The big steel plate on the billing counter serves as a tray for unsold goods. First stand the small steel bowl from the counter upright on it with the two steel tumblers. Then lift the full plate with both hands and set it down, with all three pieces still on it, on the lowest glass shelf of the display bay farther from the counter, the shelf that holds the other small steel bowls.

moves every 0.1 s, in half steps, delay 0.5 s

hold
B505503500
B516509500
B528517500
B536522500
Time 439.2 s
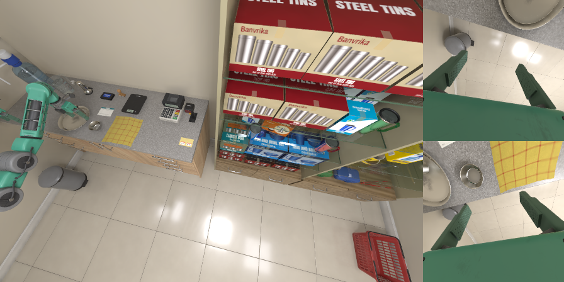C565 R271708390500600500598500478104e263667298 L162707383500600500598500478104e147680297

B536522500
B528516500
B513508500
hold
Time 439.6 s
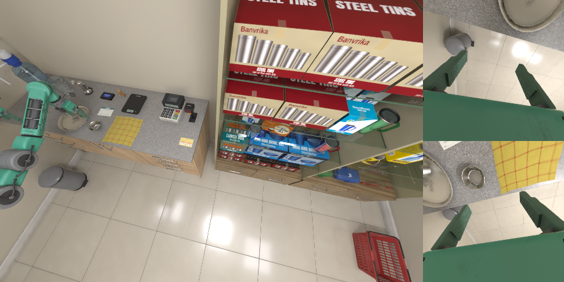C565 R268708399500600500598500478104e261667305 L159707392500600500598500478104e145680304

hold
hold
hold
hold
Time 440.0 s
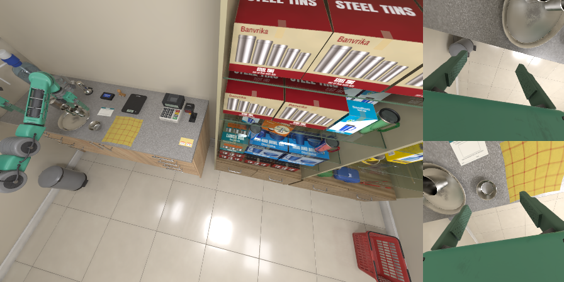C565 R264707410500600500598500478104e256667318 L156707404500600500598500478104e140680317

R492522496500494500500 L476500504
R485548495500488500500 L451500512
R478574491500480500500 L427500516
R476586492500476500500 L421500518
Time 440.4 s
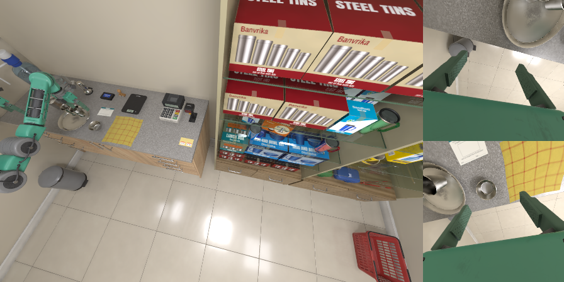C565 R264708409500600500598500478104e256667318 L156707402500600500598500478104e140680316

R473594491500476500500 L433500514
R473594491500476500500 L451500512
R475592490500476500500e493530481 L474500505
R475588490500476500500e494524483
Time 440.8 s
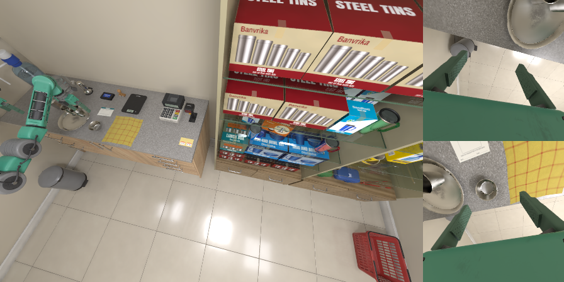C565 R262716408500600500599500486104e255672316 L147707404500600500598500478104e139679317

R479574490500480500500
R485554493500486500500
R491528499503492501500
R496512499
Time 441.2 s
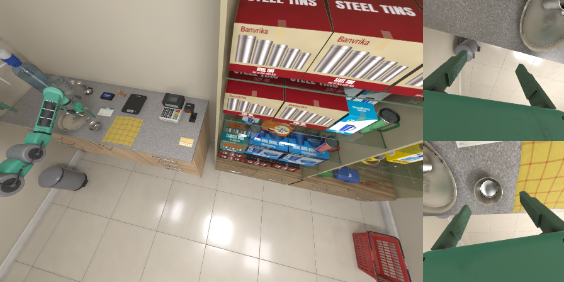C565 R255738406500600500600500507104e254680312 L136707407500600500598500478104e138679319

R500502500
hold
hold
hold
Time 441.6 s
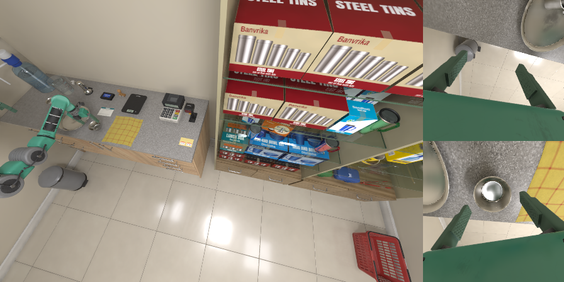C565 R252748405500600500599500516104e253683310 L136707407500600500598500478104e138679319

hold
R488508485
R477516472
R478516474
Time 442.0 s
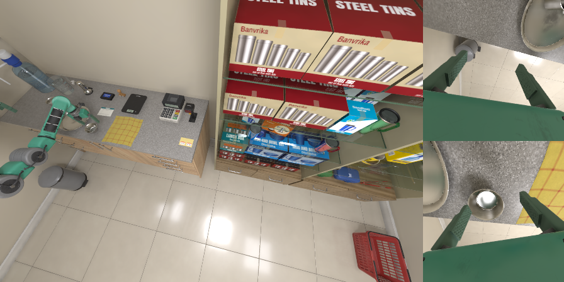C565 R252749405500600500599500516104e253684310 L136707407500600500598500478104e138679319

R490506491
hold
R500502500
R499502498
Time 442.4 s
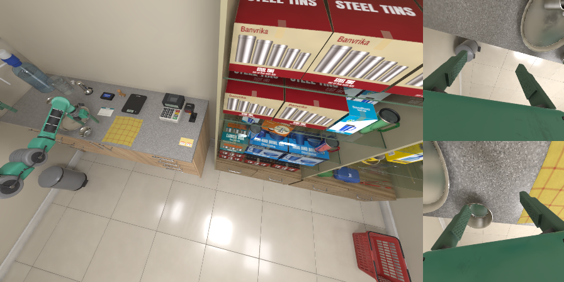C565 R250750402500600500599500516104e252685307 L136707407500600500598500478104e138679319

hold
R497500499
R489500487
R476500475
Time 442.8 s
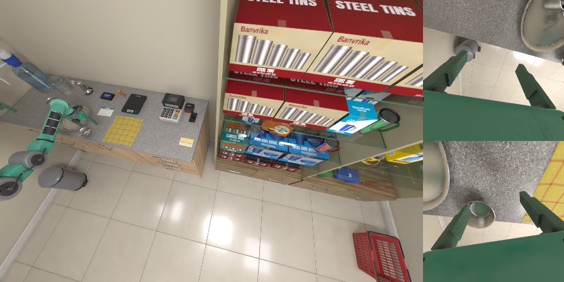C565 R249751401500600500599500516104e252685306 L136707407500600500598500478104e138679319

R462500461
R453500453
R456500456
R467500467
R480500482
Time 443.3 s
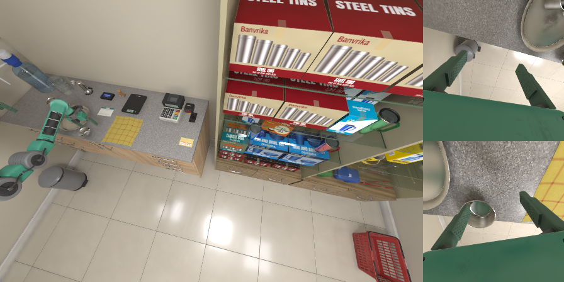C565 R247751399500600500599500516104e252686303 L136707407500600500598500478104e138679319

hold
R499500498
hold
hold
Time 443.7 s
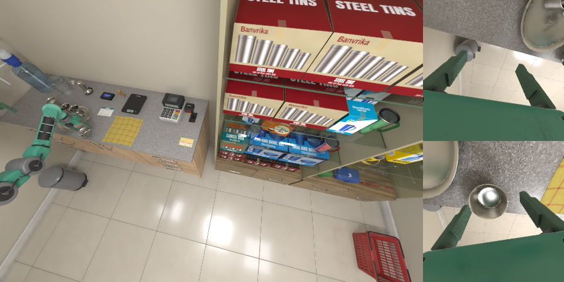C565 R238751390500600501599500516104e251688295 L136707406500600500598500478104e138679319

R500518500
R501536502e499504504
R500550500e499504504
R500550500
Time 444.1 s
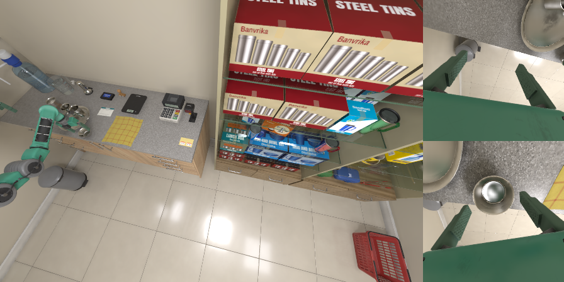C565 R237751388500600500599500516104e251688294 L136707407500600500598500478104e138679319

R500542500 L500500500
R500528500
R500514500
hold
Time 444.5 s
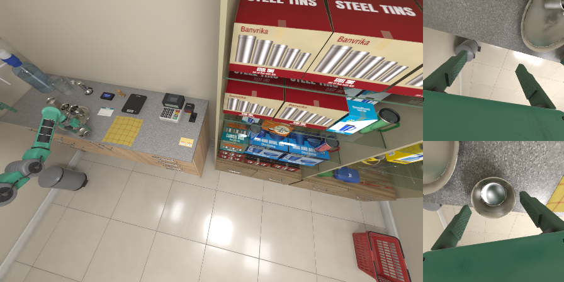C565 R237757389500600500599500516104e250688295 L136707407500600500598500478104e138679319

R500500500
hold
R500500500500500500474
hold
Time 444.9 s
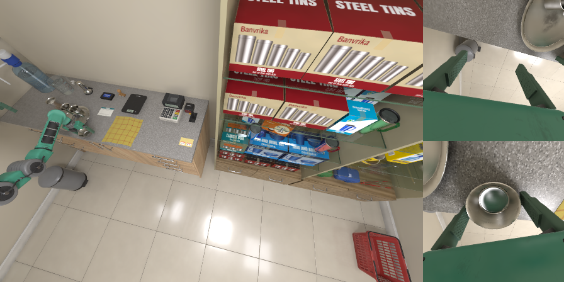C565 R237764388500600500599500516104e250690295 L136707407500600500598500478104e138679319

hold
hold
hold
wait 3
R500496500
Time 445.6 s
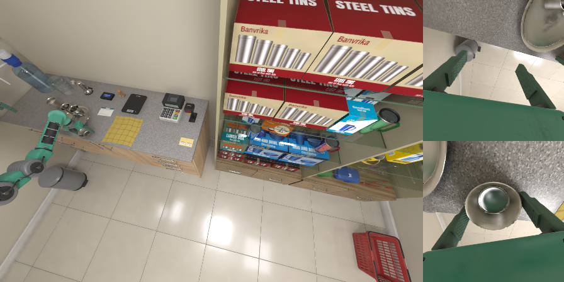C565 R237764388500600500599500516095e250690295 L136707407500600500598500478104e138679319

R497482503
R492464507
R478444515
R462438524
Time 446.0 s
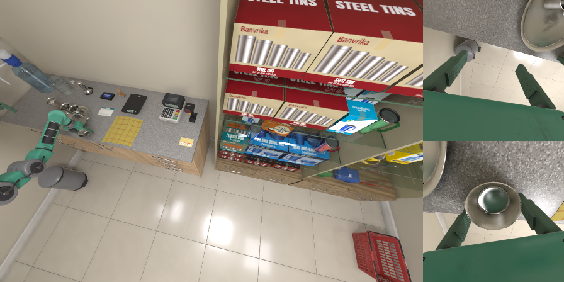C565 R237764388500600500599500516089e250690295 L136707407500600500598500478104e138679319

R441454536
R424474547
R415490552
R415498554
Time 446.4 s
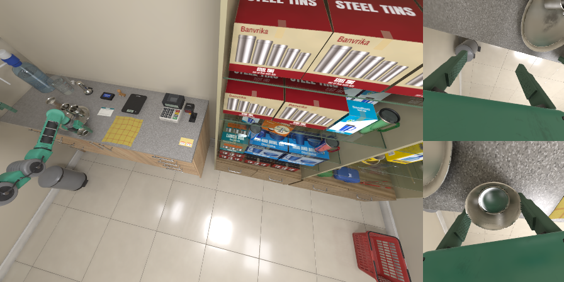C565 R236759389500600500599500516089e250689296 L136707407500600500598500478104e138679319

R417504552
R417506552
R420514548
R428522543e460470559
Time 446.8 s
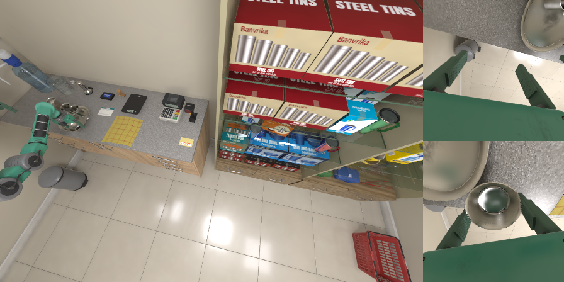C565 R222751397500600500599500516089e245686308 L136707407500600500598500478104e138679319

R446528533
R462526524
R481520513
R491510505
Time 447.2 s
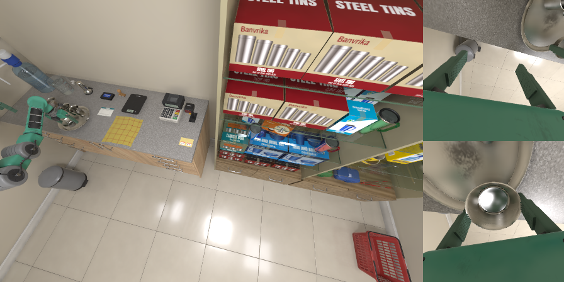C565 R204752408500600500599500516089e236681322 L136707407500600500598500478104e138679319

hold
hold
hold
R503514501
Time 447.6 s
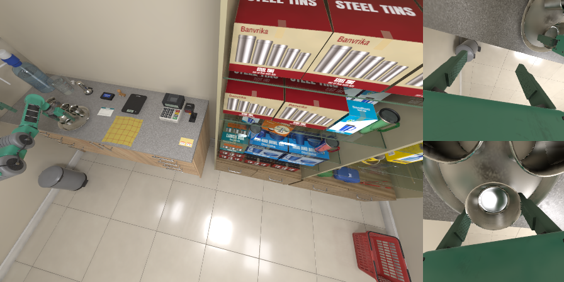C565 R194757415500600500599500516089e230677329 L136707407500600500598500478104e138679319

R501528502
R500530500
R500518500
R500510500
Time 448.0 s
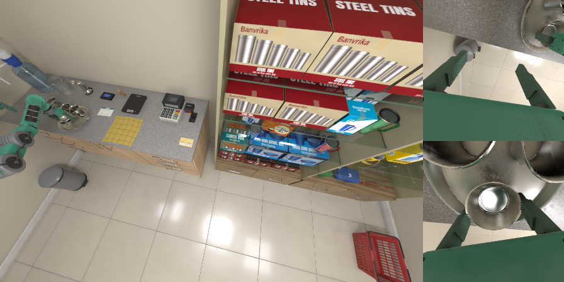C565 R193758415500600500599500516089e230677329 L136707407500600500598500478104e138679319

hold
hold
hold
R499500498500500500515
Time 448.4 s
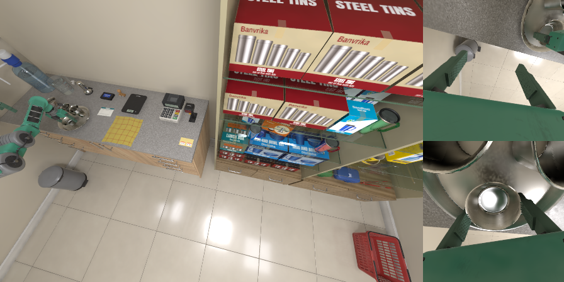C565 R193763415500600500599500516089e230678330 L136707407500600500598500478104e138679319

hold
R500500500
hold
hold
hold
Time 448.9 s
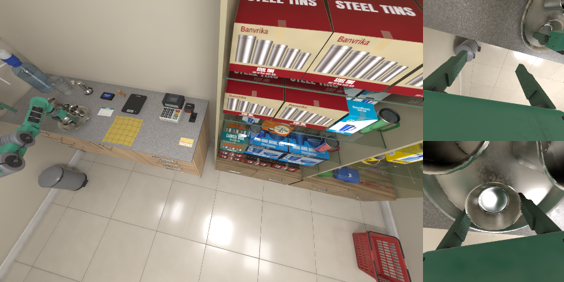C565 R193763415500600500599500516089e230678330 L136707407500600500598500478104e138679319

hold
hold
R499490498
R499476496
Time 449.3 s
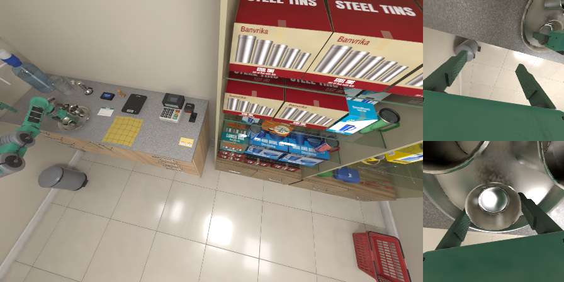C565 R193763415500600500599500516103e230678330 L136707407500600500598500478104e138679319

R498458494
R499444492
R500442494
R500450494
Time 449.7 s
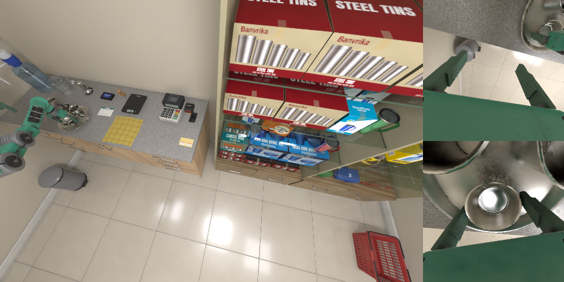C565 R193762415500600500599500516104e230678330 L136707407500600500598500478104e138679319

R499468496
R499486498
hold
hold
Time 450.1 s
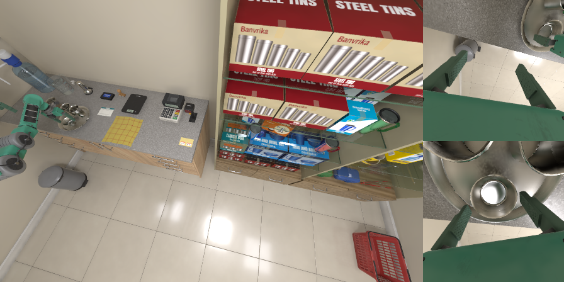C565 R193750414500600501599500516104e231677327 L136707407500600500598500478104e138679319

hold
R512498498503488490460 L495504504503516501460
R526494497508478480460 L489508506507532502460
R542490491511468471460e500500472 L484510510510548505460
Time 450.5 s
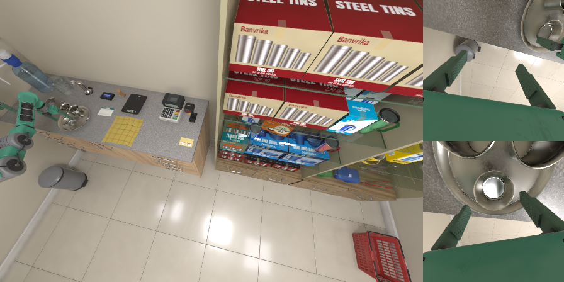C565 R193747413500600500599500516104e231677327 L136707407500600500598500478104e138679319

R552488490512460464500e501502463 L483512512514560508500e500528487
R559482491511454455460e502504459 L485512516514568510500e499530485
R562482490510452452460e505510456 L487514516515570512460e499526481
R563480492509454450460e507510455 L486512520518570515460e500520477
R564482494507456449460e511510455 L485516523518570519460e500520472
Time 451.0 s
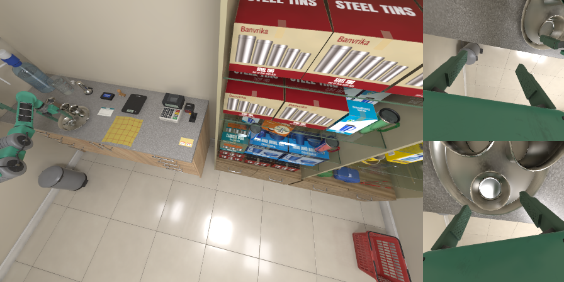C565 R198746412512599506595487529097e231677323 L134709408499600504591503458104e137681318

R562480494504456447460e512512457 L482516526519568523460e500518472
R556480497504458447464e514512457 L481514528520566525460e500518472
R550482497504460445500e515512458 L479518529519566529460e502518470
R544482497503460444500e513512461 L476518532519564534500e501518468
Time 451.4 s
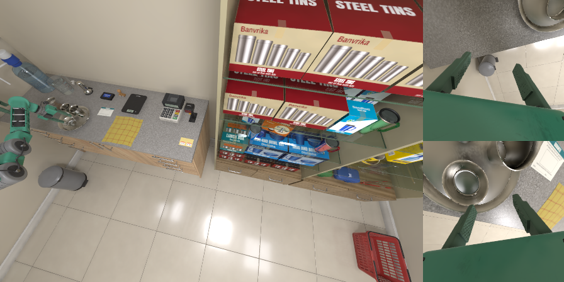C565 R209743411535591520574459553067e232678314 L131711411496599515563514424080e137686314

R538480499501462444500 L473520536521560539500e503516467
R536482500500464442500 L469520537520556544500
R532480499500464442500 L467520538522552547500
R529482498498466441500 L464518541523550551500
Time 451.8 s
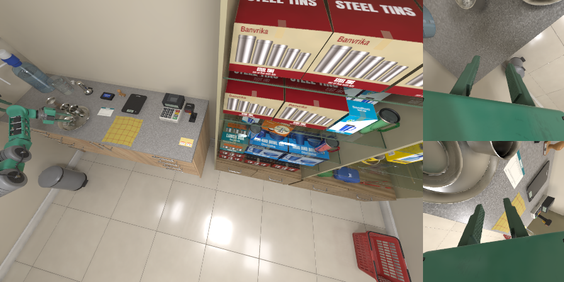C565 R222739410558572539534436569031e235681305 L127714417492595532515532407044e138690308

R527484499496468442500 L465518538522546556500
R524488502495468440500 L469514537521544558500
R522488501495468440500e523508470 L476512534521542558500
R520490501495470440500e521502471 L482512532524540559500
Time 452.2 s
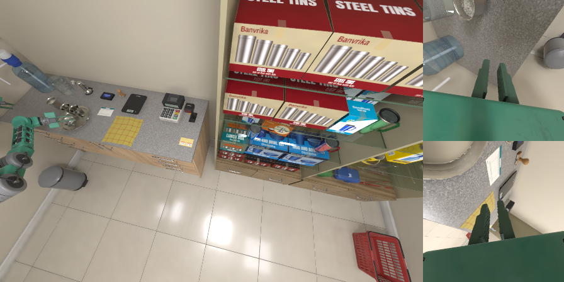C565 R230734410569541559479433571017e239684297 L120719425481583552458541419017e138694302

R515490501495472440500e520504473 L491512529524538559500
R509492501493472439500 L499512526523538562500
R506496500493472439500 L510508522523538562500
R503498501492474437500 L523508515521540563500
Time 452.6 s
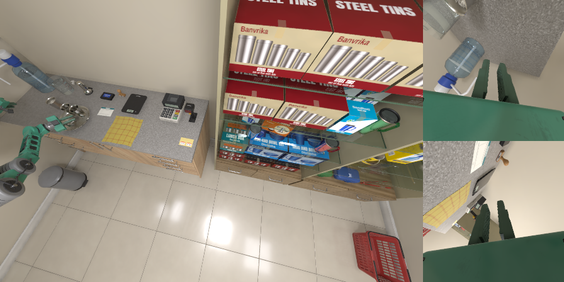C565 R235731410566517573442450565017e244686290 L114722432473567569424529442017e138697295

R500504500490476438500 L536510510520540561500e502498482
R494504502489476440500 L546512509519540559500
R494506500490480448500 L547512506514536550500
R494508500491484458500 L539508503511528541500
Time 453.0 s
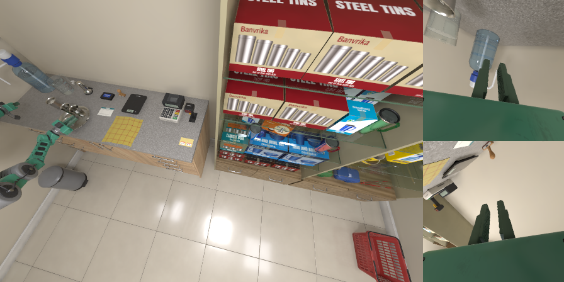C565 R238729410552495585415486551017e249687284 L113724438471541587405497470017e139700289

R492504503493486462500 L537504503509526537500
R489508504490484455500 L548510504509532543500e499466522
R484512504488482445500 L563518503511538553500e500500517
R482518502487480441500 L570526498513542559500e501512519
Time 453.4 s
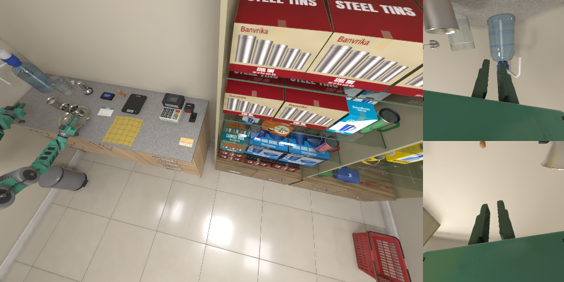C565 R237730410530483594411530534017e252688279 L121727441485519597410458494017e140697287

R480522503486480439500 L570528498513544559500e499510522
R480526503484480438500 L566530499514544561500e498510529
R480528503483480436500e503496484 L559532500514542561500
R478528504482480439500e503498484 L552532498513542559500
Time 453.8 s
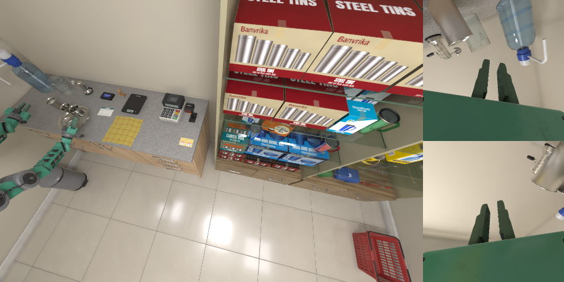C565 R235732411511483598425564519017e253687276 L132730441505509599432427510017e139690290

R476532504482480439500e501496491 L551534499513542559500
R478532504482480439500 L546532498514544561500
R482534504481482437500 L540536498513544559500
R487538500479484437500 L534538494512546557500
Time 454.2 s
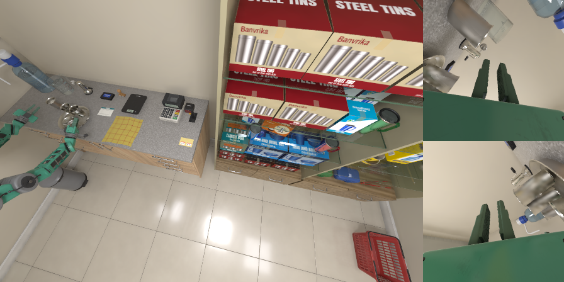C565 R231737411493492599455589504017e254686273 L145735441530507595469406517017e139693296

R493538498479486437500 L531540493512548557500
R497538497480488439500e500494500 L525538493514548555500e490494548
R496536495481488441500 L521538492512546551500
R498528494483492453500 L512528493508538540500
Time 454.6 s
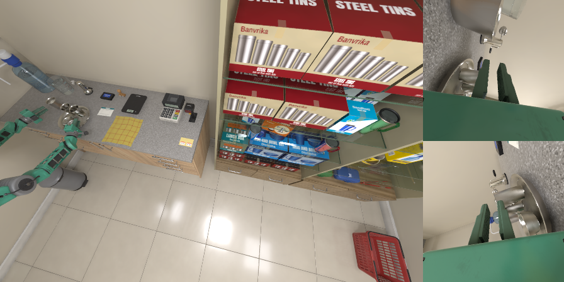C565 R227743412480512597500599488017e254685272 L155742441553516583517402509017e138694304

R504520494488498462500 L506524493505530532500
R508510497493502475500 L502516495503520520500
R504504499496502489500
L500502500501502502500
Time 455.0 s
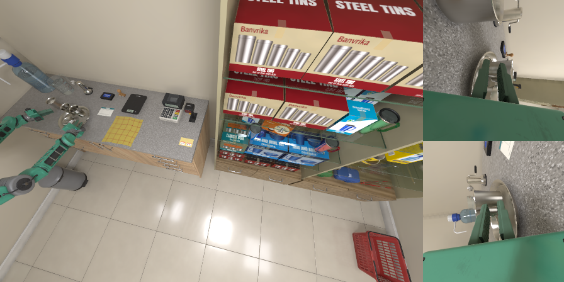C565 R225751412481535592545586477017e254685272 L161751439568534565554417486017e136694313

R499502498499500498500
hold
hold
R500514517 L514514510
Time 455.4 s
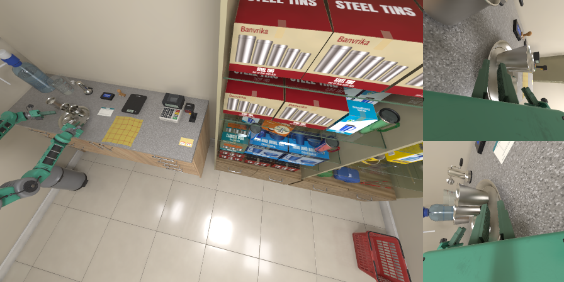C565 R226755411489546588565570472017e255691270 L162755438572546553566430471017e135693318

R497530533 L528530519
R496536548 L538536529
R494534549 L539532531
R495526538 L534526524
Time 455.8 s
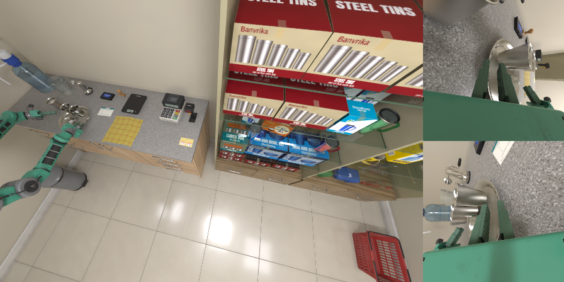C565 R226755411490546588566569471017e255691270 L162755438572546552566431471017e135694318

R498516524 L523514515
R498506511 L511506507
R499502503
hold
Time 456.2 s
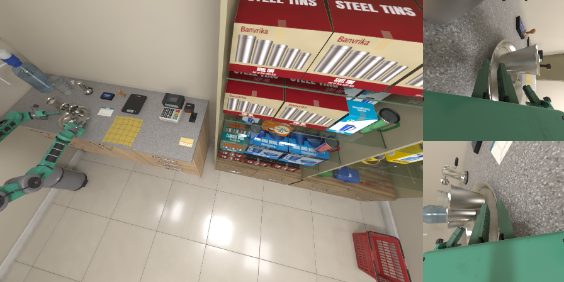C565 R226761418490546588566569471017e252695279 L168761442572546552566430471017e135695324

hold
hold
R501502497500500500483 L501502497498500501483
hold
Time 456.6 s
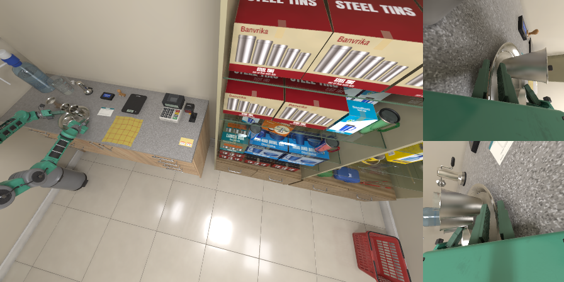C565 R225764423490546588566569471017e252696283 L172764445572546553566431471017e136695326

hold
hold
L500502500
hold
hold
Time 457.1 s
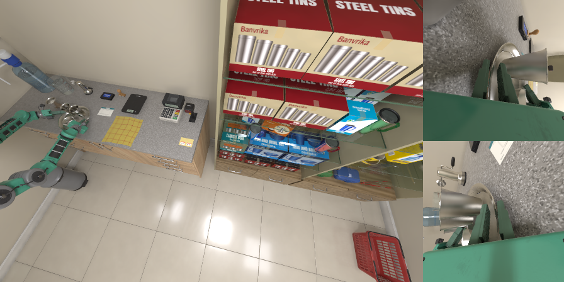C565 R225764423490546588566569472017e252696283 L172764445571546552566431472017e136695326

hold
hold
hold
R501498502 L496498501
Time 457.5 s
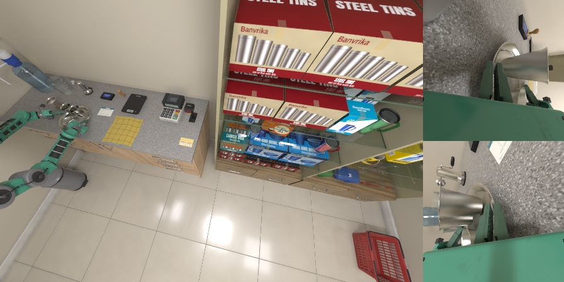C565 R225764423490546588566569472005e252696283 L173764445572546552566430472005e136695326

R500488500 L496488499
R500472500 L496474499
R503454497e502486482 L497454499503502501500
R506440493 L502440495
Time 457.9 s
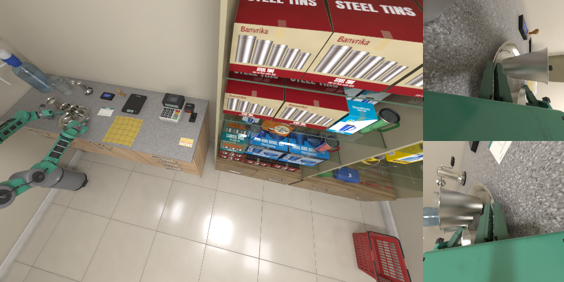C565 R225764423490546588566570472005e252696283 L173764445572546552566430472005e136695326

R517426483 L511426483
R529420468 L523420470
R545422454 L540420453
R556432443e510478422 L552428443
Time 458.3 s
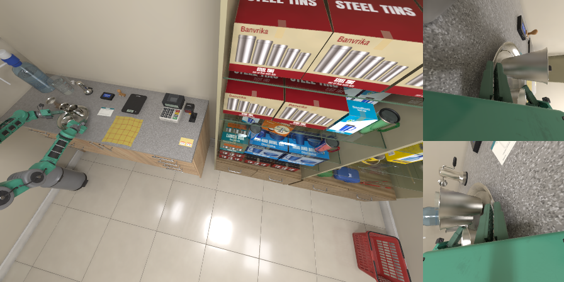C565 R225759422490546588566570472005e252694281 L173759444572546552566430472005e136694324

R565440434e506496413 L560438436
R569448432e497504410 L565446432
R573452431500502500500e489512410 L566448431
R572454429 L566450431e488494432
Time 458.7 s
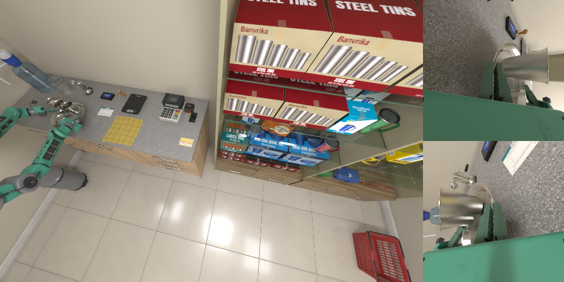C565 R230744416489546588566570472005e254687271 L178744438571547552566430472005e137691314

R573452431e484510450 L566448431e480508435
R573452431e453506434 L566448429e476514441
R573456431e470504464 L568452428e469514450
R574456428e429500458 L567452427e464516460
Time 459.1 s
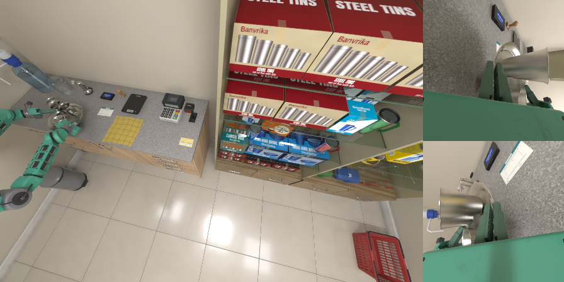C565 R243733401488546588566570472005e254688253 L192733424571547552566430472005e137687298

R574452428e456494478 L568450428e462514471
R573454431e457494486 L566452429e462514482
R563458441e456494497 L558458438e466514493
R556466450e462494506 L551464447e474516503
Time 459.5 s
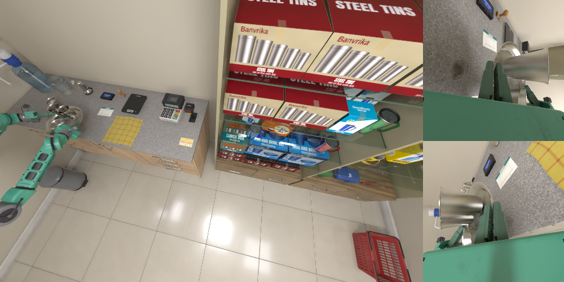C565 R257723386488547588566570472005e244689239 L206723409571546553566431472005e132689285

R544474463e470494511 L538474458e481516507
R535482472e478494510 L529480468e488514507
R524490483 L517488481e494512507
R514494493e489500506 L509494490e499508504
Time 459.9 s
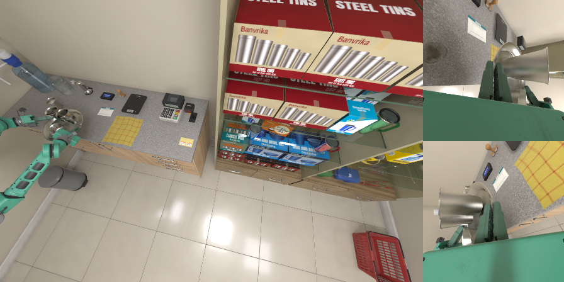C565 R271714372489547588566570472005e227688237 L219714395571546553566430472005e124692281

Le501504502
hold
hold
B500499500
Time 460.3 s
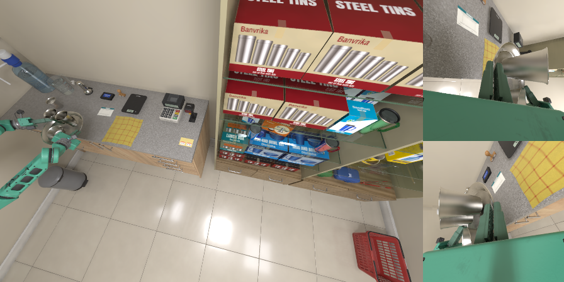C565 R277710365488546588566570472005e219688242 L226709388571546553566430472005e121695282

B500497500
B500494500
B500490500
B500486500
B500482500
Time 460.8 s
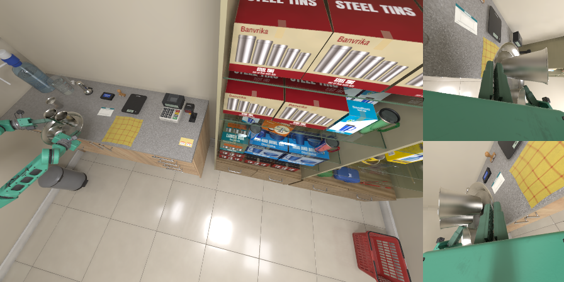C565 R278710365488546588566570472005e219688243 L226709388572546553565430472005e121696283

B500479500
B499477500
B499473500
B500470500
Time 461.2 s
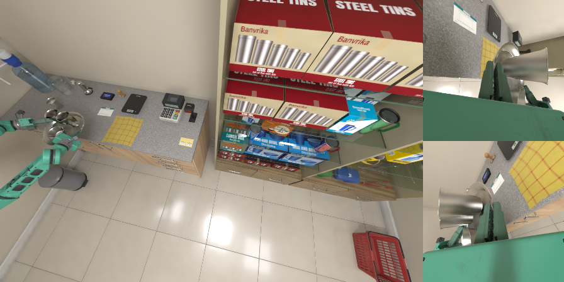C565 R281710364488546588565570472005e222688242 L230709387572546553565430472005e125696282

B500466500
B500463500
B500461500
B500458500
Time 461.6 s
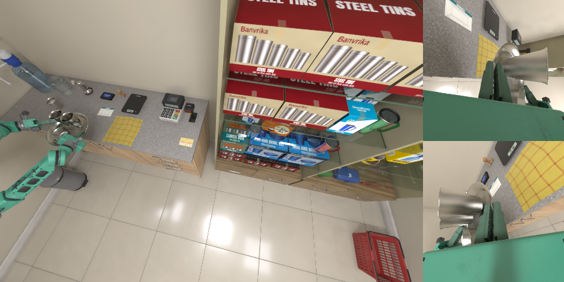C565 R290710362488546588565570472005e232688239 L238709385572546553565430472005e134696279

B500455500
B499452500
B499449500
B500446500
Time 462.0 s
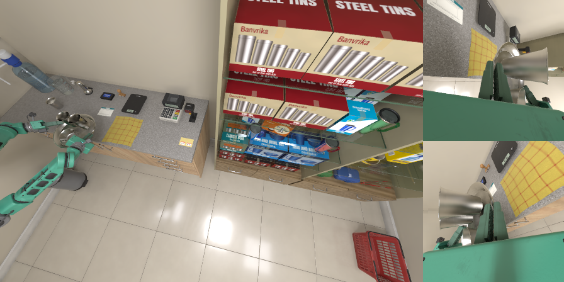C565 R304710359488546588565570472005e247688236 L253709381572546553565430472005e150696276

B500444500
B500442500
B499439500
B499437500
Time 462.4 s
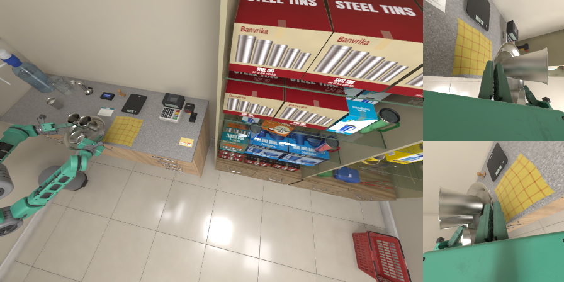C565 R324709354488546588566570472005e267688231 L272709377572546553565430472005e170696271

B500436501
B500434501
B500432500
B499431500
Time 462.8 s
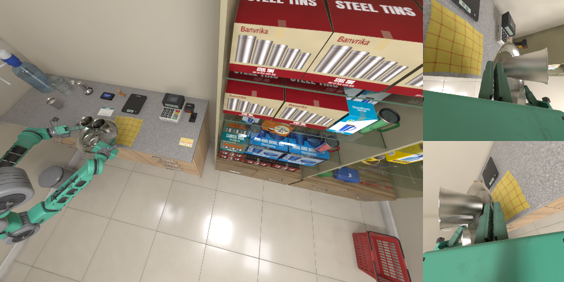C565 R347710349488546588565570472005e291688226 L296709372572546553565430472005e194696266

B499430500
B499428500
B500426500
B500425500
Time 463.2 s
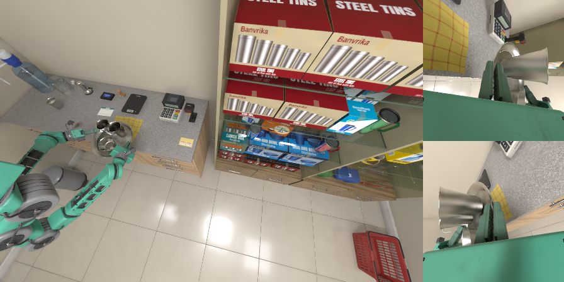C565 R375710343488546588566570472005e319688219 L323709365572546553566430472005e222696259

B500425500
B499424500
B499424500
B499422500
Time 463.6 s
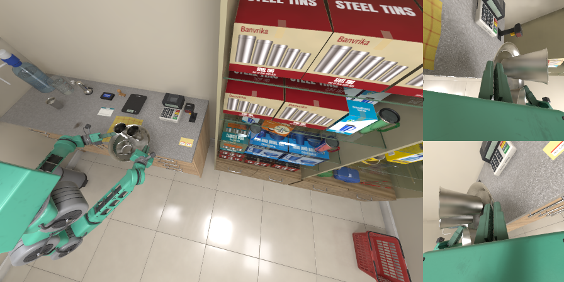C565 R404710336488546588566570472005e350688212 L353709358572546553566430472005e252696252

B500422500
B500423500
B499422500
B499422500
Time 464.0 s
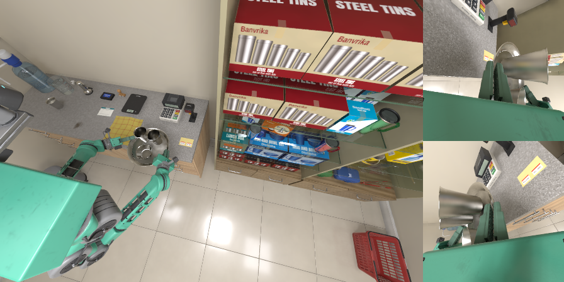C565 R436710328488546588566570472005e382688205 L385709351572546553566430472005e284696245

B500423500
B500424501
B499424501
B499425500
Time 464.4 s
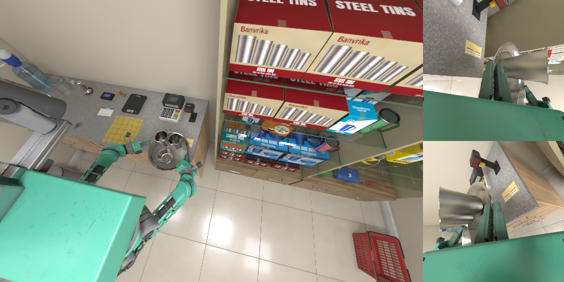C565 R469710321488546588566570472005e414688197 L417709344572546553566430472005e317696237

B500427500
B500428500
B499428500
B499431500
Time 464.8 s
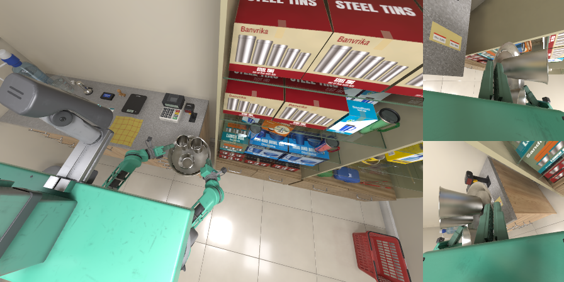C565 R501710314488546588566570472005e447688190 L450709336572546553566430472005e349696230

R503498501 B500432500
B500435500
B499435500
B499437500
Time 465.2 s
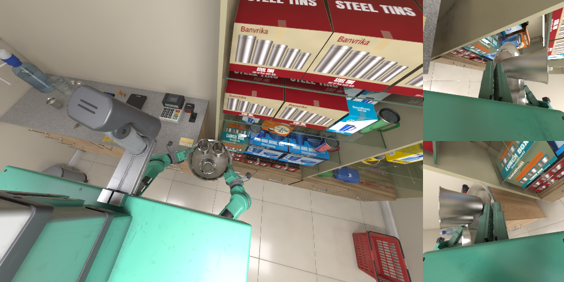C565 R533709307488546588566570472005e477688183 L481709329572546553566430472005e380696223

B500439500
B500441500
B500444500
B499447500
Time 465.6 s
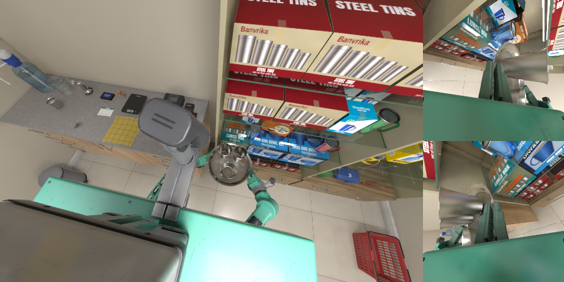C565 R561709300488546588566570472005e505688177 L509709323572546553565430472005e408696216

B499449500
B500451500
B500455500
B500457500
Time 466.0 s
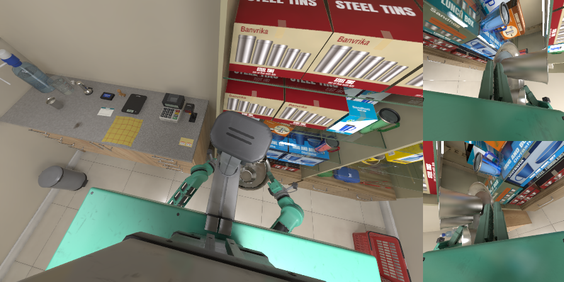C565 R586709294488546588566570472005e530688171 L535709317572546553565430472005e433696211

B500461500
B500463500
B500466500
B499469500
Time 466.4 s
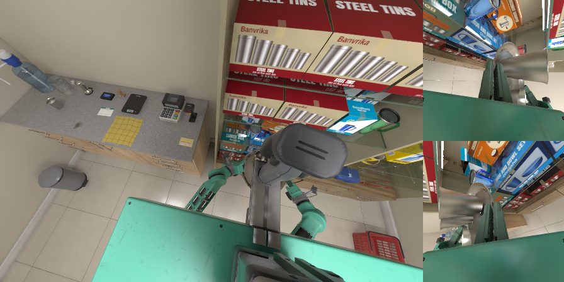C565 R607709289488546588566570472005e551688166 L556709312572546553566430472005e453696206

B499473500
B500476500
B500479500
B500483501
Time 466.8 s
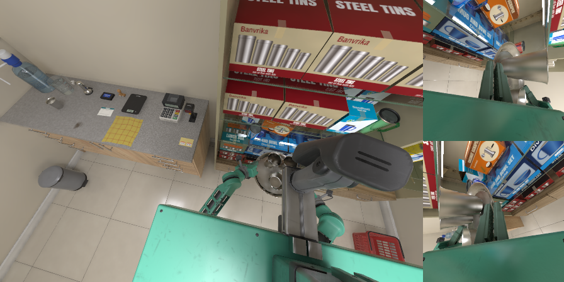C565 R624709286488546588566570472005e567688163 L572709308572546553566430472005e469696203

B500486501
B500489500
B500493499
B500497500
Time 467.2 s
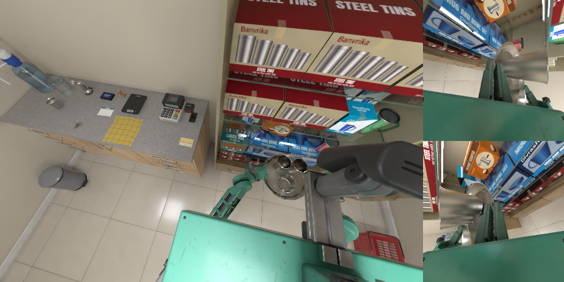C565 R636709283488546588566570472005e577688160 L584709305572546553565430472005e479696200

hold
hold
hold
R500500500500500500500 L500500500500500500500
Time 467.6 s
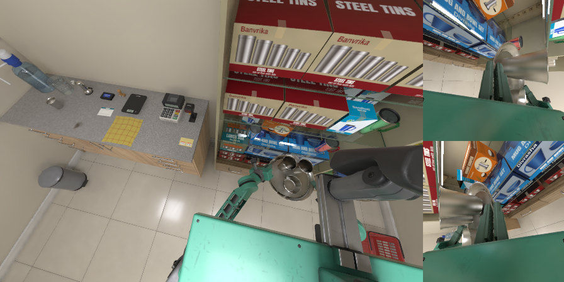C565 R641709282488546588566570472005e582688159 L589709304572546553565430472005e484696199

B501496499
B502489499
B503481498
B504474497
B505467495
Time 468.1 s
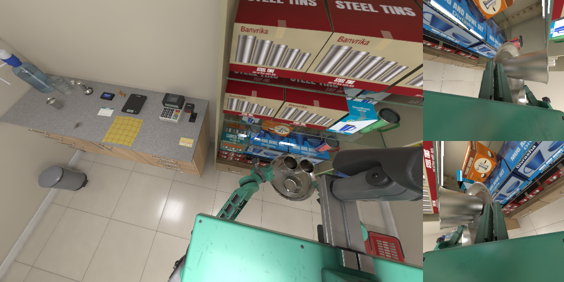C565 R641709282488546588566570472005e582688159 L589709304572546553566430472005e484696199

B506461495
B507455494
B508449493
B509444493
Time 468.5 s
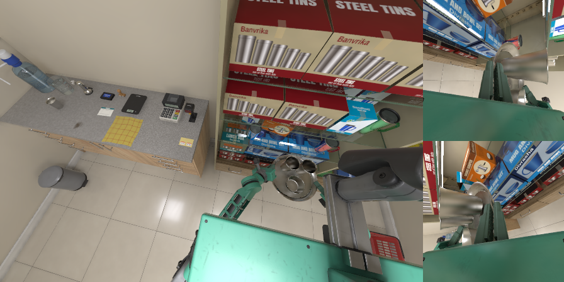C565 R646710281488546588565570472005e589688159 L595709304572546552565430472005e491696199

B509440493
B510437492
R502498499 B510433491
B511431491
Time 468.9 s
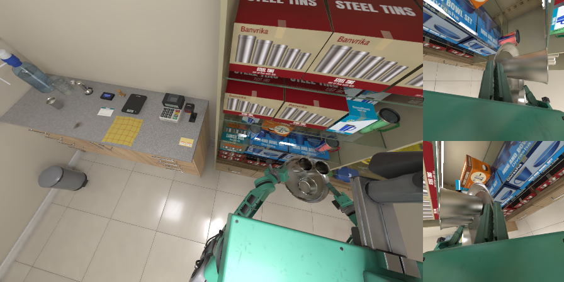C565 R668710278490546588565570470005e607688157 L617709302573546551565430470005e511696199

B511430491
B511429490
B511429490
B511428491
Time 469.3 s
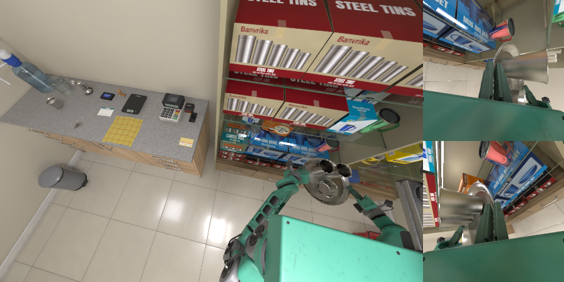C565 R698710274492546588564570469005e633688154 L647709299574546549564430469005e538696198

B511430491
L500498500 B510432491
B510435491
B509439492
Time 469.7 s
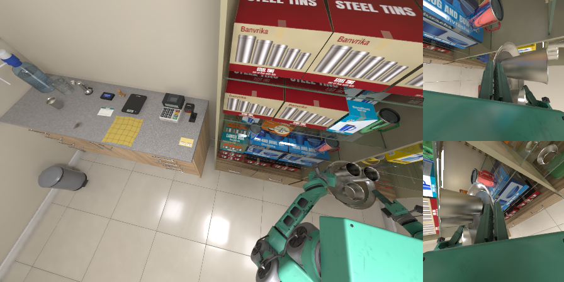C565 R727709268494546589563570467005e663688150 L677709295575546547563430467005e568696197

B509444493
B508450494
B507455494
B506460495
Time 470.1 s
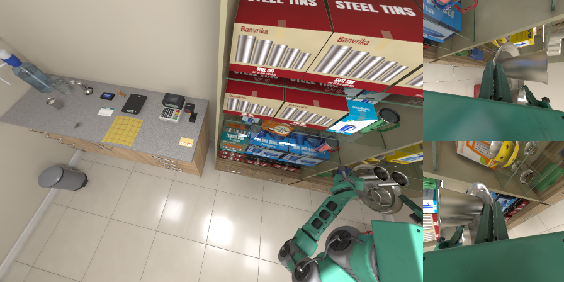C565 R762709261497546589562570465005e691688145 L713709288577546545562430466005e598696194

B505467496
B504474497
B503485497
hold
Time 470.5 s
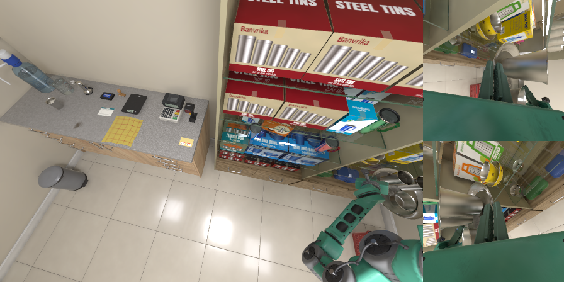C565 R783709256499546589562570464005e712688141 L735709284578546544561430464005e620696192

hold
hold
R502498499499500498500
hold
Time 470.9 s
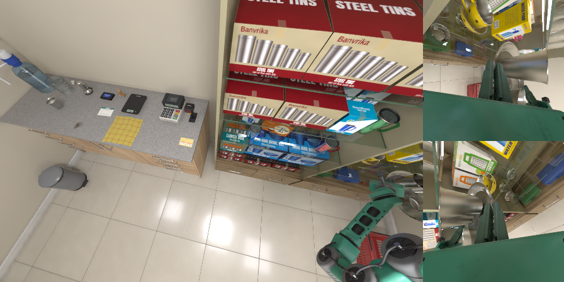C565 R798709252500546589561570464005e723688139 L749709281578546543561429464005e632696191

hold
hold
R500502500 L500502500
R500508500e500510500 L500508500e500510500
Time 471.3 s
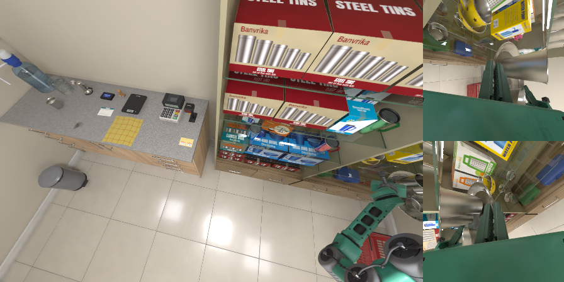C565 R798709252500546589561570463005e723688139 L749709281578546543561430464005e631696191

R500518500e500520500 L500518500e500520500
R500524500e500526500 L500524500e500526500
R500528500e500530500 L500528500e500530500
R500534500e500536500 L500534500e500538500
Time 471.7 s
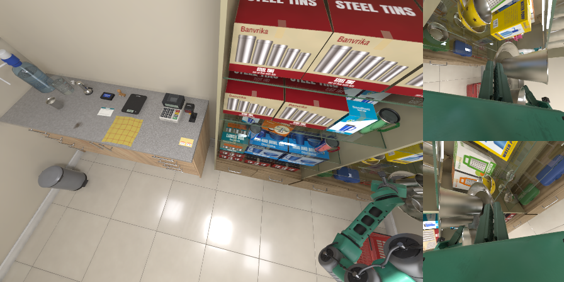C565 R798709252500546589561570463005e723688139 L749709281578545543561430464005e631696191

R500542500e500542500 L500542500e500542500
R503548501e500544500 L501548502e500542500
R500552500e500542500 L501552502e500542500
R500548500e500542500 L500548500e500542500
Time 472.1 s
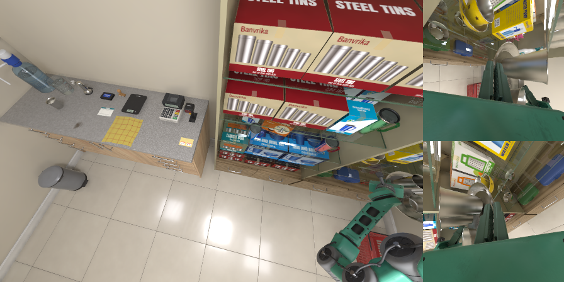C565 R798714252500546589561570463005e723693138 L749714281578546543561429464005e631701191

R500542500e500542500 L500542500e500542500
R500540500e501542502 L500538500e500542500
R500538500e500540500 L500538500e500542500
R500542500e500542500 L500542500e500542500
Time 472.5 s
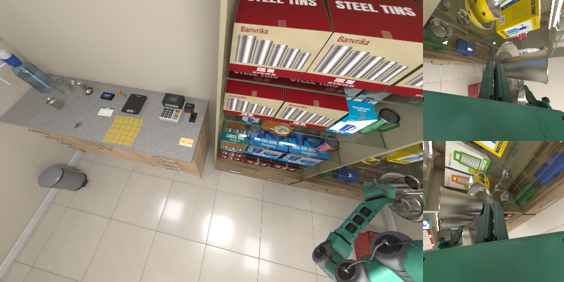C565 R798723252500546589561570464005e723702138 L749723281578545543561429464005e631710191

R500542500e500542500 L500544500e500544500
R500542500e500542500 L501542502e500542500
R500540500e500542500 L500540500e500542500
R500542500e501542502 L500542500e500542500
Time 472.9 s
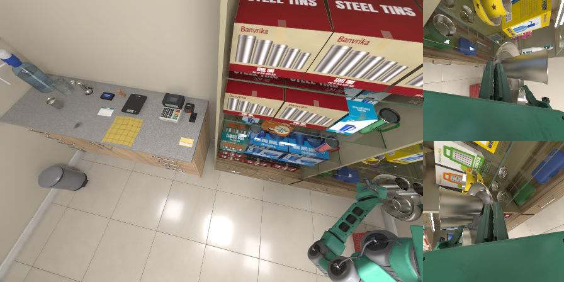C565 R798733252500546589561570464005e723711138 L749733281578546543561430464005e631719191

R502542499e501542502 L500542500e500542500
R500540500e500542500 L501540502e500542500
R501538502e500542500 L501538502e501542502
R500542500e500540500 L500540500e500542500
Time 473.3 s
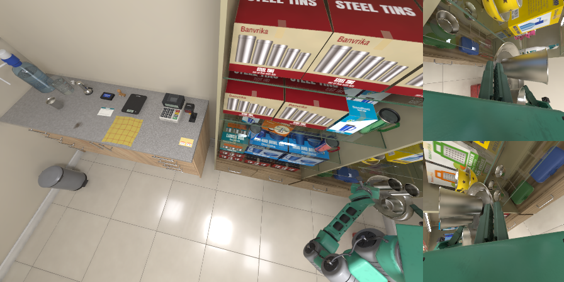C565 R797743252500546589561570463005e723720138 L749743281578546543561429464005e631728191

R500542500e501542502 L500542500e500542500
R500540500e500542500 L500540500e500542500
R500538500e500542500 L500540500e500542500
R500542500e500542500 L500542500e500542500
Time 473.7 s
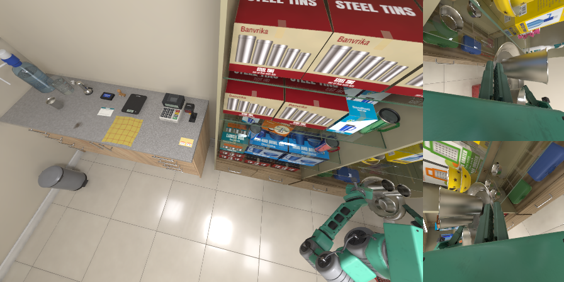C565 R798751252500546589561570463005e723729138 L749751281578545543561429464005e631737191

R500542500e500542500 L500542500e500542500
R500540500e501542502 L500540500e500542500
R503540501e501540502 L501540502e500540500
R503540501e500540500 L501540502e500540500
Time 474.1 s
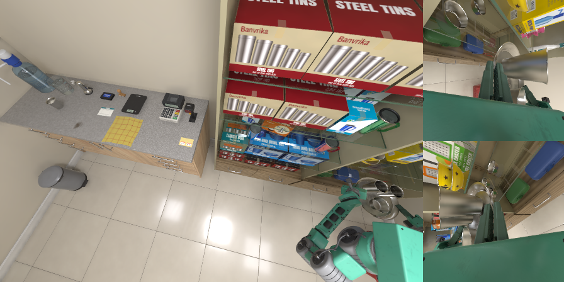C565 R798761252500546589561570463005e723738138 L749761281578545543561429464005e631746191

R500538500e500540500 L500538500e500540500
R500538500e500540500 L500540500e500542500
R500542500e500540500 L500542500e500540500
R500540500e500540500 L500538500e500540500
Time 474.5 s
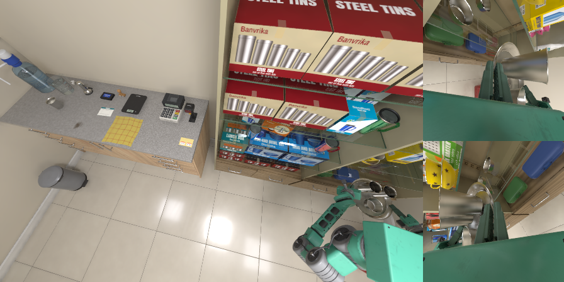C565 R798770252500546589561570464005e723747139 L749770281578546543561429464005e631755191

R500536500e500540500 L500536500e500540500
R500538500e500540500 L500538500e500540500
R500542500e500540500 L500542500e500540500
R500540500e500540500 L500540500e500540500
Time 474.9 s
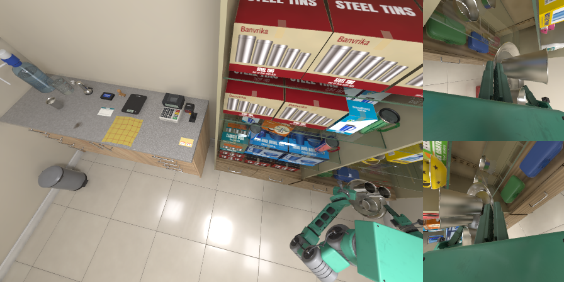C565 R798778252500546589561570463005e723756139 L749778281578545543561429464005e631764191

R500538500e500538500 L500538500e500540500
R500538500e500540500 L501540502e500540500
R501538502e500540500 L501540502e500540500
R501538502e501540502 L500538500e500540500
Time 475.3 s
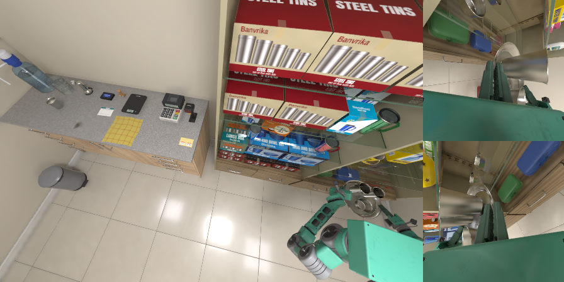C565 R798788252500546589561570463005e723765138 L749787281578546543561430464005e631772191

R502534499e501538502 L500532500e500538500
R502528499e498536501 L502528499e501536502
R500520500e500530500 L500520500e503530501
R500512500e500518500 L500514500e500520500
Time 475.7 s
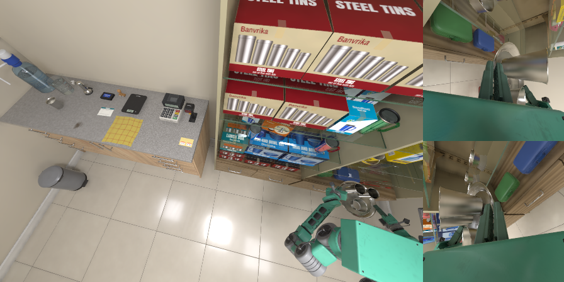C565 R798796252500546589561570463005e723773138 L749796281578545543561429464005e631781191

R500508500
hold
hold
hold
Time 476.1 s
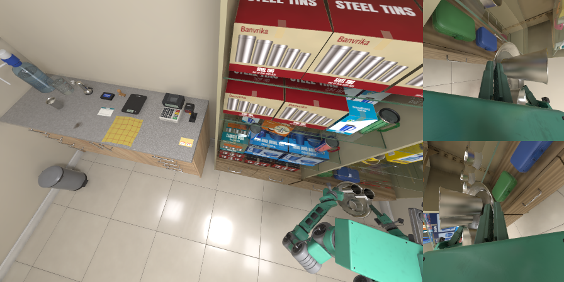C565 R798802252500546589561570464005e723781139 L749802281578545543561429464005e631788191

R510500509 L509500507
R520500518500498500500e527536520 L516500515501498502500e509502507
R533498531e541552530 L529500526
R540500539499496498500e528530518 L535500532500496500500e534530534
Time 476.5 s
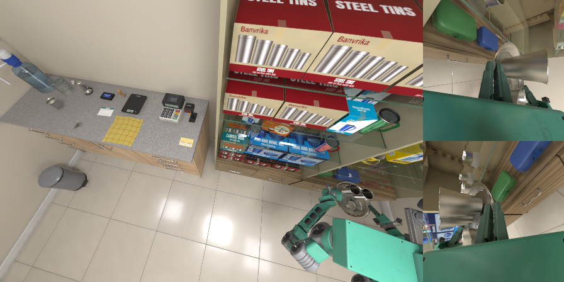C565 R798803252500546589561570464005e723781139 L749803281578546543561430464005e631789191

R549498546499496498500 L543500537500496500500
R557500552499494498500 L552500543501494502500
R568502563499494498500 L561502550501494502500
R573500571499494498500 L566498557501494502500
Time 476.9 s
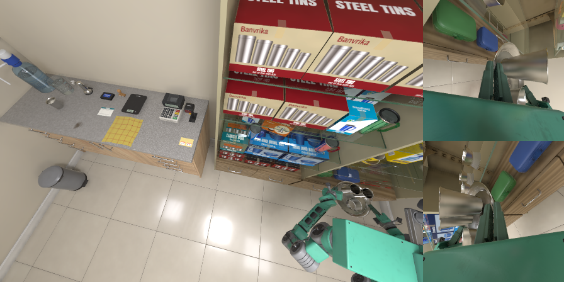C565 R800803254499546589561571464005e728788142 L752803283578546544561430464005e634790194

R576498574499494498500 L569498560501494502500
R576500574501494497500 L571500559500494500500
R575500573501492497500 L570502557500494500500
R575502573499492498500 L569502556501492502500
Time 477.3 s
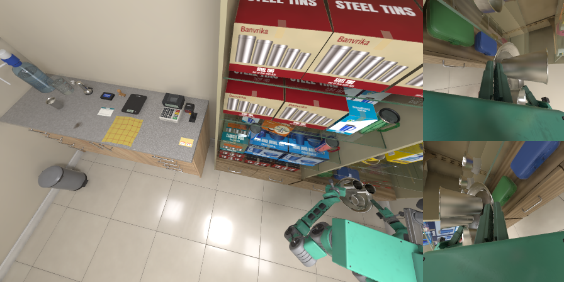C565 R813804266495546588563570467005e743794154 L763804293576546547563430467005e645795204

R575500573499494498500 L570500557501494502500
R575502573501494497500 L571500559501494502500
R577502572501494497500 L572502557501494502500
R579502571499494498500 L573502554500494500500
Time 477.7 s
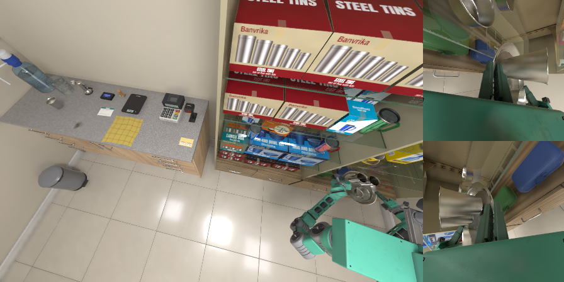C565 R827804280491546588564570470005e763797169 L776804305573545550564429470005e659795216

R580504569499494498500 L575504554500494500500
R581504564502496499500 L577504553501496502500
R583508557502498499500 L582508549501498502500
R583510553 L583510546
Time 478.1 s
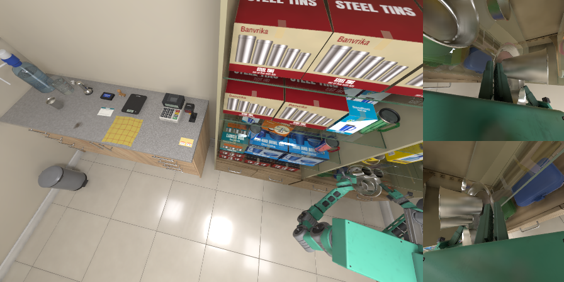C565 R845804297485546587566570474005e781794184 L792804318570546555566430474005e674791227

R574512552499500498500 L573514548
R559512555 L559512551
R537512555 L536512553
R519514553 L518514549
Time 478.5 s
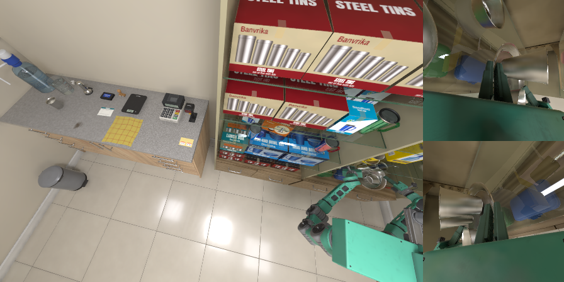C565 R862805311482546587567570477005e799784198 L809805330568545558567430476005e690782237

R507520538 L507520536
R504522522 L503524520
R501520508 L502522506
R501512502 L502514499
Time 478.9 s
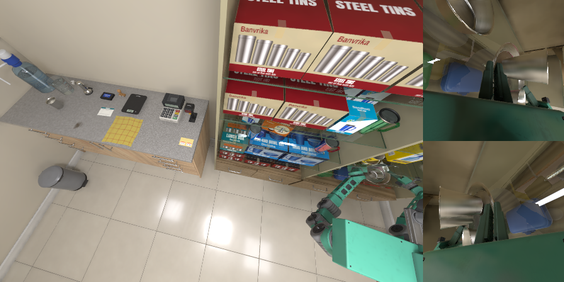C565 R874807320482546587567570477005e812771208 L821807339568545558567429477005e703769248

Re500510500 Le503496501
hold
hold
hold
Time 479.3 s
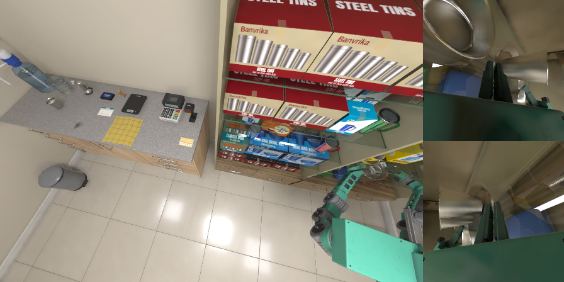C565 R876811327482546587567570476005e815765213 L822811346568545558567430477005e707763253

R498506501502500499511 L499506498500500500511
hold
hold
hold
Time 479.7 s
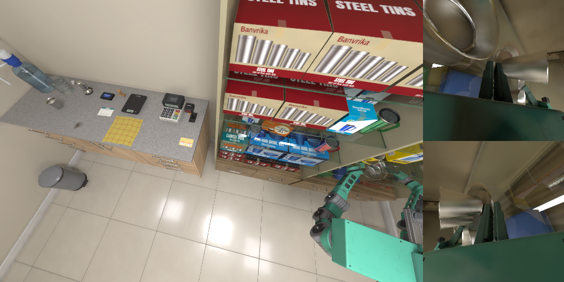C565 R876811327482547587567570476005e815766213 L823811346568545558567429477005e707763253

hold
hold
hold
hold
R501506496498500501500 L495506498
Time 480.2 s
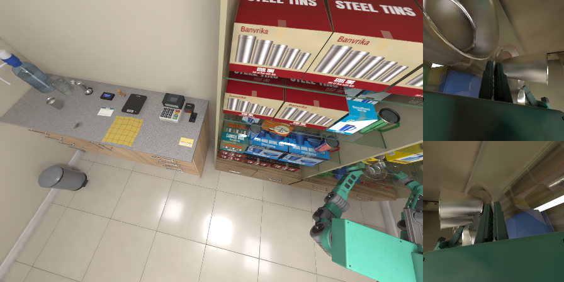C565 R876811328482546587567570477005e816766213 L823812346568545558567429477010e707763253

R501502485 L486500492
R504494469 L478494480
R499488445 L472488457
R494484426 L470484436
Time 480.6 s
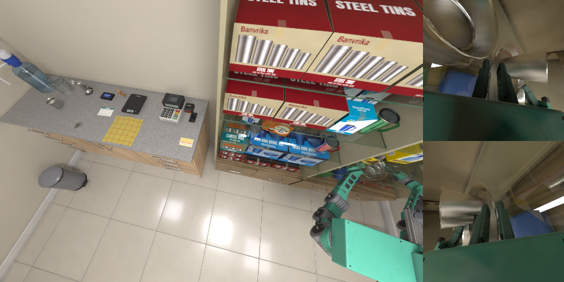C565 R876811328482546587568570477016e815766213 L823811346568545558567429477016e707763253

R487490411e462568442 L471488421e471532468
R479492408e477544466 L475494415e456556444
R479494408e457554441 L480494411e475550467
R478496406 L480500409e456552444
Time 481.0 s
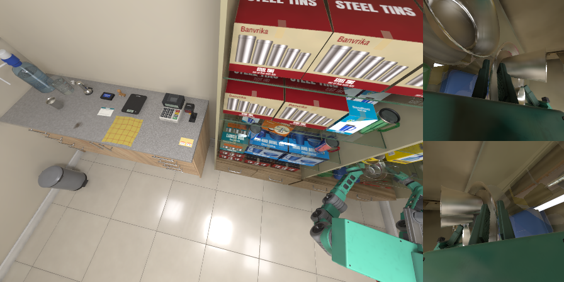C565 R876810324482546587567570477017e813771209 L820810344568545558567430477017e702770248

R477500408 L479494408e457540447
R479496418 L477500408e459536451
R486494437 L482494417
R492498456 L485498424
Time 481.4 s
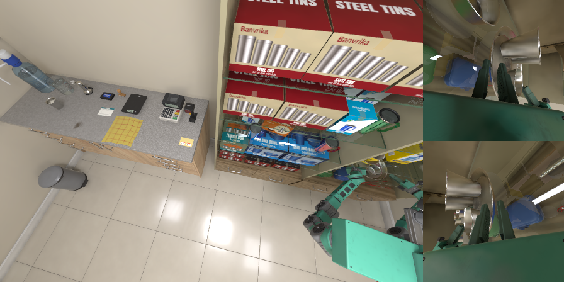C565 R873808305482547586567570477017e805783196 L814808327568546558567430477017e692781236

R496498478 L489498440
L493496458
L496498478
hold
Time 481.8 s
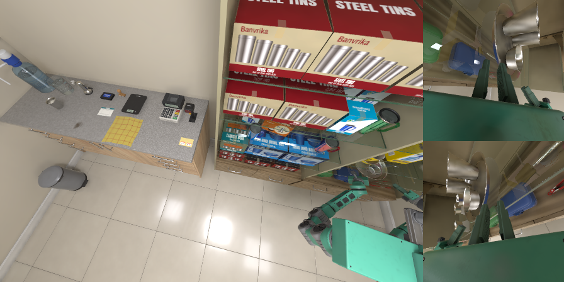C565 R869807286482546587567570476017e797791187 L810807307568545558567430477017e683788225

hold
R500500500
hold
hold
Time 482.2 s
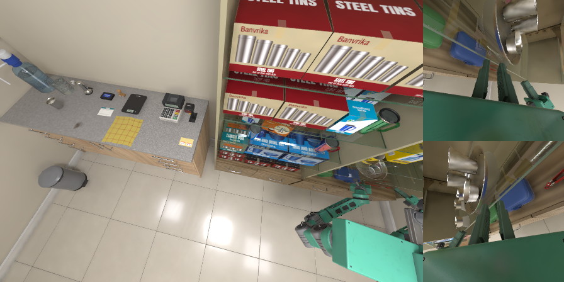C565 R868807282482546587567570477017e796791185 L807807295568545558567430477017e678790221

hold
hold
hold
hold
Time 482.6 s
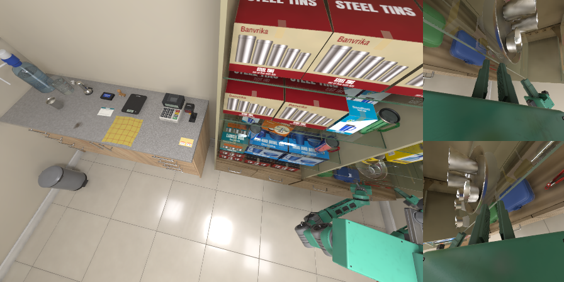C565 R868807282482546587567570477017e796791185 L807806295568545558567429477017e679790221

hold
hold
hold
hold
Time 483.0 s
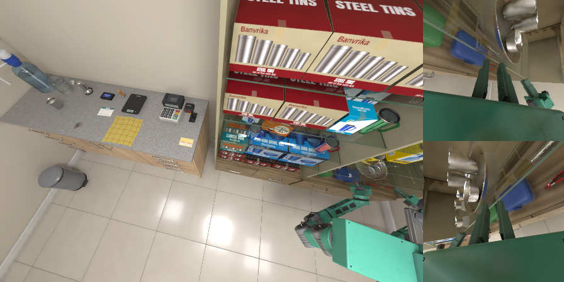C565 R868807282482546587567570477017e796791185 L807806295568545558567429477017e679790221

hold
hold
hold
hold
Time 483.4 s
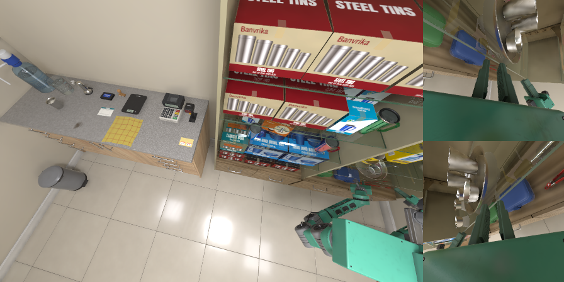C565 R868807282482546587567570477017e796791185 L807807295568545558567429477017e679790221

done
